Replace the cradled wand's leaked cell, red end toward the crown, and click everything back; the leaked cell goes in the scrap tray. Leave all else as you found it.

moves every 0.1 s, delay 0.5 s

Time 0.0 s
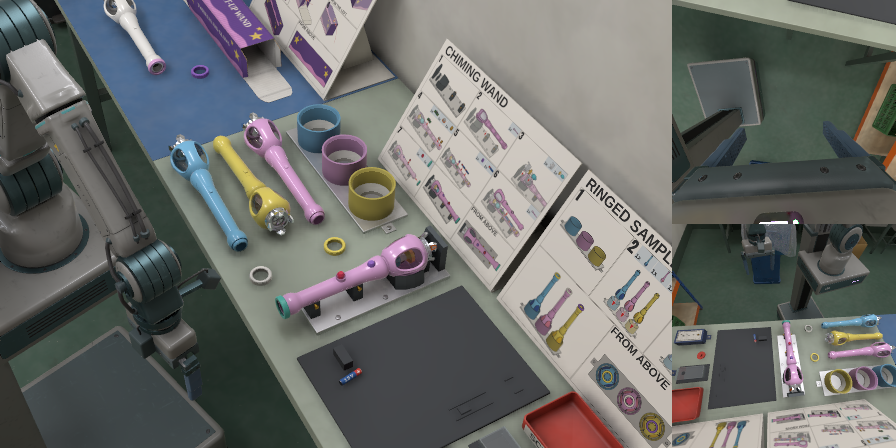C546 R438789448500600500569500428110e394673498

hold
B500500502
B500500508
B500500517
B500500526
B500500534
B500500542
R501500501 B500500550
B500500556
B500500562
B500500568
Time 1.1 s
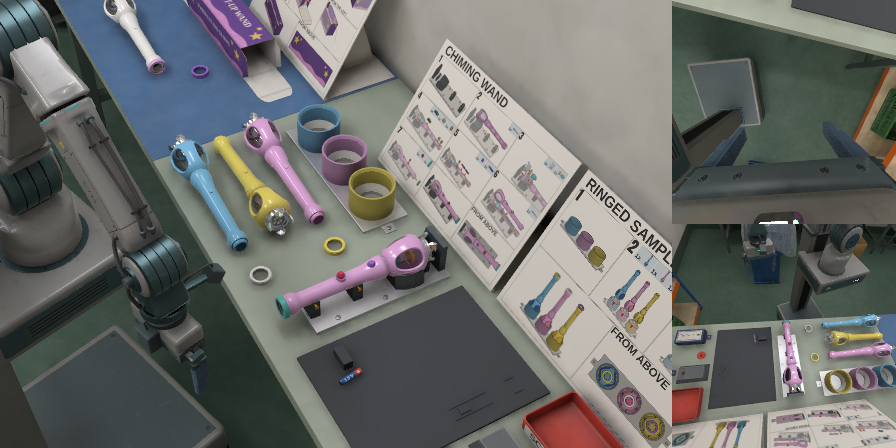C546 R441789452500600500573500431110e395673501

B500500574
B500500578
B500500582
B500500585
B500500588
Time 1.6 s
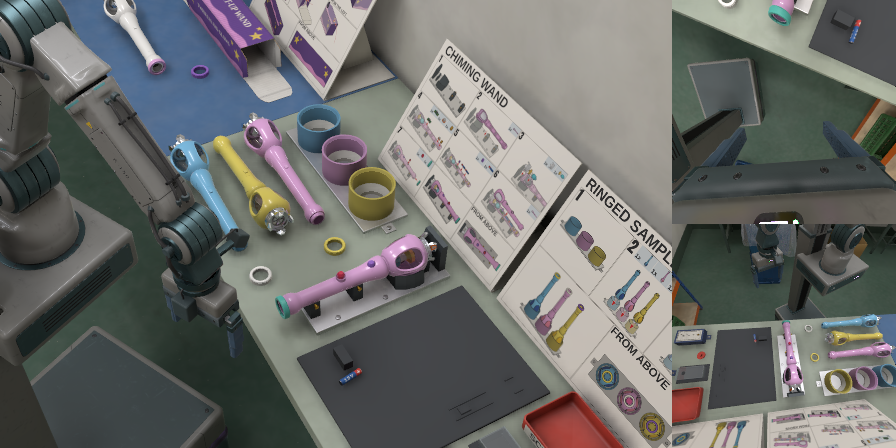C546 R452789469500600500585500447110e397673509

R500500501 B500500589
B500500590
B500500590
B500500589
B500500587
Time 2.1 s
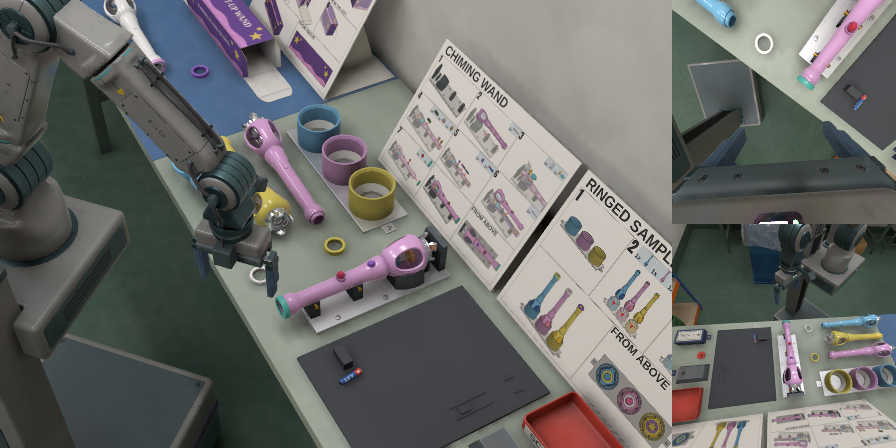C546 R462789501500600500597500475110e398673520

B500500584
B500500580
B500500576
B500500571
R500500499 B500500565
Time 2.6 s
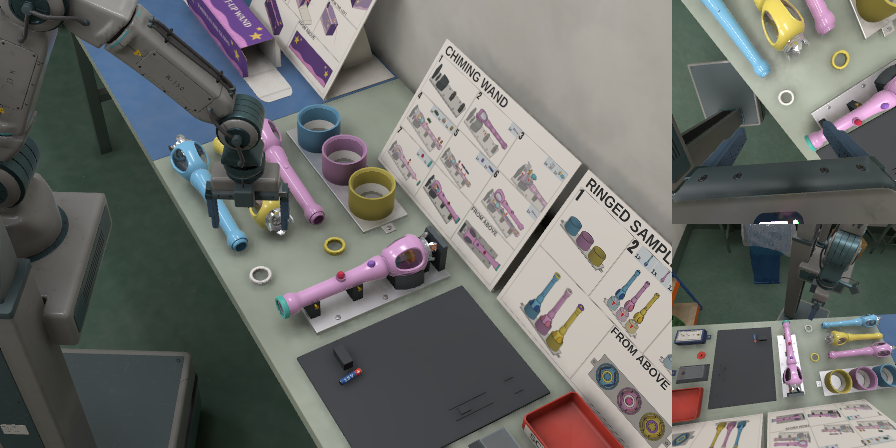C546 R462789531500600500600500504110e395673533

B500500558
B500500552
B500500545
B500500537
B500500528
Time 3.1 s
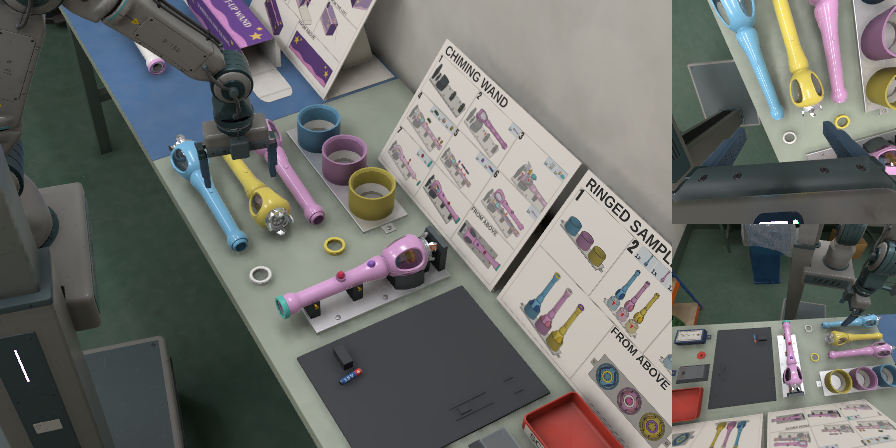C546 R453789561500600500595500533110e389673542

B500500520
R500500499 B500500511
R501500499 B499500504
B493500500
B484500499
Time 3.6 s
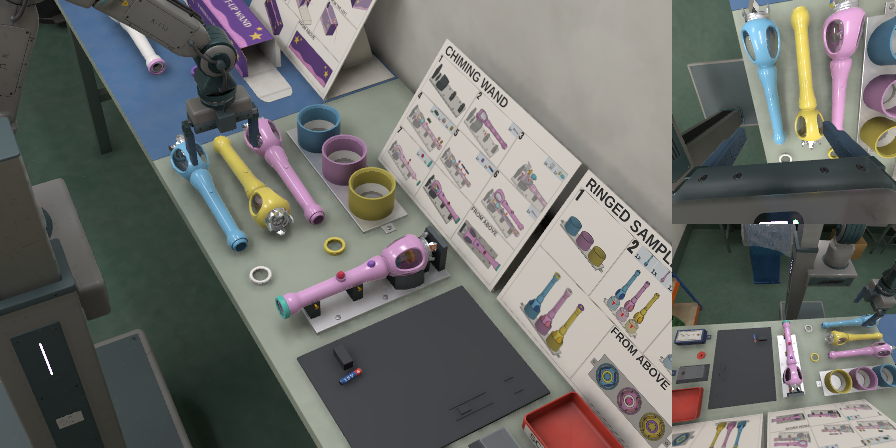C546 R446789574500600500589500546110e385673547

B474500499
B465500499
B456500499
B448500500
B441500500
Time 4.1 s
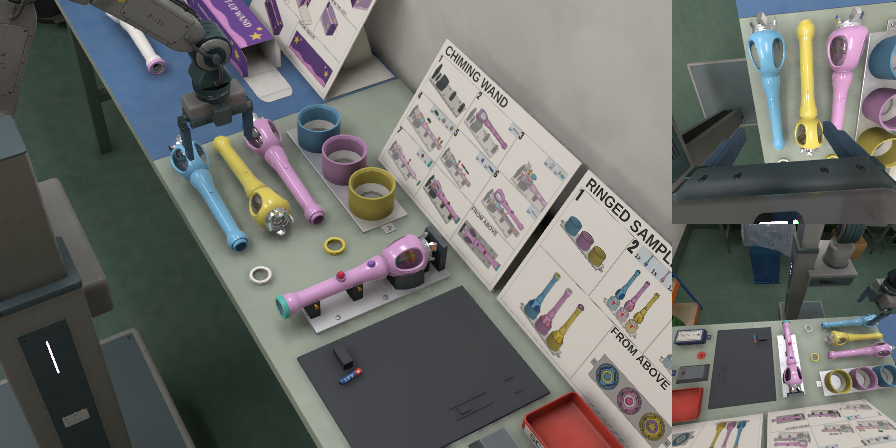C546 R446789574500600500588500548110e386673545

B436500500
B432500499
B429500499
B426500499
B426500500
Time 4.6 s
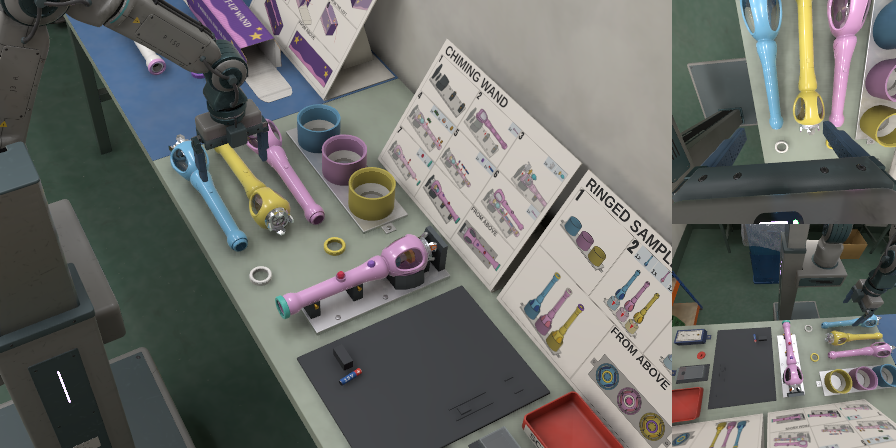C546 R457789554500600500588500548110e397673524

B427500500
B430500500
B433500500
B438500500
B444500500
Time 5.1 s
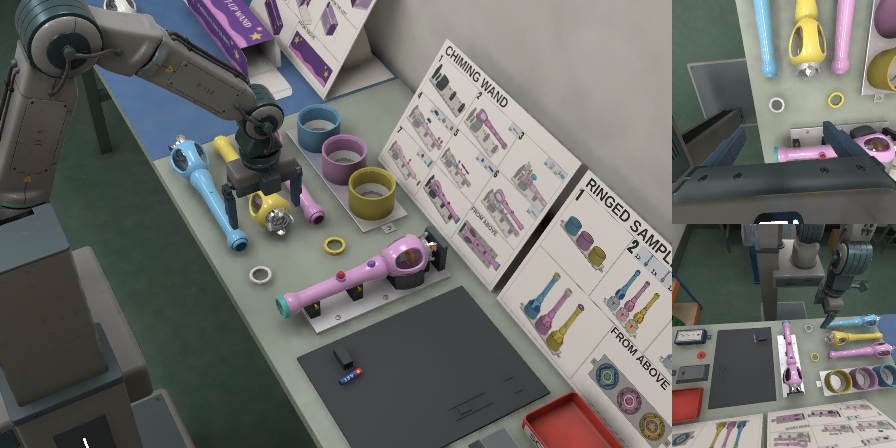C546 R475789521500600500588500548110e415673492

B451500499
B459500499
B468500500
B477500500
B487500500
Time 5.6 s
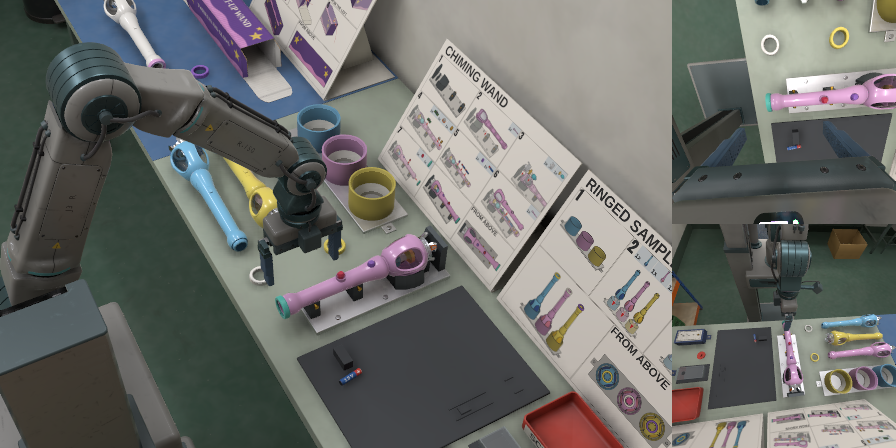C546 R489789495500600500588500548110e431673463

hold
hold
hold
hold
hold
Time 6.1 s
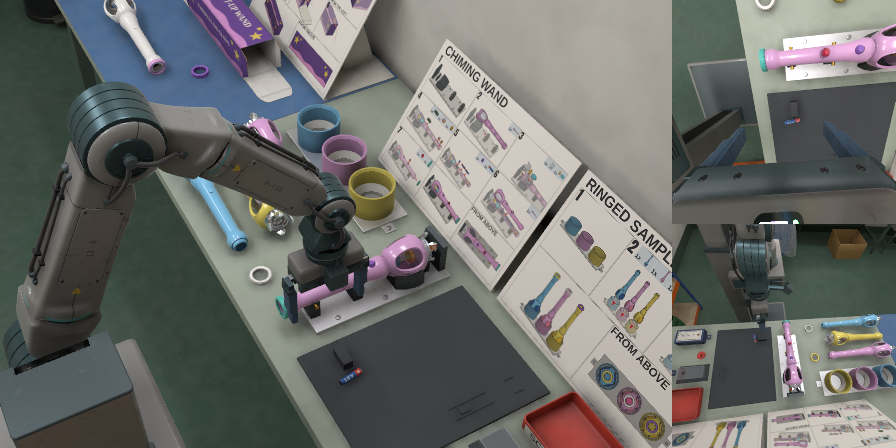C546 R498789479500600500588500548110e438673450

hold
R493505507500512500460
R485510514500525500460
R481513519500535500474
R482513518500538500500
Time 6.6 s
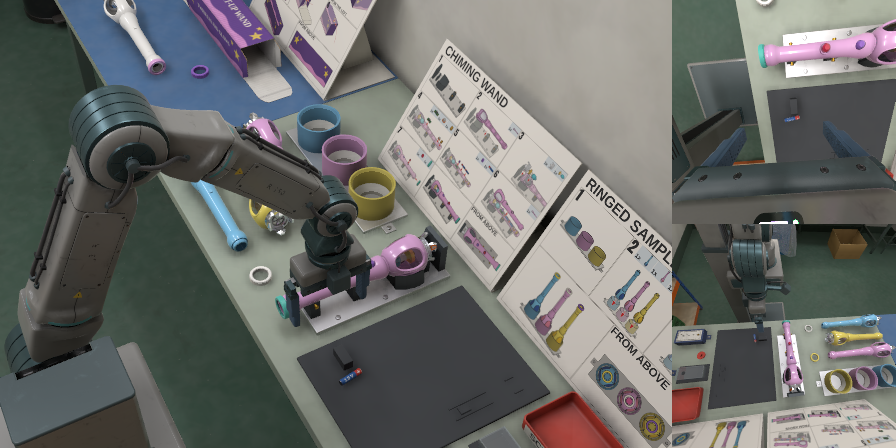C546 R498789479500600500588500548110e438673450

R483512517500540500500
R484512516500540500500
R484511516500541500500
R484511516500541500500
R483511517500540500500
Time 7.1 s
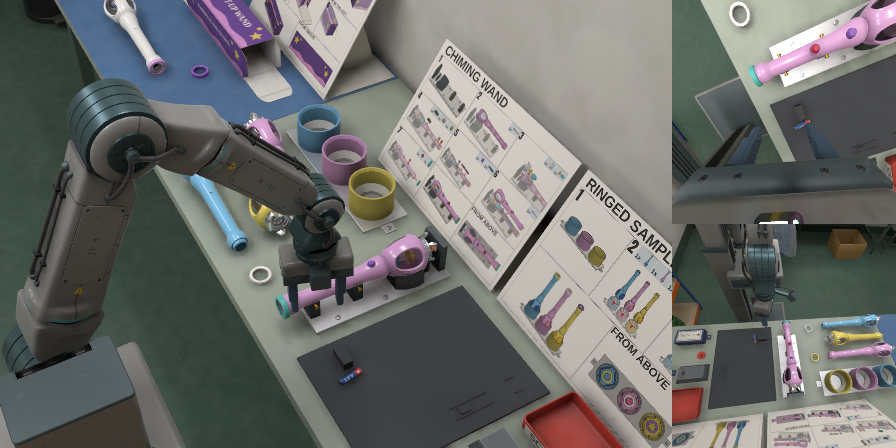C546 R492794485500600500600500506064e436674455

R482512517500539500500
R482512517500535500500
R484511516500529500500
R490507510500517500500
R497503503500507500500
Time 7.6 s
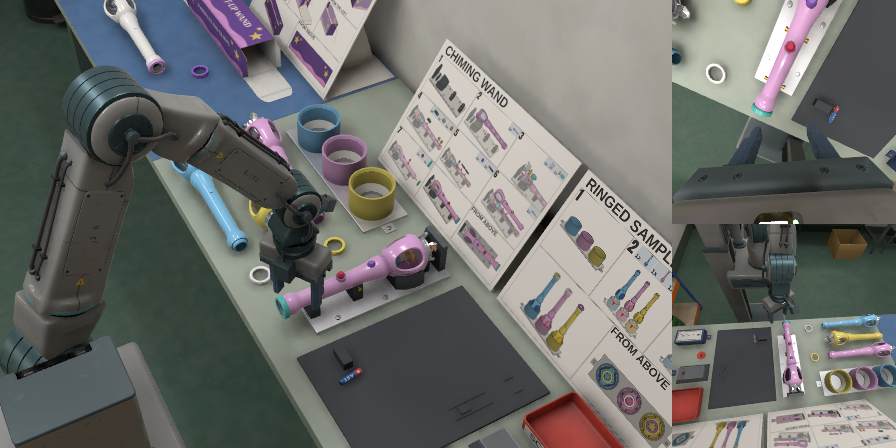C546 R483800494500600500579500439064e433675464

R500500500
hold
R500501501
R500510500
R500520500
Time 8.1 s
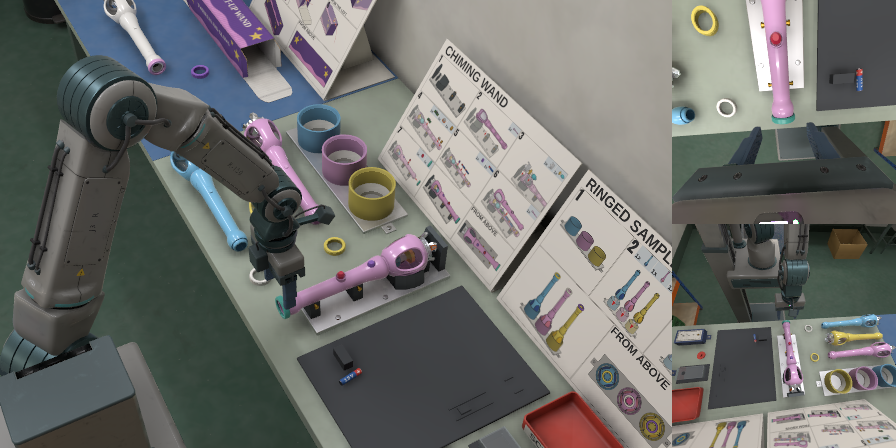C546 R477804500500600499548499412064e430677470

R500528500
R501529501
R500526500501500500500
R500519500
R500510499
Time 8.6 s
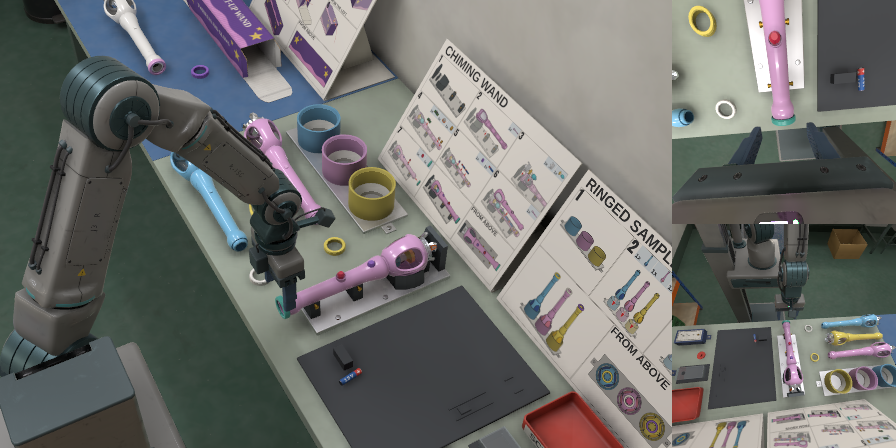C546 R477808500500600499548500412064e432679472

hold
hold
R500500500
R500500500500500500460
R500500500500500500460
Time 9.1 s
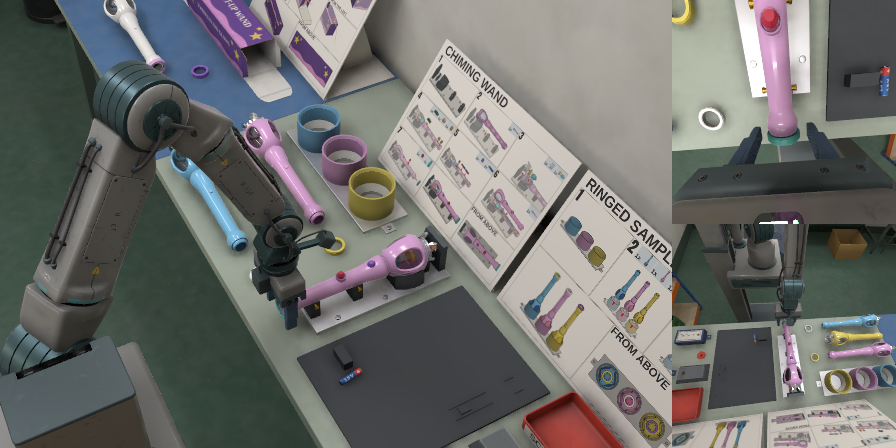C546 R477819500500600500548500412064e439684478

R500500500500500500460
R500500500500500500490
R499500500500500500490
R497500498500500500490
R493500496
R489500494
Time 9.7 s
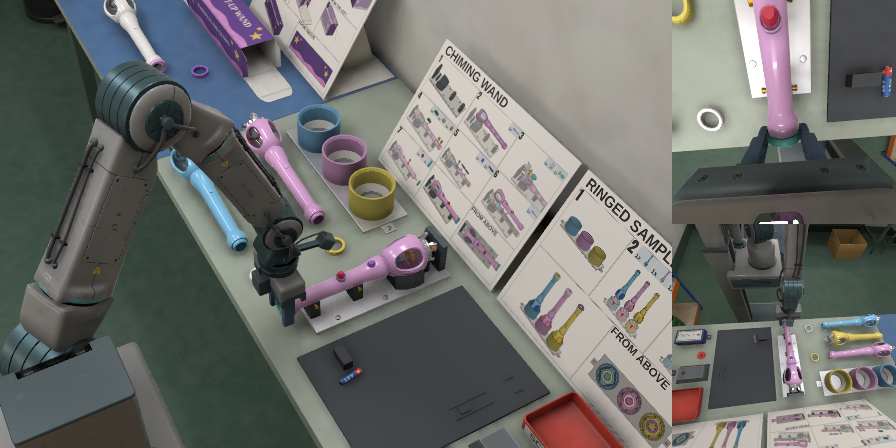C546 R477820500500600500548500412042e439685478

R490499492
R500500484
R511500473
R523502463
R531504460
R536509466
R534512476
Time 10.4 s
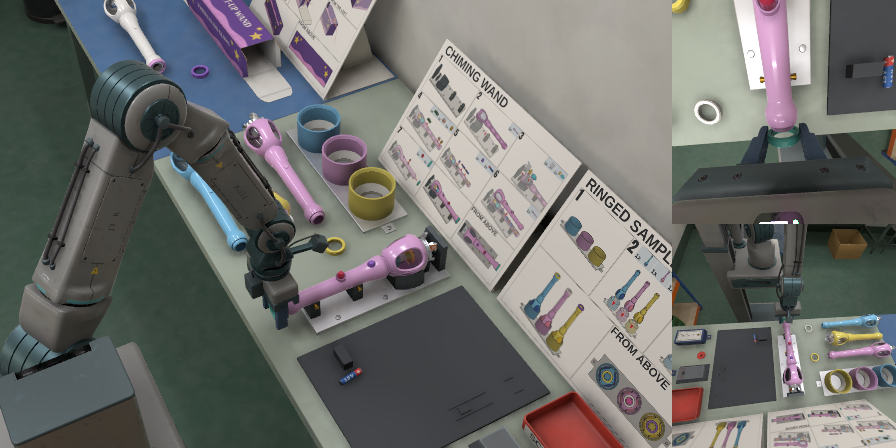C546 R474820497500600500548500412042e438683476

R523515487
R511515494
R503510498
hold
hold
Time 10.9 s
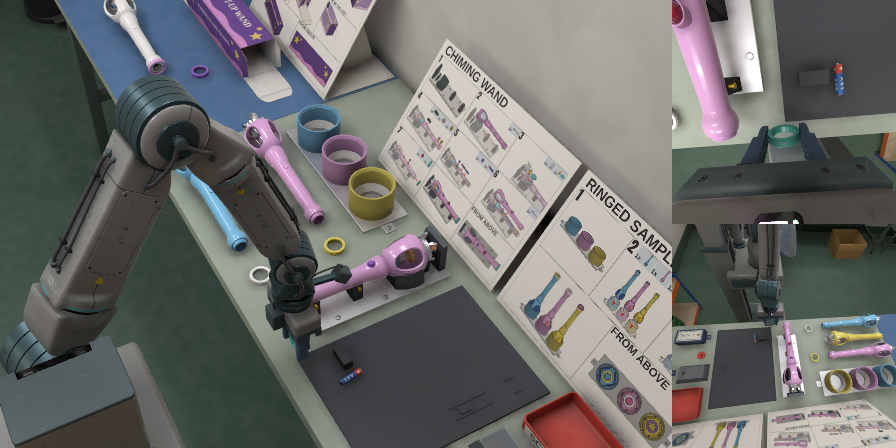C546 R487822480500600501548501412042e451686468

hold
R499501500500500500516
hold
hold
hold
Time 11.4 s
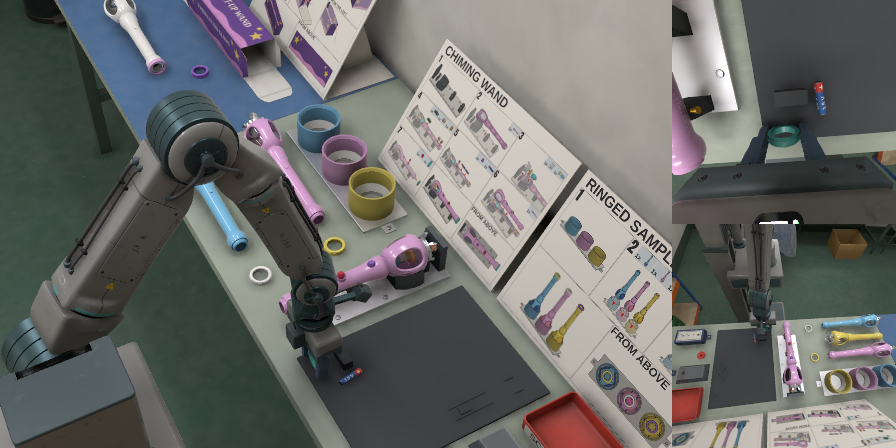C546 R492827478500600500548500412042e455689468

R500497501
R500486501
R500473501
R501462503
R503458508
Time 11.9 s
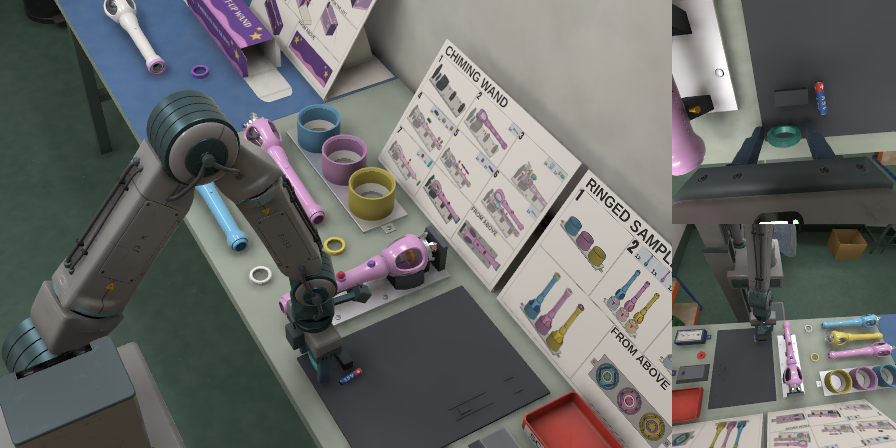C546 R492827478500600500548500412058e456689468

R507463522
R511473535
R514486545
R515494549
R516499551
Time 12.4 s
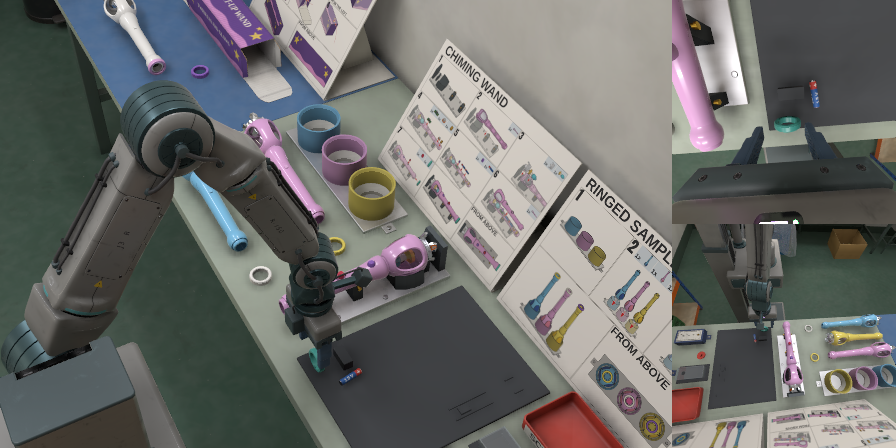C546 R492813479500600501548500412058e446681465

R516501550e510518523
R513506541
R509512529
R505516516
R502517507
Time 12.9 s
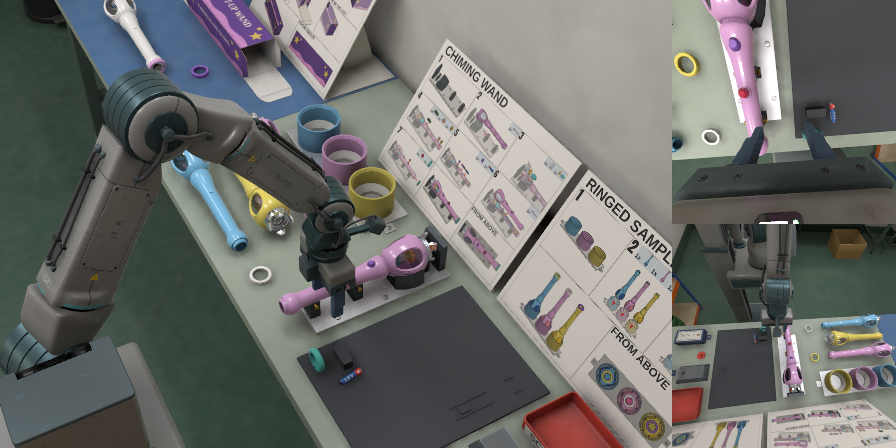C546 R499805501500600500548500412058e443684474

R500512501
hold
hold
hold
R501500499500500500460
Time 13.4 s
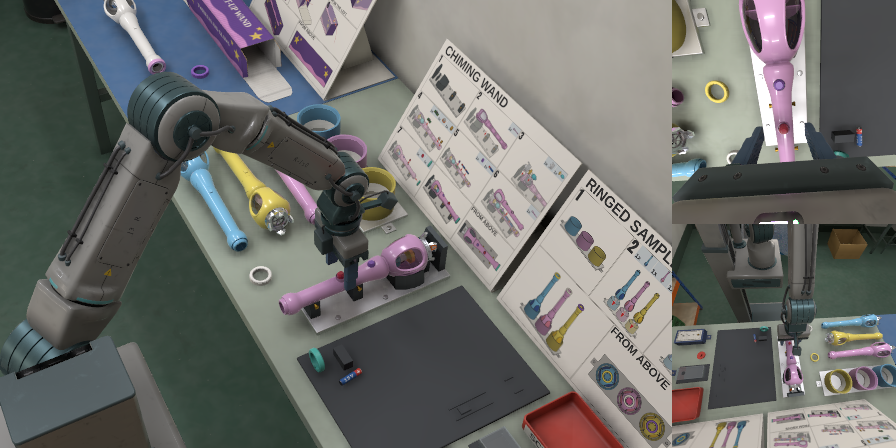C546 R503811514500600500548500412058e448692482

R500500500500500500460
R500500500500500500460
R500499500500500500481
hold
hold
R500495500
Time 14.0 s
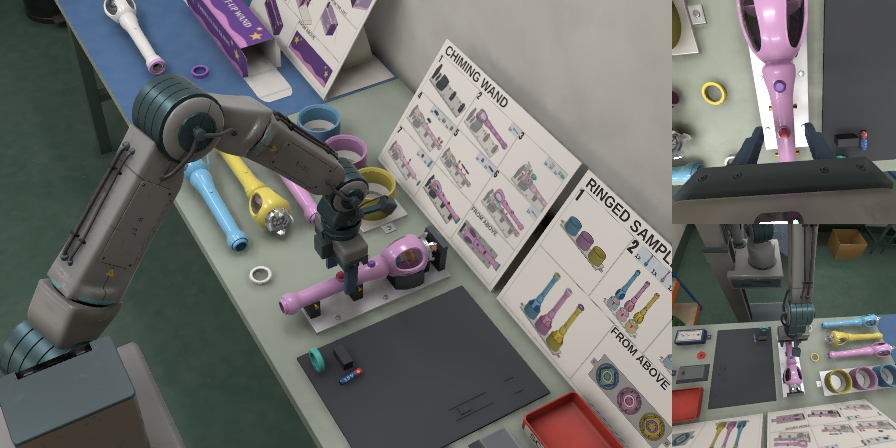C546 R503813514500600500548500412032e449693482

R500488500
R500477499
R500472498
R505473492
R511480480
R518489467
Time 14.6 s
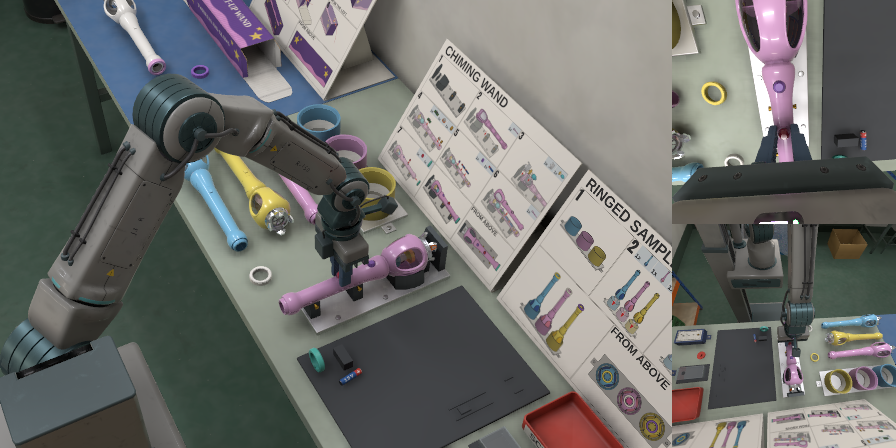C546 R503809514500600500548500412018e448692481

R524495457
R526499452
R527500450
R527501450
R527502450
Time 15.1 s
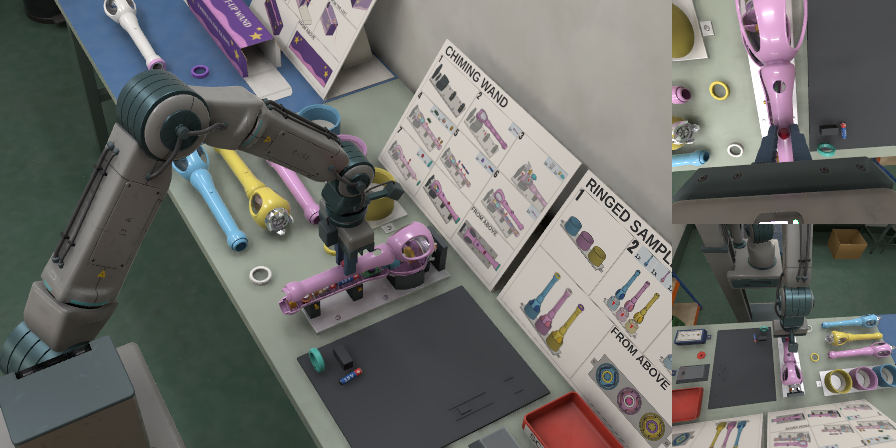C546 R507800507500600500548500412018e446686475

R526506451
R526512453
R523523458499500499500
R518536466
R512543478
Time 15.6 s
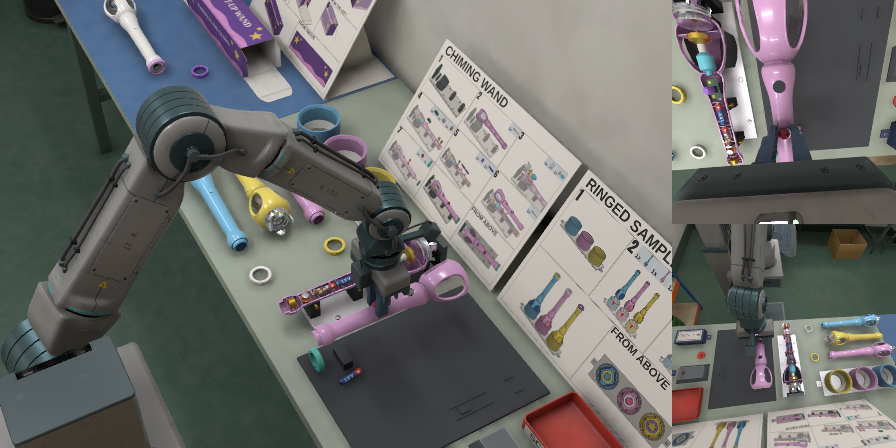C546 R523800479500600500548500412018e454687465

R506543489
R502536496
R500526499
R500514500
R500505501
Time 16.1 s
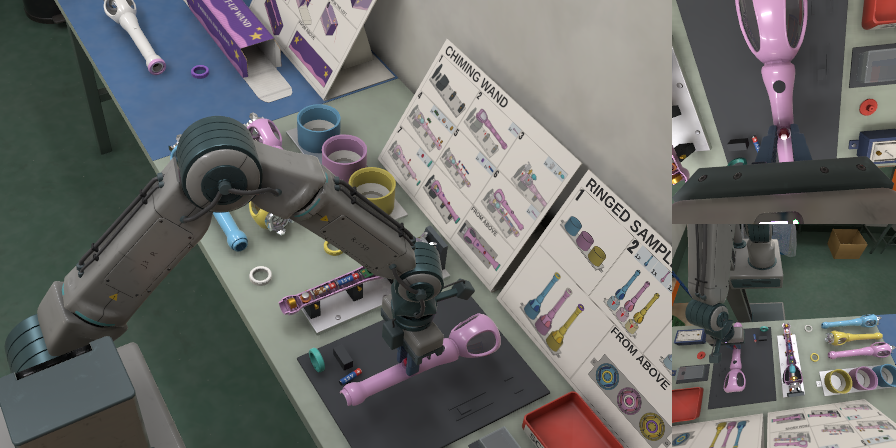C546 R532813463500600500548500412018e467695459

R499501501
hold
hold
R500501500500500500510
R500501500500500500508
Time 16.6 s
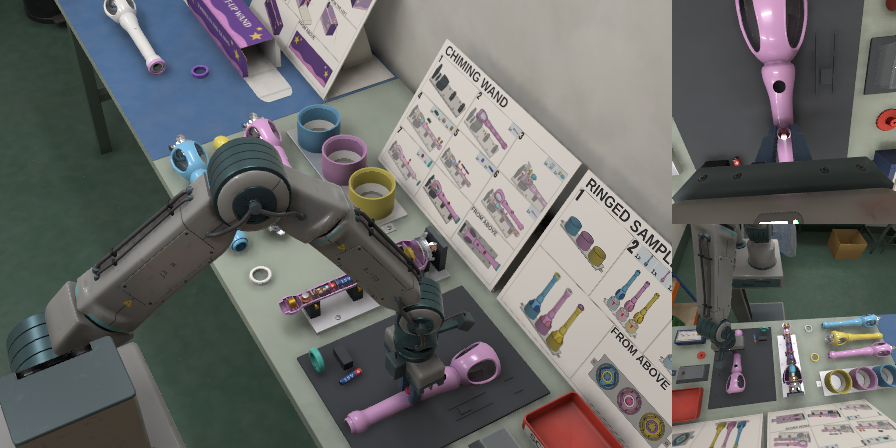C546 R532825462501600500548499412018e473701460

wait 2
R499491500
R499477501
R495465506
R489461515
R480467527
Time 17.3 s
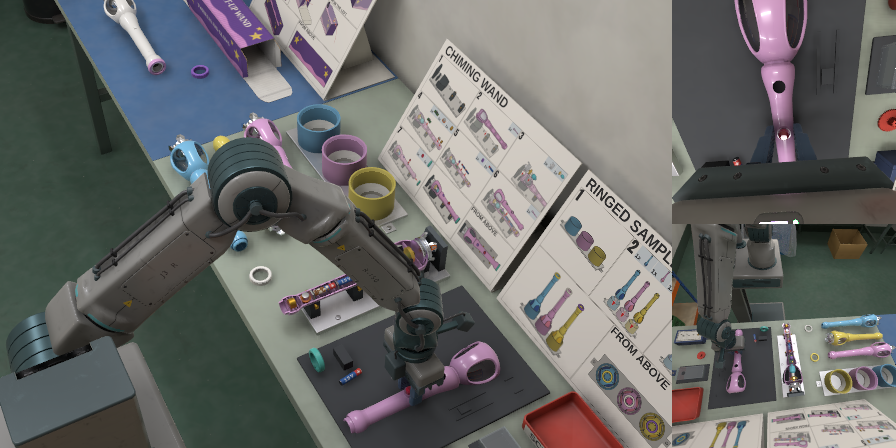C546 R532825462500600500548500412026e473701460

R472478538
R467489545
R465496547
R465499547
R465501547
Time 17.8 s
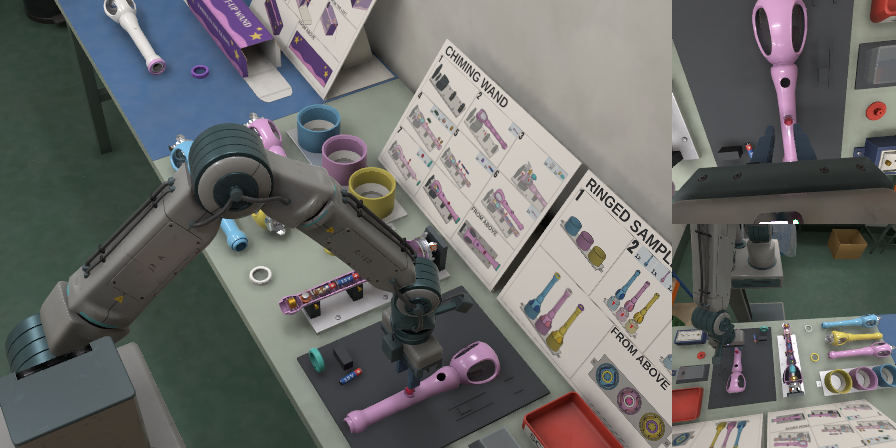C546 R528810468501600500548499412026e463692461

R465500547e482496516
R465500546e482497515
R470504541e485501517
R476511533
R485517522
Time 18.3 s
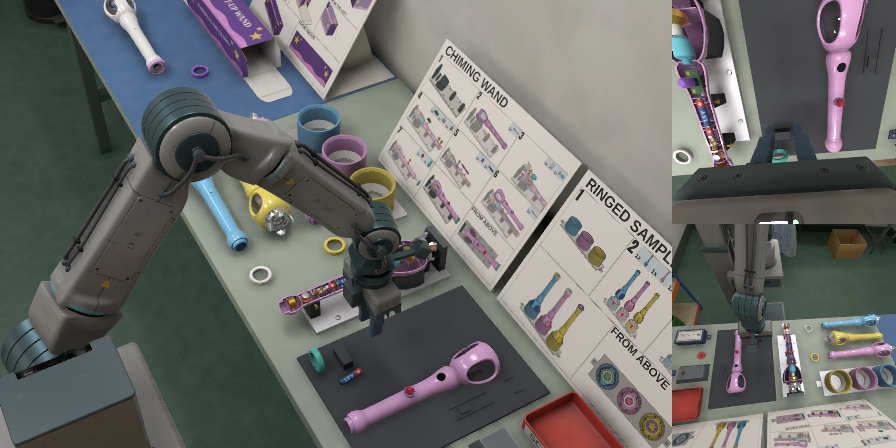C546 R512807489501600500548499412026e450687471

R493520510
R498517502
R500509500
hold
hold
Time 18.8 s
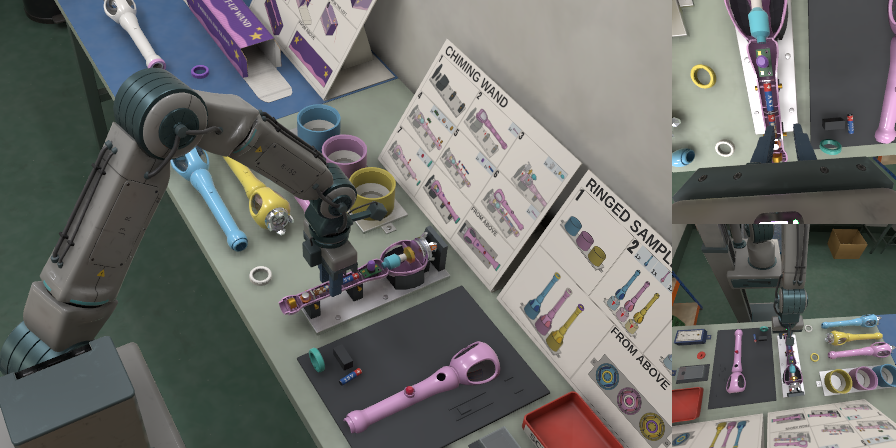C546 R497810509501600499548499412026e444688480

R500500500500499500474
hold
hold
hold
R500493499
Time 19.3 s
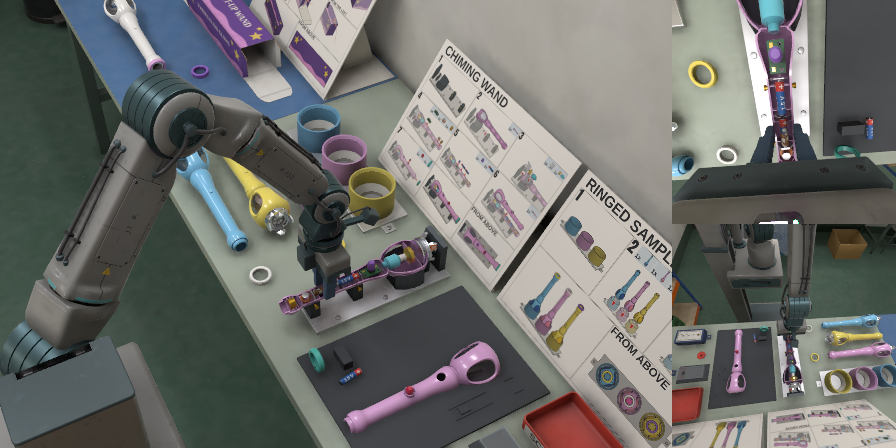C546 R496816510501600500548499412026e446691482

R501481498
R508474494
R519476487
R532484478500501500500
R542492471501503499500
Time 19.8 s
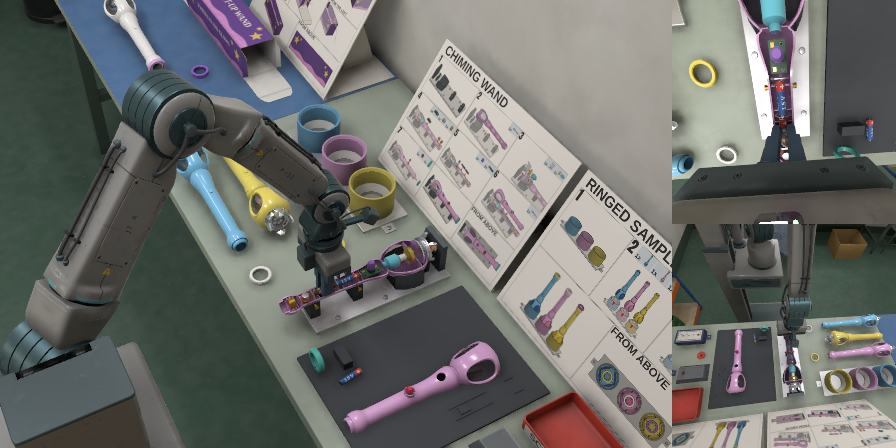C546 R496815510501600500549499413009e445690481

R547498468501504498500
R548500467501505498500
R548501467502505497500
R549500467502506496500
R549500467502507495500
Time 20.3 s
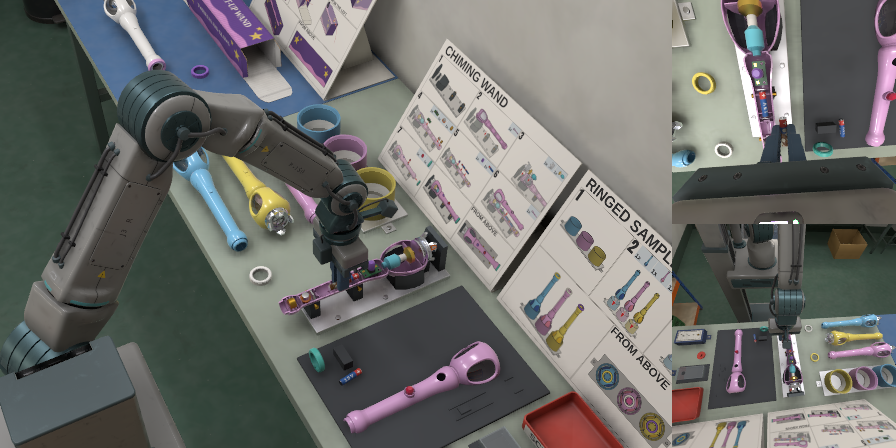C546 R510805500501600500546500411009e448687475

R549500468501508495500
R549500467501508495500
R549500467502508495500
R549499467502508495500
R549499466501508495500
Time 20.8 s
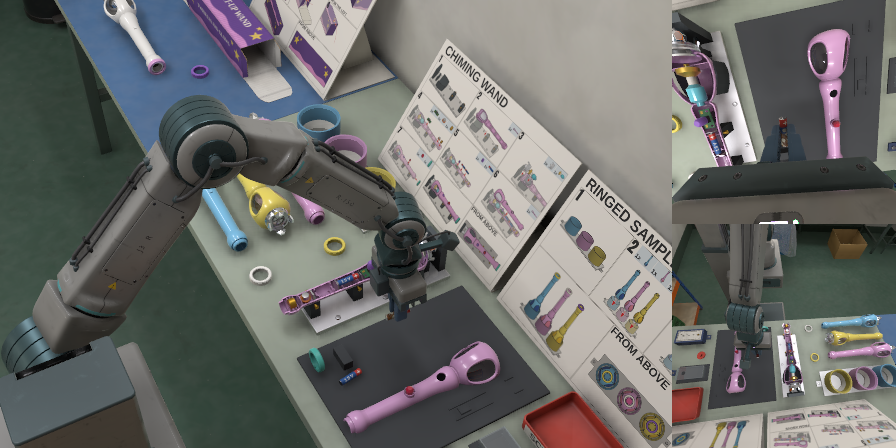C546 R533805486506600503538500408009e461693468

R548500467501507495500
R548500467501507495500
R549500467501507495500
R549500467501507495500
R546506468501507495500
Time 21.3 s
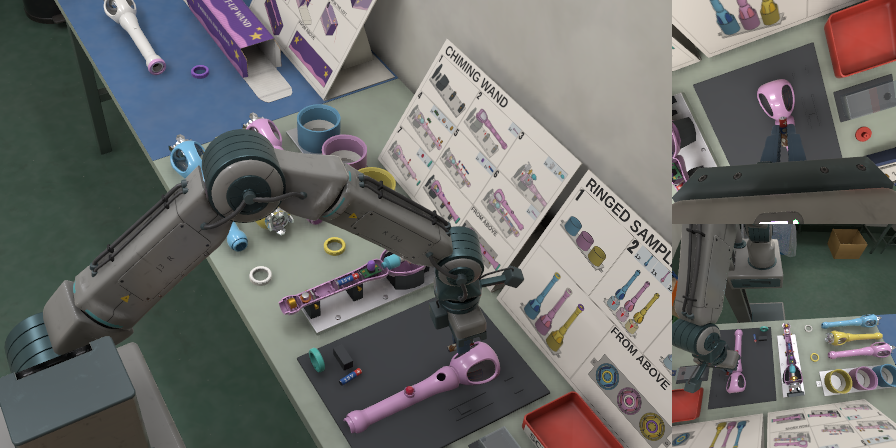C546 R560805467515599503523500403009e474703461

R542513470500506496500
R533521477500505497500
R520527487500503497500
R509522495
R502511500500501499500
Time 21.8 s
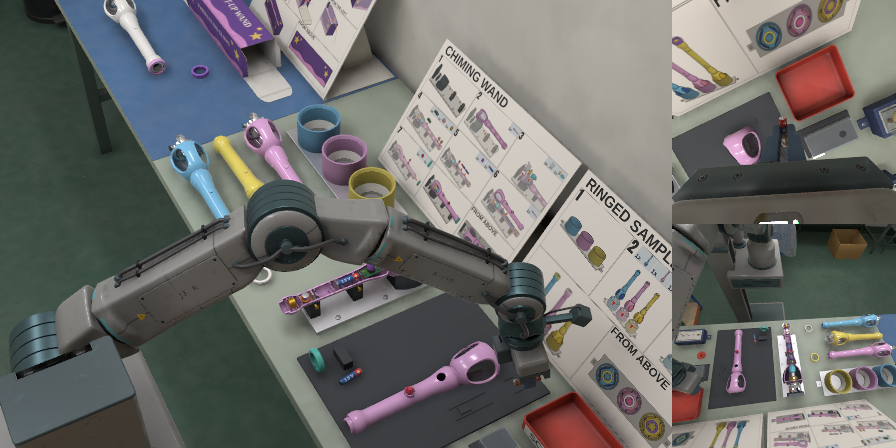C546 R583806452523597503512500401009e487718452

R501502500
hold
hold
R499513500
R499525500
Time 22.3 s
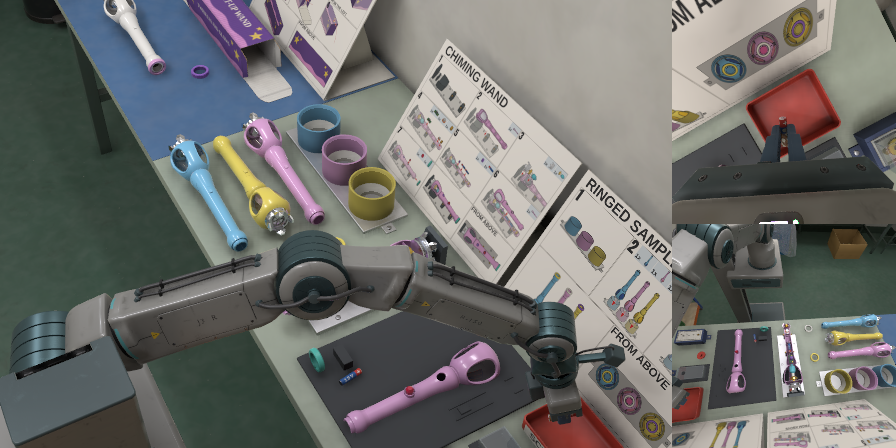C546 R592816445526597501507500400009e493732448

R500529500
R500521500
R500511500
R500504500
hold
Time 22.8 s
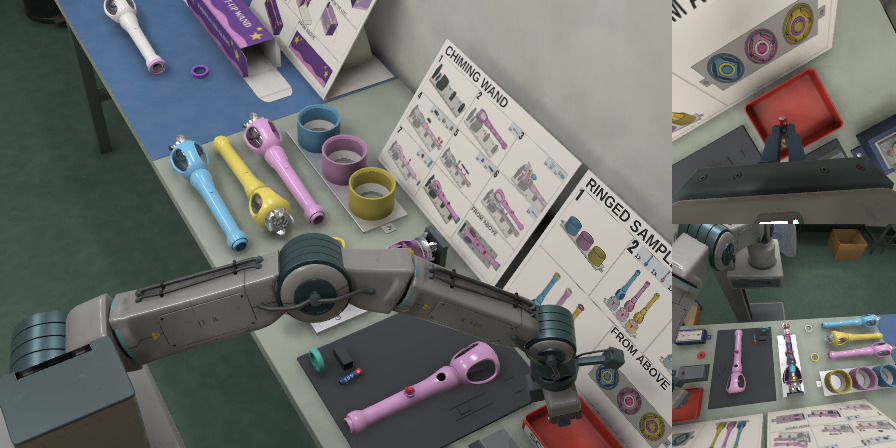C546 R592822445526597501507500400009e494735448

hold
hold
R500500500500500500510
R500500500500500500509
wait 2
R500498500
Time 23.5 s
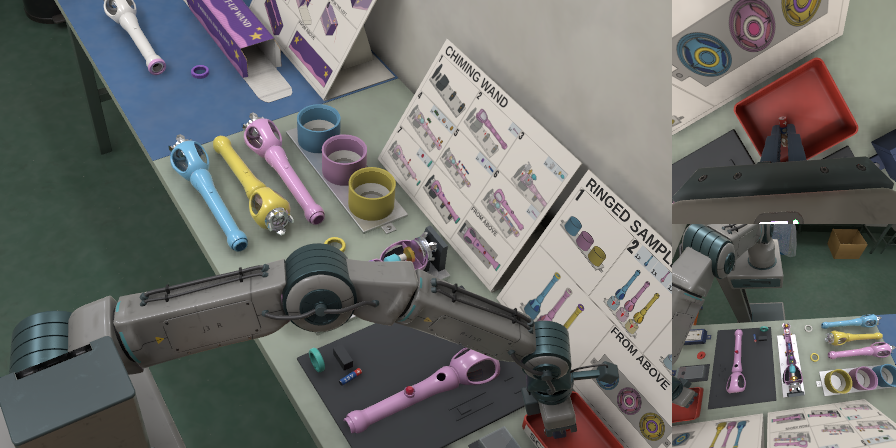C546 R592826445526597501507500400009e495738448

R500487500
R498475500
R492470502
R484475505500499500500
R470485510500496502500
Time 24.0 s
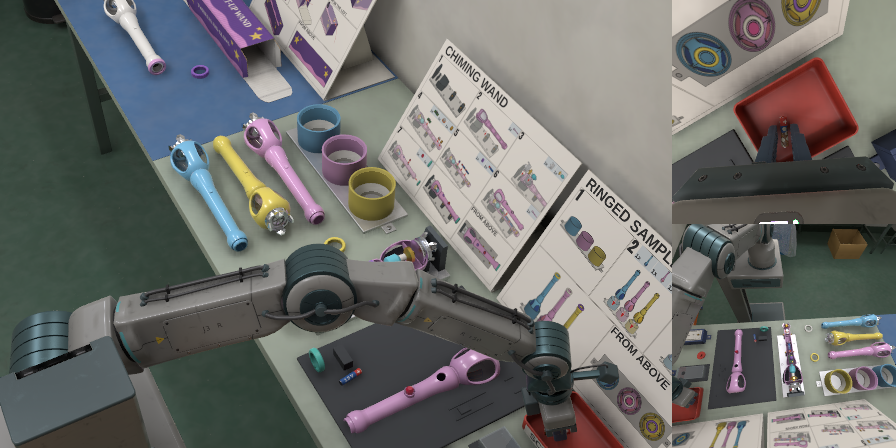C546 R593826445526597501507500400018e495738448

R457493513500493503500
R448498515500491504500
R445499517499490505500
R444500517499489506500
R444500517498488506500
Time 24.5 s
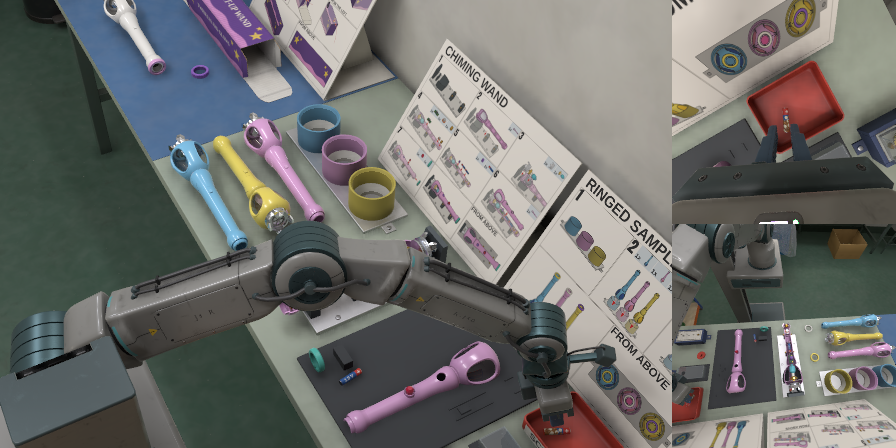C546 R586815447525597502509500400018e490724450

R444500516498487506500
R444500517498487506500
R444500517498487506500
R444500517498487506500
R445500516497488506500
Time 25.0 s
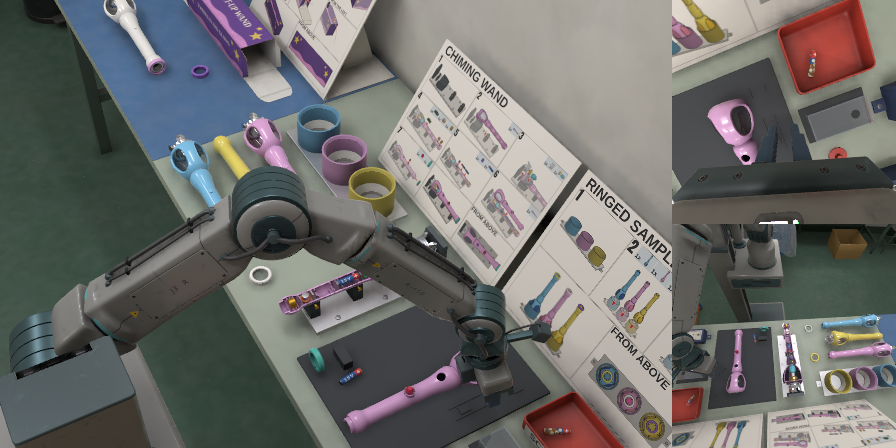C546 R556815456516599504529499404018e478704454

R445500516497488506500
R447501516497489505500
R451503514498491504500
R462509511498493503500
R475514507499495502500
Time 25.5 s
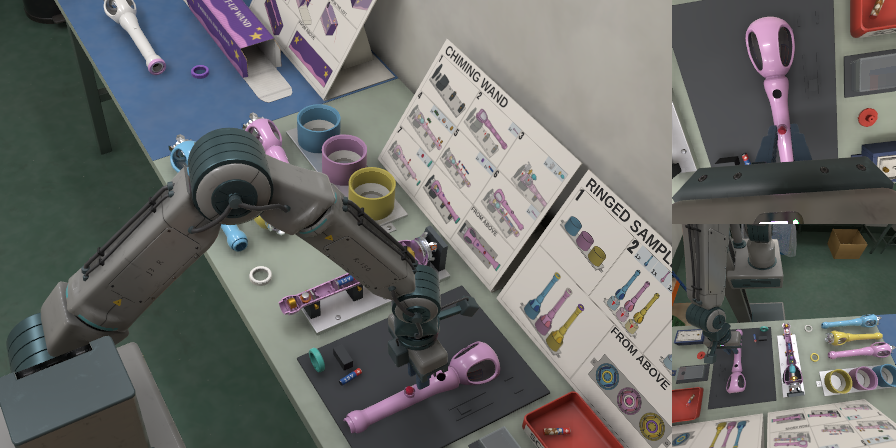C546 R530815464507600503548500412018e466692457

R489512503
R496505500
hold
hold
hold
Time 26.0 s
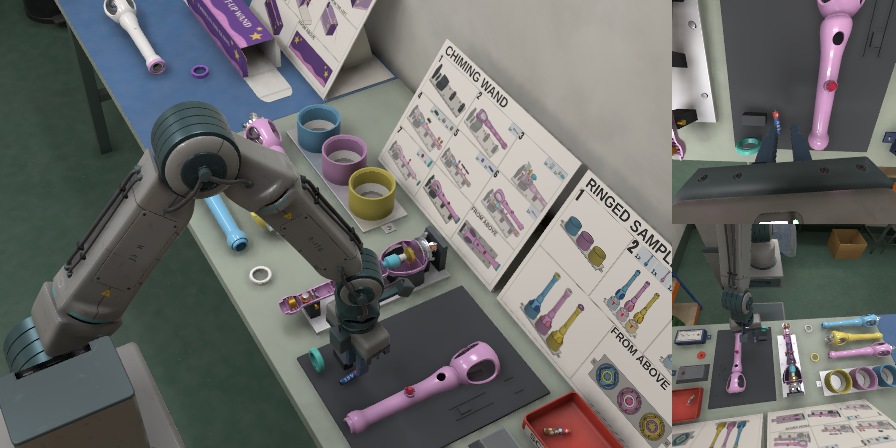C546 R507819470501600500561500421018e458687461

R500502500
R500505500
R500507500
R499506500
R499506500
R499506500
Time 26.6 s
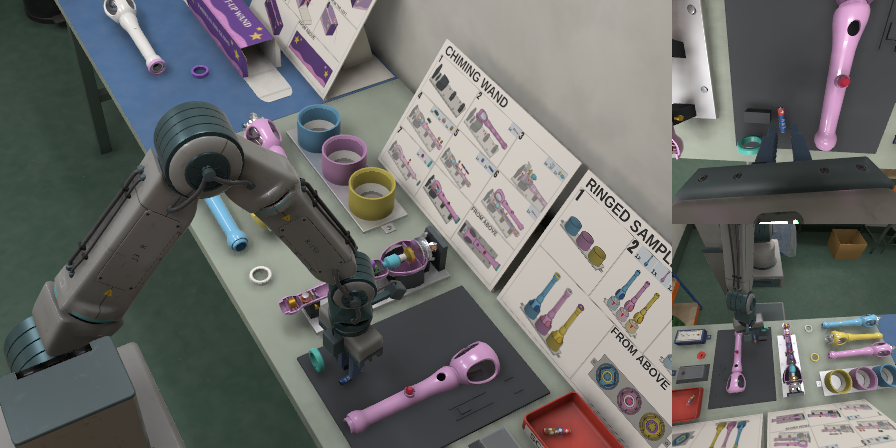C546 R507820470501600500561500421018e458688461

R500506500
R500506501
R500506500
R500506500
R500505500
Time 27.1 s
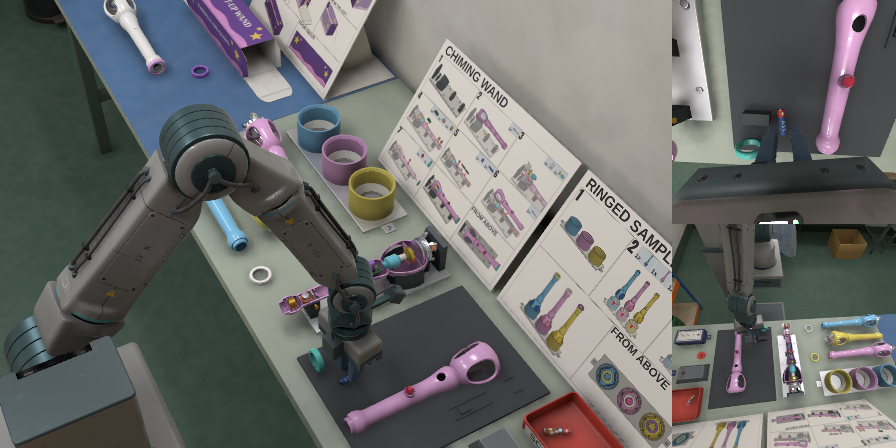C546 R507823470500600500561500421018e460690462

R500505500
R500505500
hold
hold
R500500500
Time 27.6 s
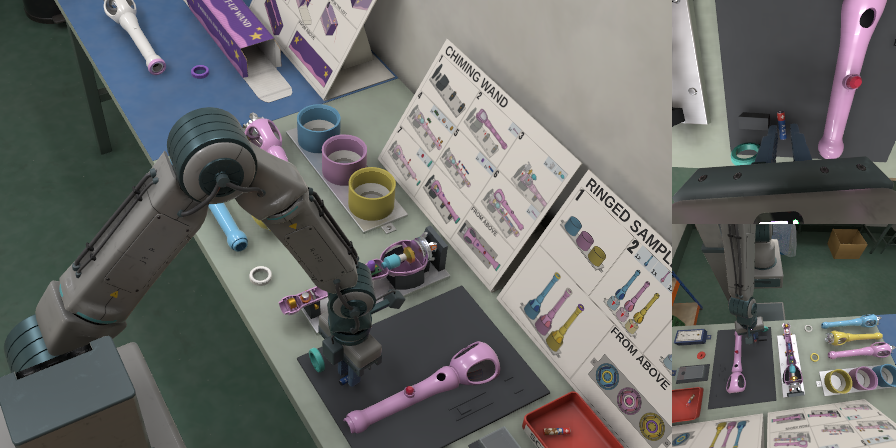C546 R507826470500600500561500421018e462692462

hold
R500500500500500500482
hold
hold
hold
R500496500
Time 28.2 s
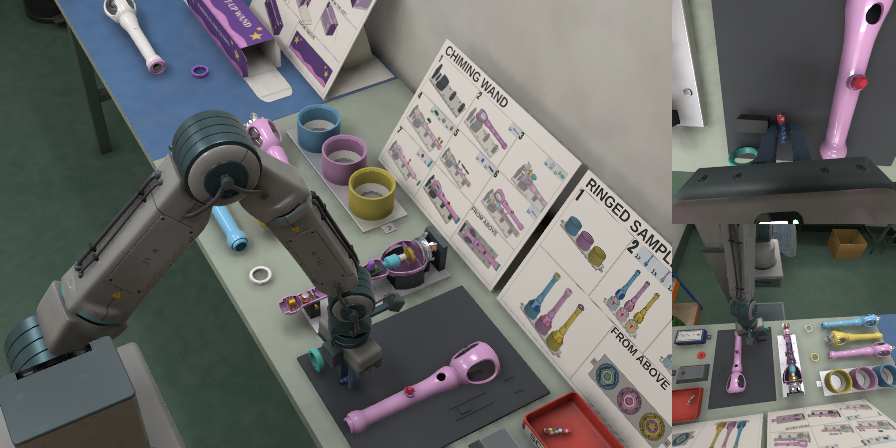C546 R507827470501600500561500421018e463692462

R500483500
R499469501
R498459506500501500500
R495460514500503501500
R492469528499504501500
R488481542499505500500
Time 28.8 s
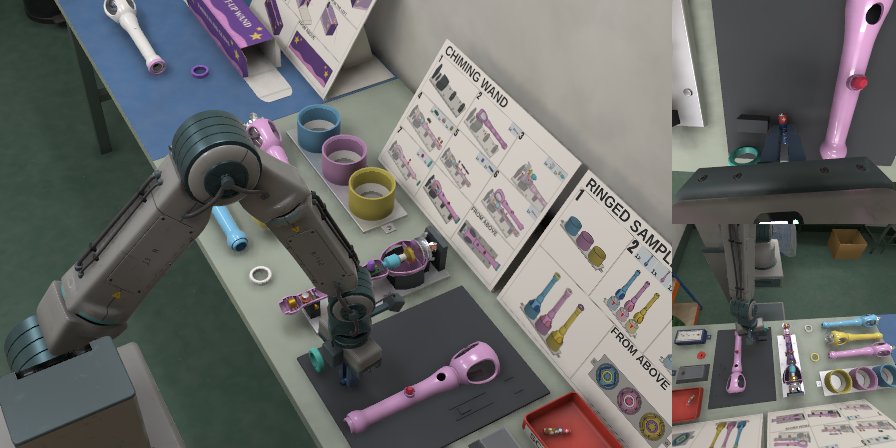C546 R507825470500600500561500421009e462691462

R485491551500505500500
R483497554500506500500
R484500554500506500500
R484502551500505500500
R488505540501503500500
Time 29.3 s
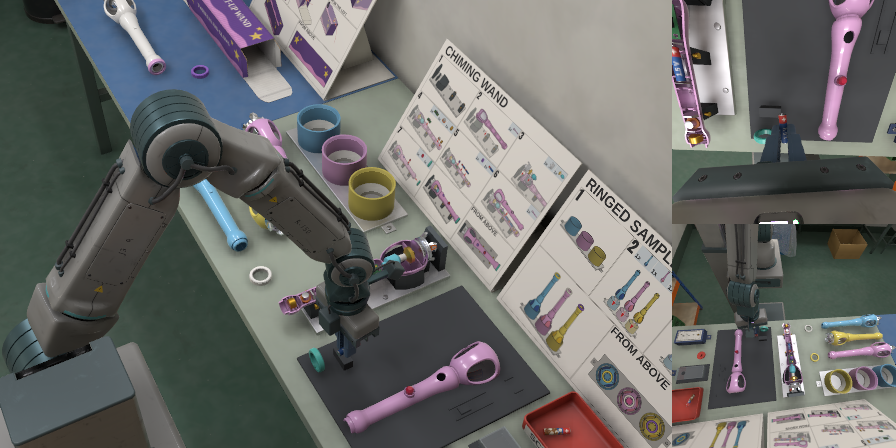C546 R504808481500600500557500418009e448683464

R491507527501502500500
R496505514
hold
hold
hold
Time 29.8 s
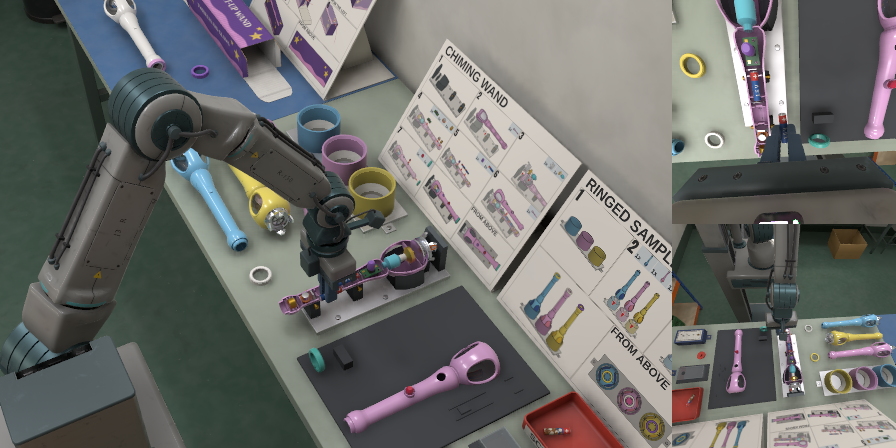C546 R496808505500600499549499413009e442686477

hold
R500505499
R500511499
R500514500
R500512500
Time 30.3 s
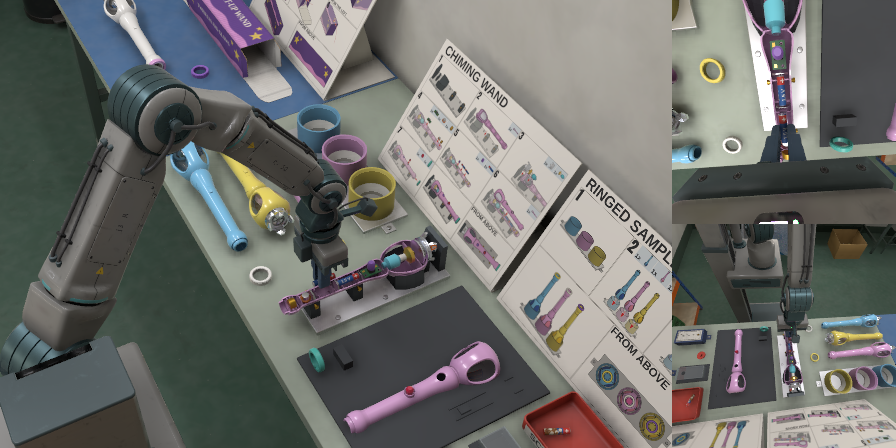C546 R495809510500600500548500412009e442687479

R500509500
R500506500
hold
hold
hold
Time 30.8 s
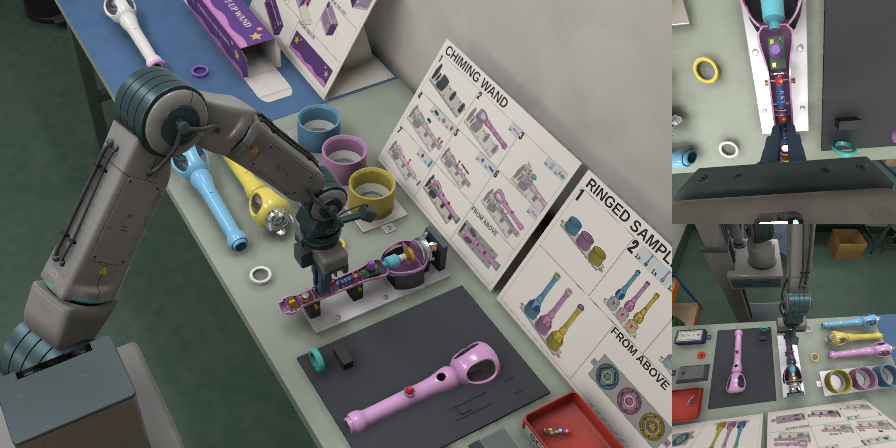C546 R495814510500600500548500412009e444689481

hold
R499500500500500501517
hold
hold
hold
R500495500
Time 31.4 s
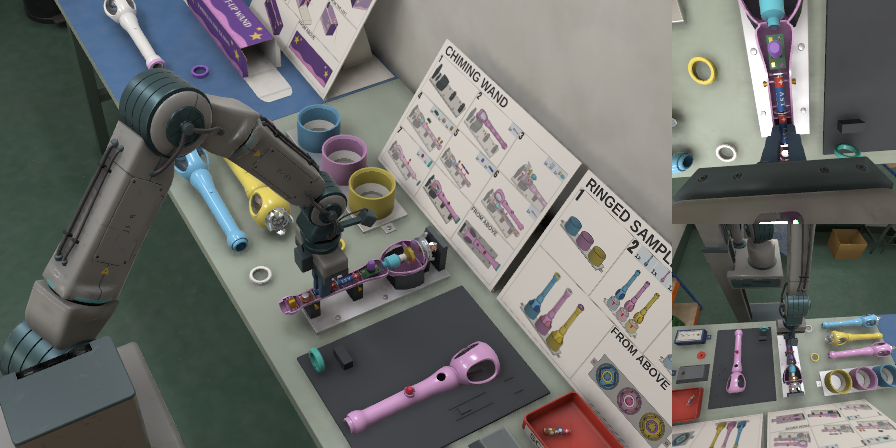C546 R495816510501600500548500412009e445690481

R501486499
R505482494
R511486486
R519493475
R527497466
R531499460
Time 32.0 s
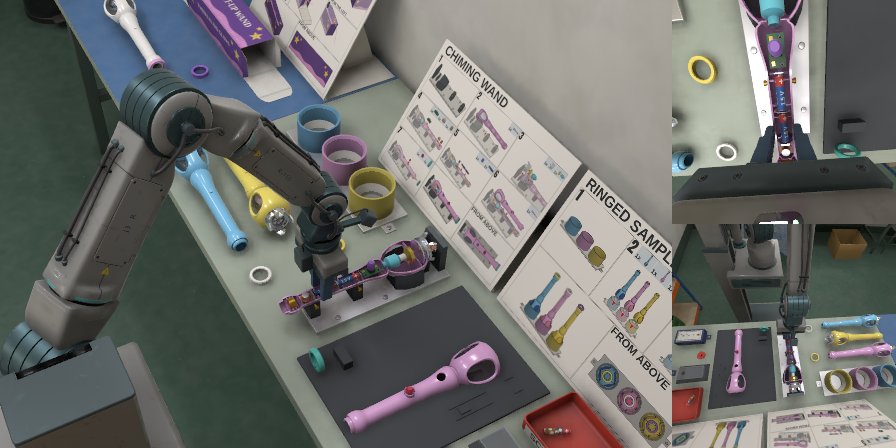C546 R495813510500600500548500412026e444689480

R532500458
R533500458
R533500458
R533501457e521505479
R532501457e521506478
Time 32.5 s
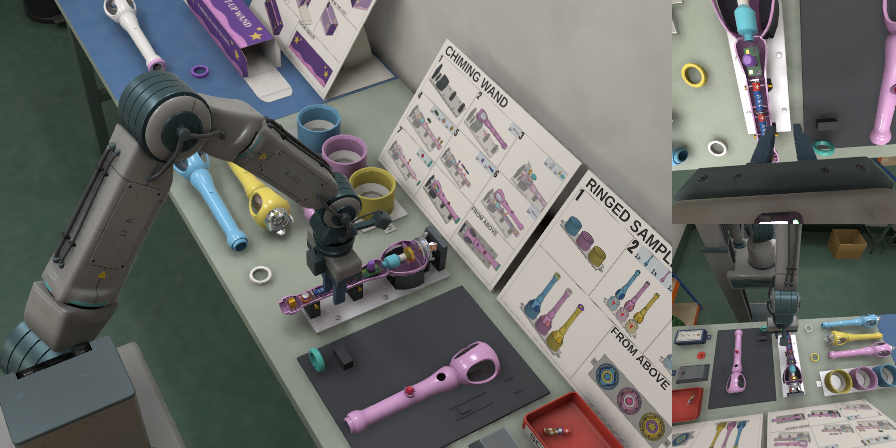C546 R503809498500600500548500412026e449687473

R531503459e521508480
R529508462499500499500
R523514471
R514520482
R507518492
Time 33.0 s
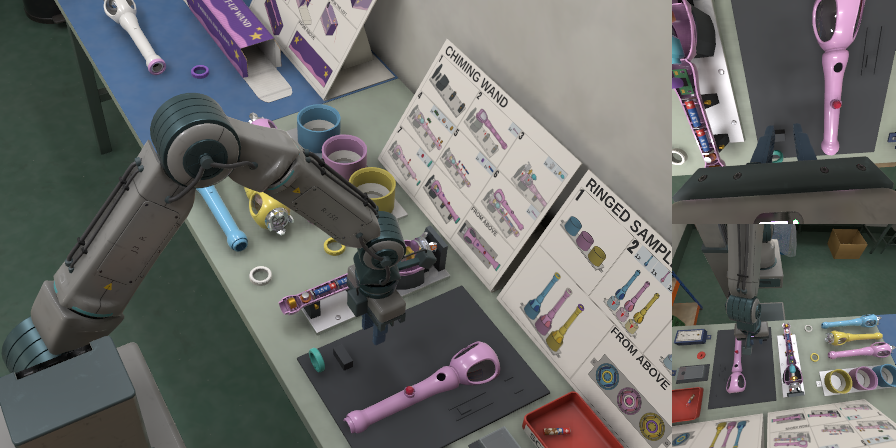C546 R520810477500600500548501412026e460690463

R503510497
hold
R499500500
hold
R500505500500500500508
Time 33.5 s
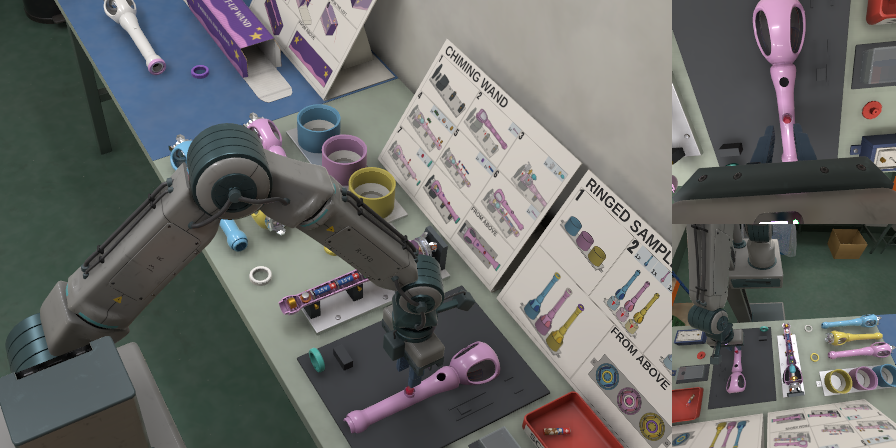C546 R532816462500600500548500412026e469696458

R500513501
R500518501
R500516500
R499511499
hold
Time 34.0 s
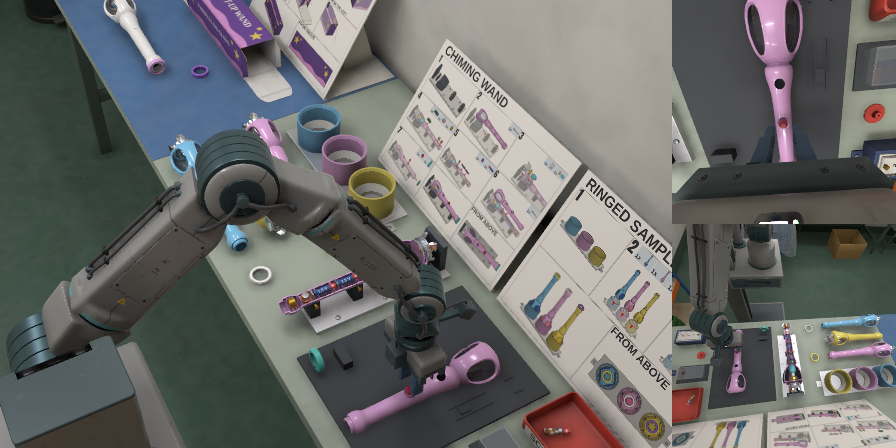C546 R532817462500600500548500412026e470697458

hold
R500500500
hold
R500500500500500500466
hold
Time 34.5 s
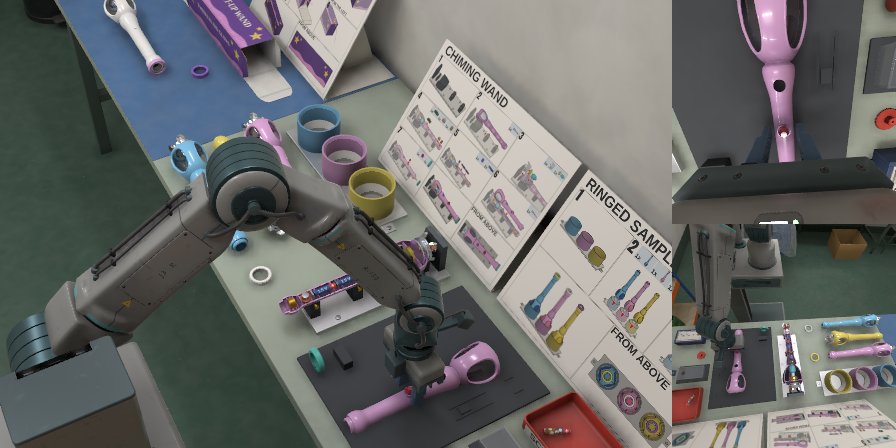C546 R532825462500600500548500412034e473701459

hold
hold
R500494500
R500484500
R500470501
R499458503
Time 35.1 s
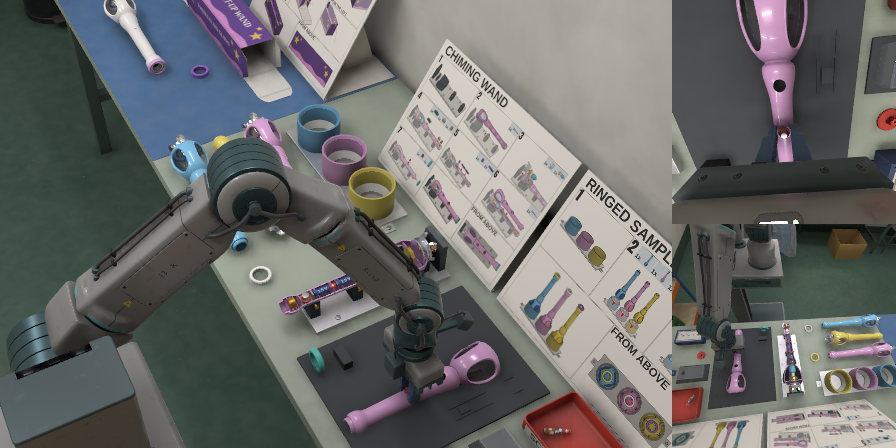C546 R532825462500600500548500412018e473701459

R495455510
R488461521
R482473534
R477485544
R473494549
R472498550
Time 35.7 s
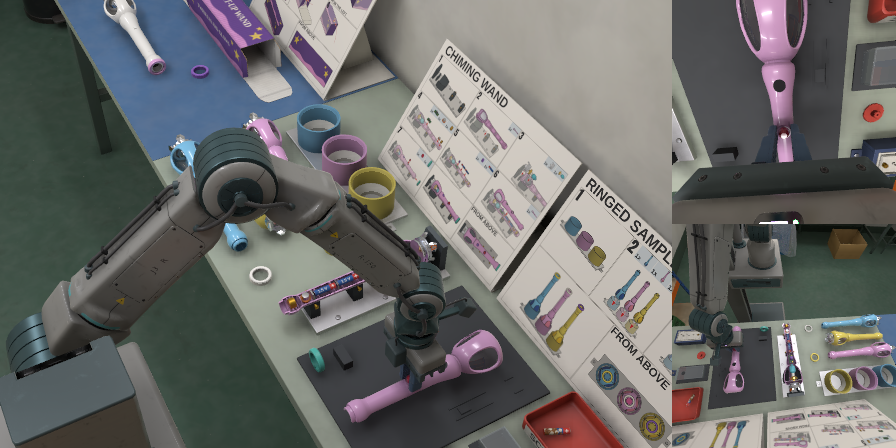C546 R532811462501600500548500412018e465692458

R473499550
R473500550
R473500549501500500500
R473500549
R477502543
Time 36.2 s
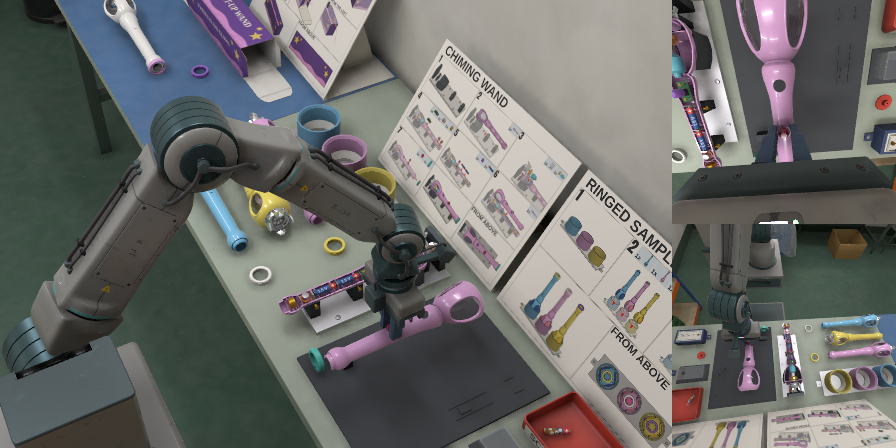C546 R520801485500600499548499412018e454687467

R482507533
R489508520
R495505509
hold
hold
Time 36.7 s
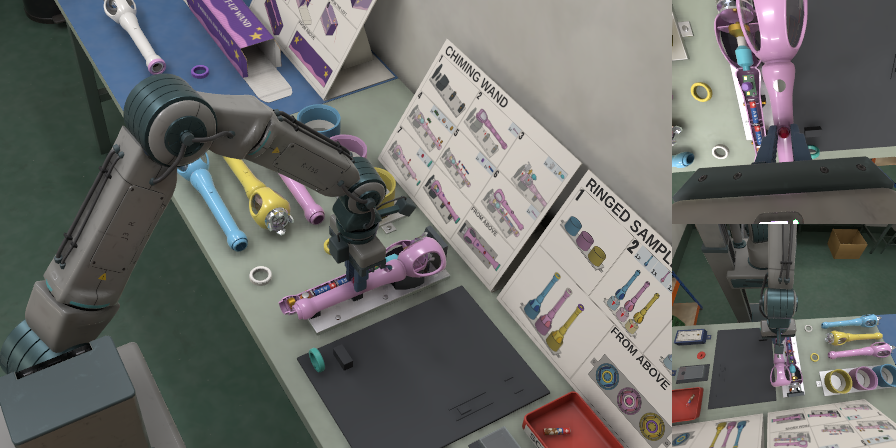C546 R507801507501600500548500412018e446687477

hold
hold
R500507499
R500514499
R500518499
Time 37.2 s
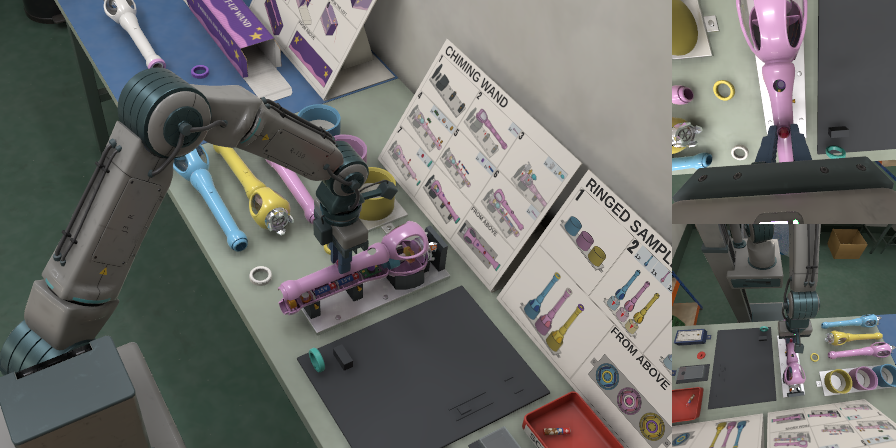C546 R503804514500600500548500412018e445689480

R500516500
R500513500
R500511500
R500512500
R500515500
R500516500
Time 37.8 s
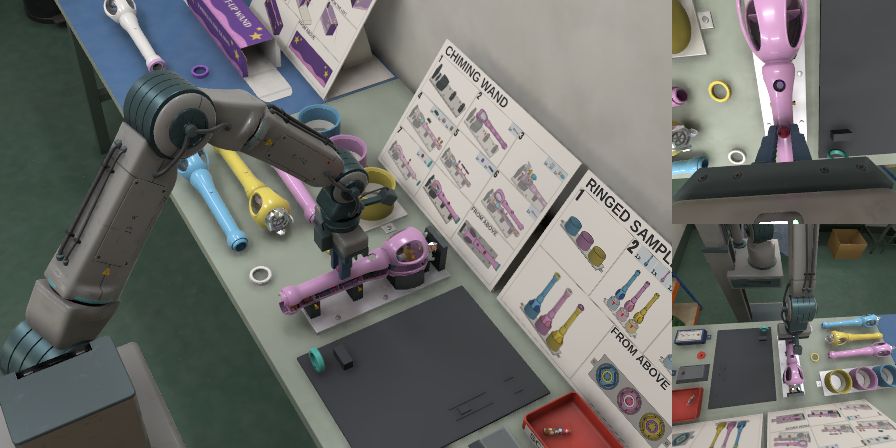C546 R503809514500600500548500412018e447691482

R500513500499500501500
R500509500
R500505500
R500502500
R500499500
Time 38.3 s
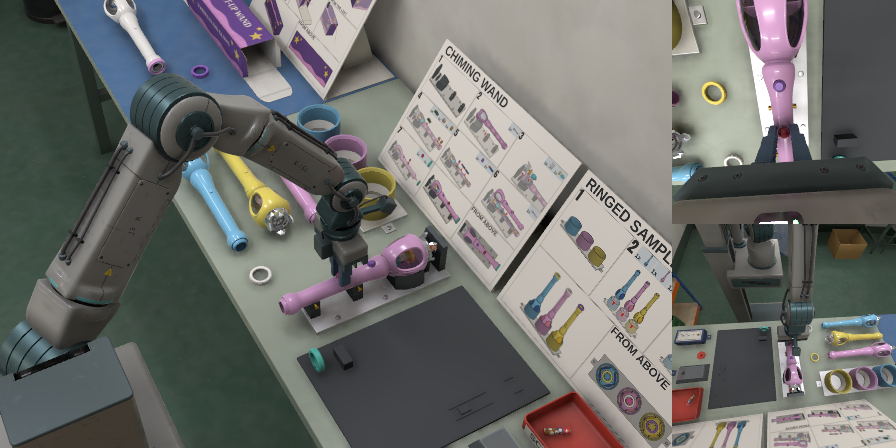C546 R503813514501600501548500412019e448693483

hold
hold
R500499500500500500540
R500499500500500500540
R500499500500500500524
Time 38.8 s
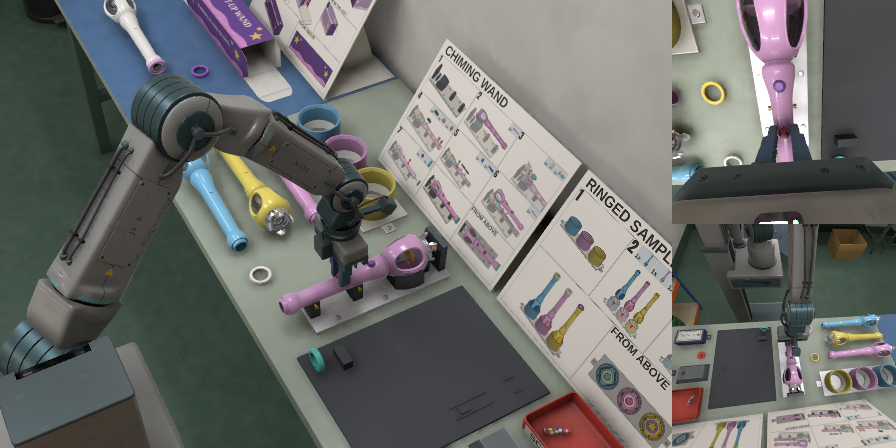C546 R503813514500600500548500412018e448693483

hold
hold
hold
R500499500
R500490500
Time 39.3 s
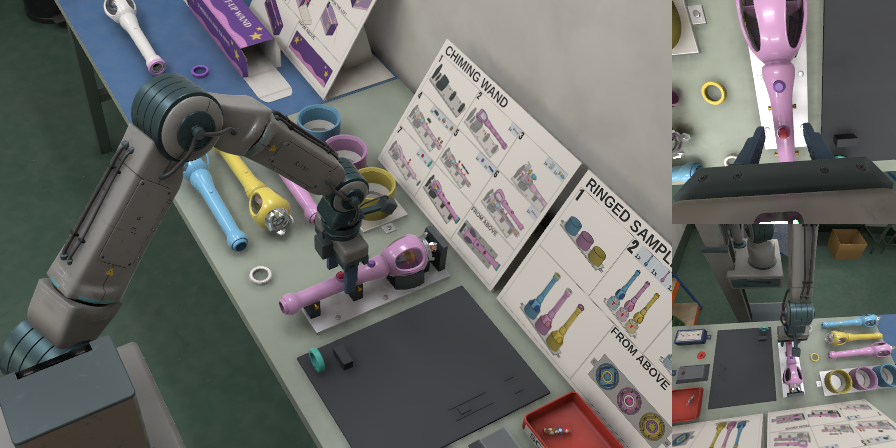C546 R503812514500600500548500412063e448693482

R499482498
R496482489
R493489478
R490495465
R486498456
R484499450
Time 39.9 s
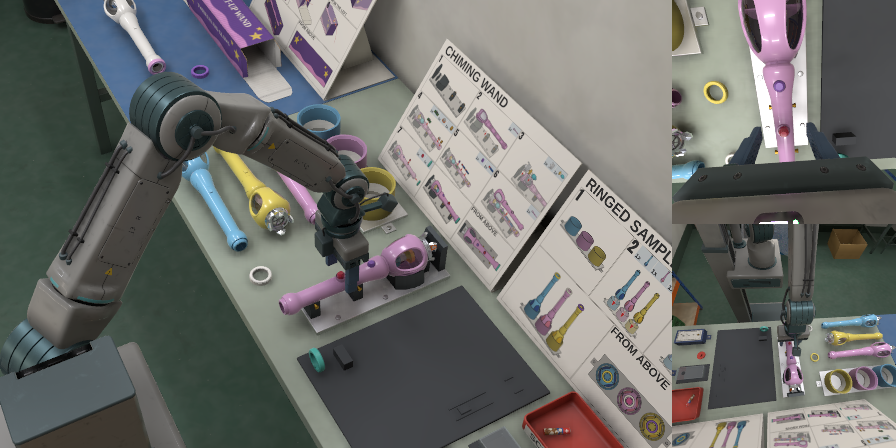C546 R503808514500600500548500412063e447691481

R484501449
R485507452
R487514458
R491520471
R495522484
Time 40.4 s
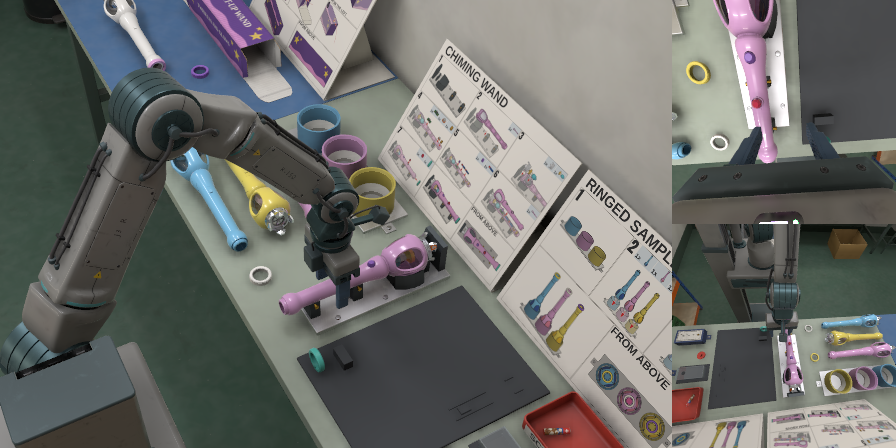C546 R498805496500600501548500412063e443682471

R498516494
hold
hold
hold
R501509499
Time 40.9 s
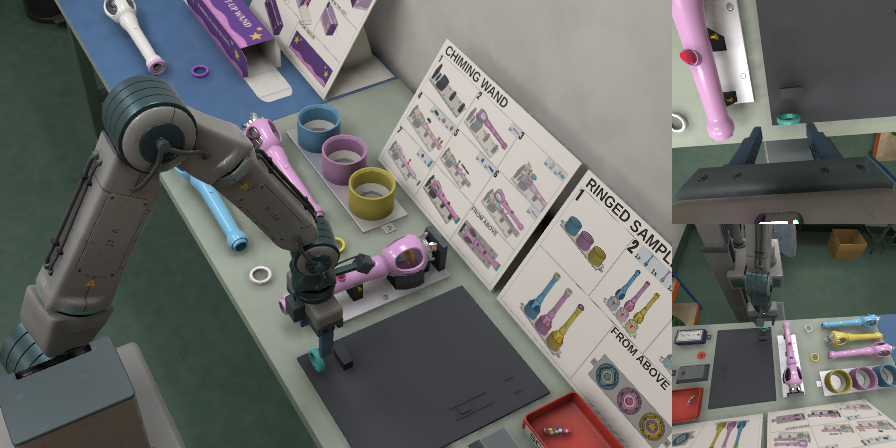C546 R492813478500600501548500412063e445681464

R501518498
R501524498
R500523498
R500519499
R500513499
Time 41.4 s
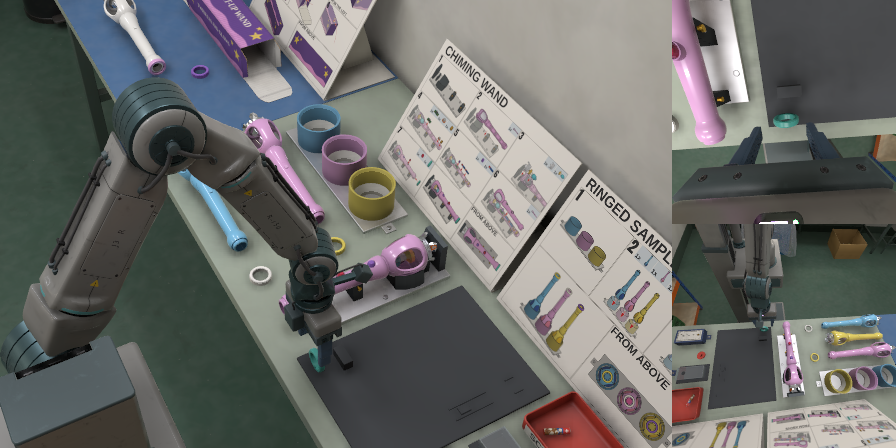C546 R492817477500600500548500413063e447682465

R500507500
hold
hold
hold
R500500500500500500460
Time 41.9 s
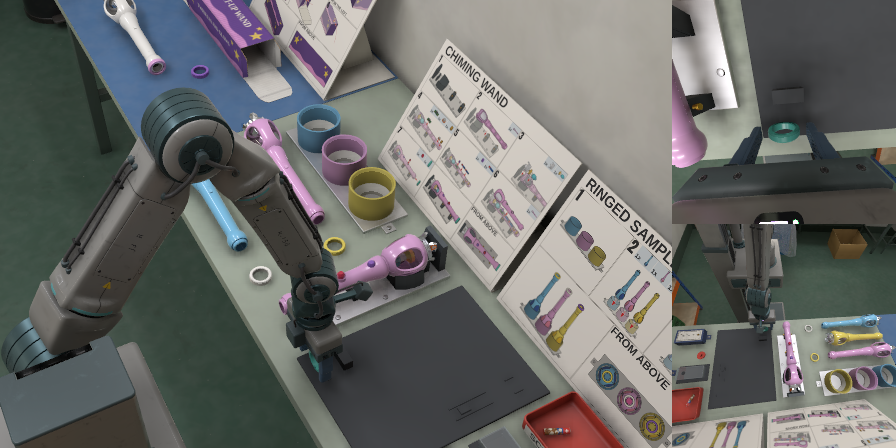C546 R492826477500600500548500412063e455688467

R500500500500500500460
R500500500500500500460
R500499500500500500490
R498495501500500500490
R494487503500500500490
R484483509
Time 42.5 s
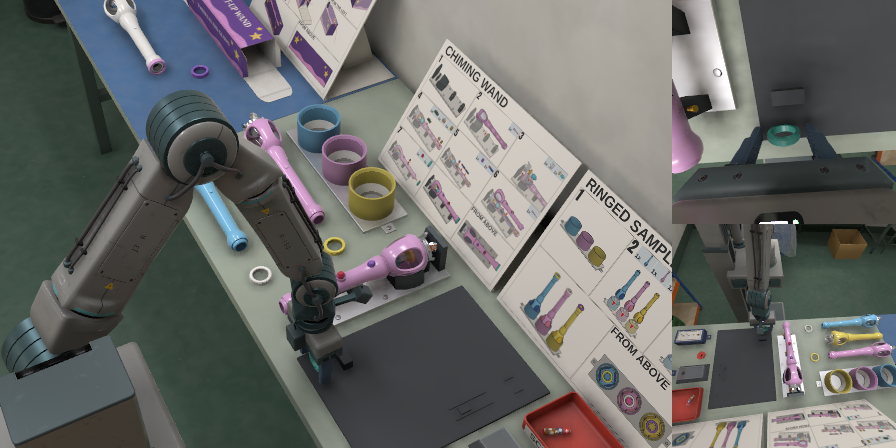C546 R492827477500600500548500412042e455688468

R472485517
R465490527
R466495537
R472497539
R479499534
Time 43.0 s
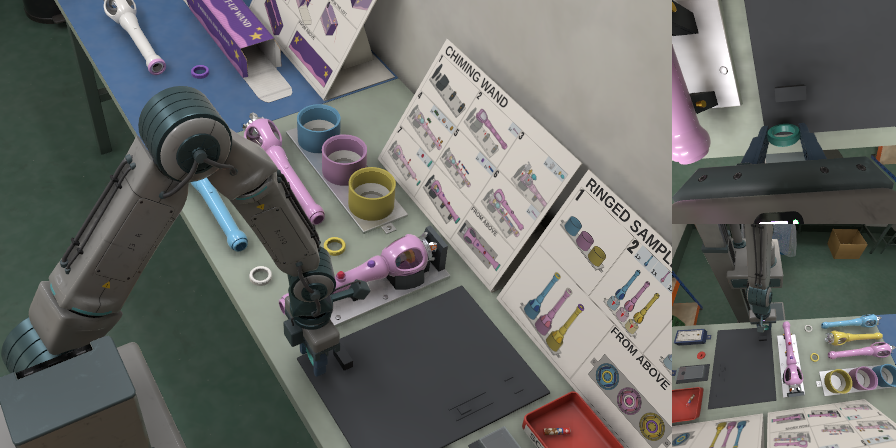C546 R489822478500600501548500412042e451685467

R487500523
hold
R499500503
hold
hold
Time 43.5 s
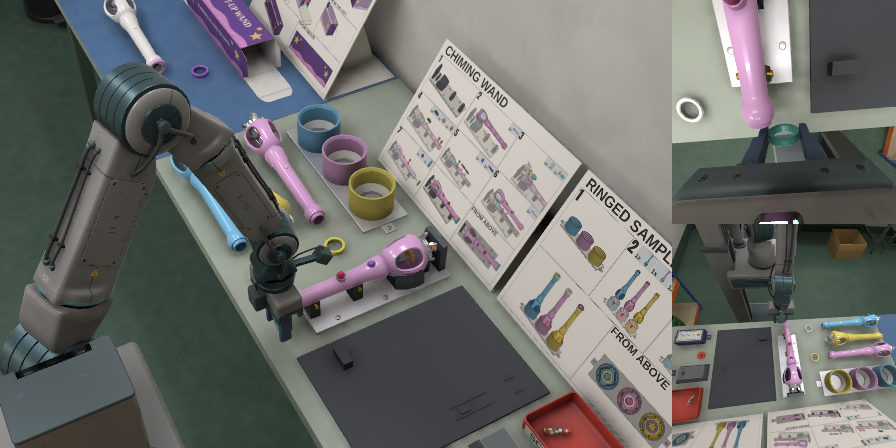C546 R473819496500600500548500412042e438683476

R504500502e503501498
R507500504e504502499
R509500505e504503501
R508499505e503502502
R508499504
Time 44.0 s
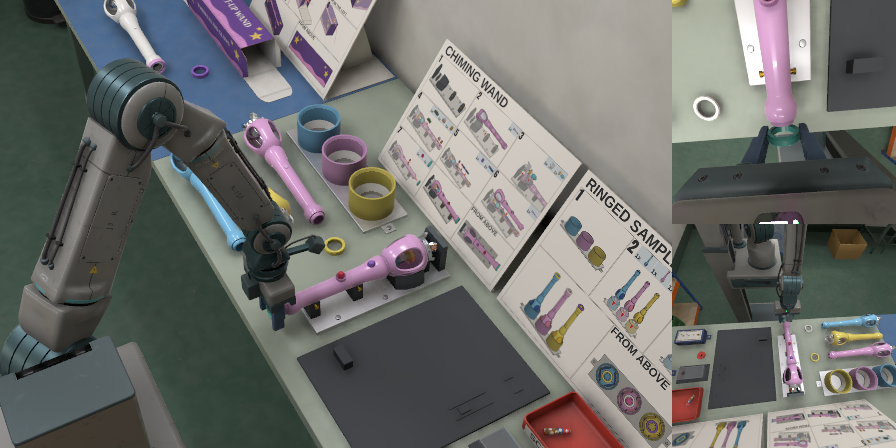C546 R473819498500600500548500412042e437683477

R508500504
hold
hold
R502500501
R500500500
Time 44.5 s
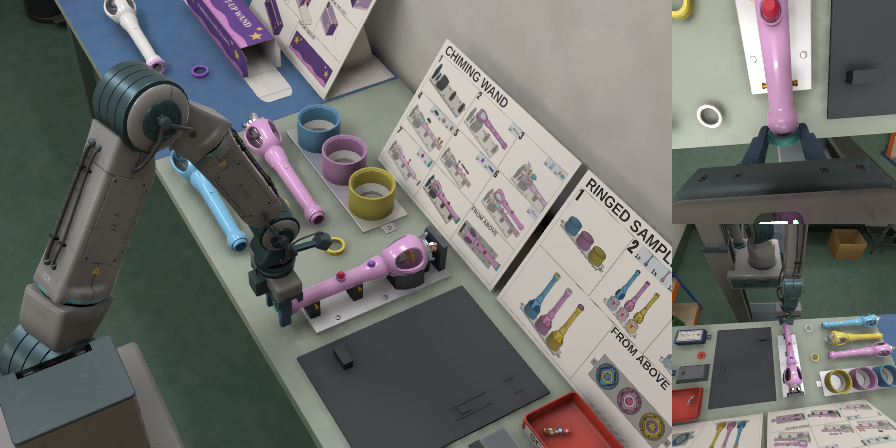C546 R477819500500600500548500412042e439684477

R499500500
hold
hold
hold
R499500500500500500522
hold
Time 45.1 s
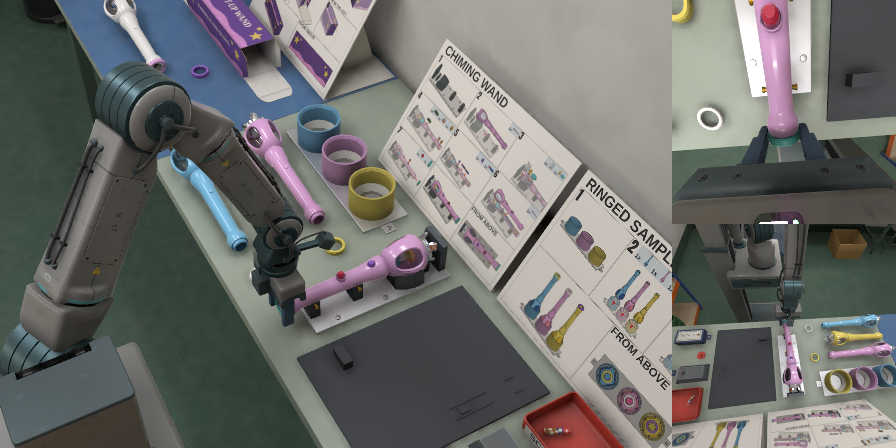C546 R477819500500600500548500412042e439684478

hold
hold
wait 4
R500498500
R500489500
R500478500
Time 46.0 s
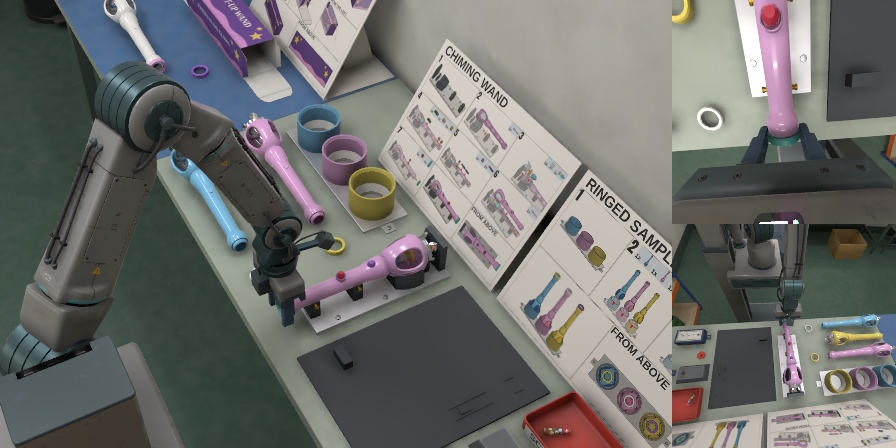C546 R477819500500600500548500412064e439684478

R500467500
R500460500
R500458500
R500459500
R500466500
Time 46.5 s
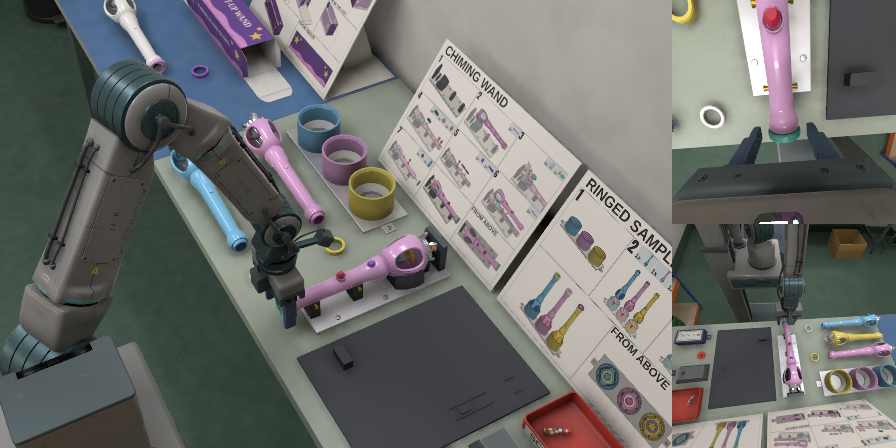C546 R477815500500600500548500412064e436682476

R500475500
R500487500
hold
hold
R500500500
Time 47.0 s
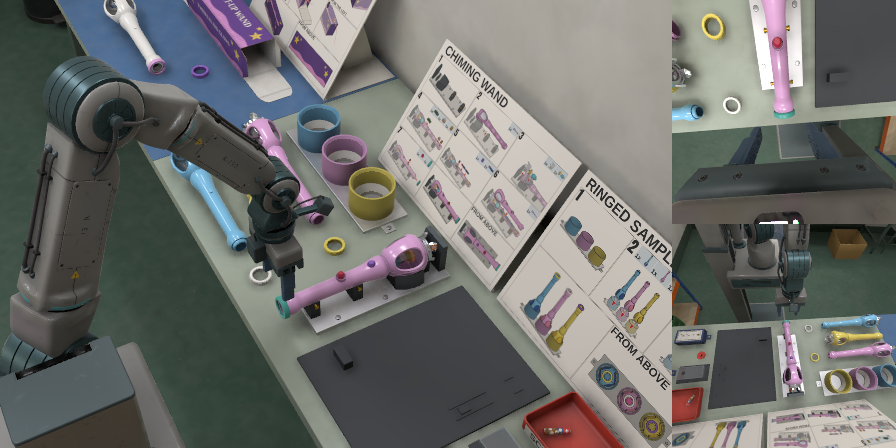C546 R476794500500600500548500412064e426674465

hold
hold
hold
hold
hold
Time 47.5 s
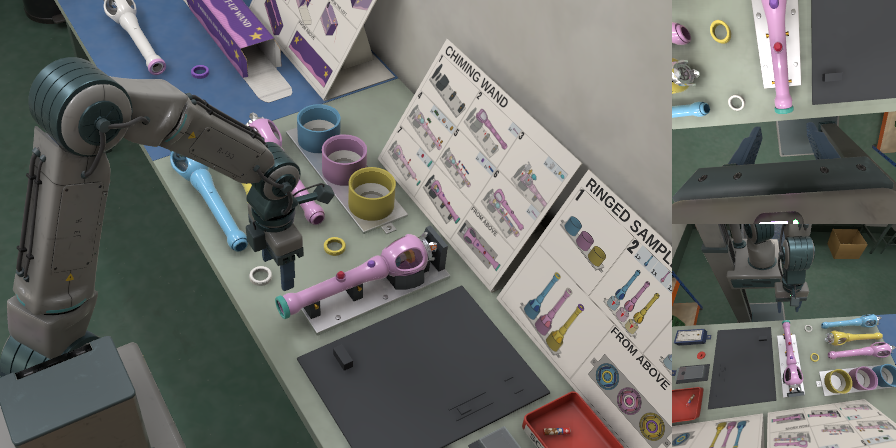C546 R477792500500600500548500412064e424673463

hold
hold
hold
hold
hold
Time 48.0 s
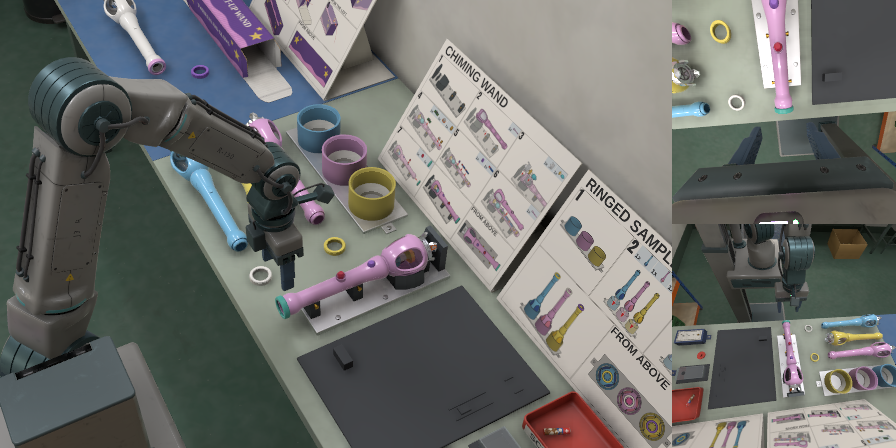C546 R477792500500600500548500412064e424673463

done
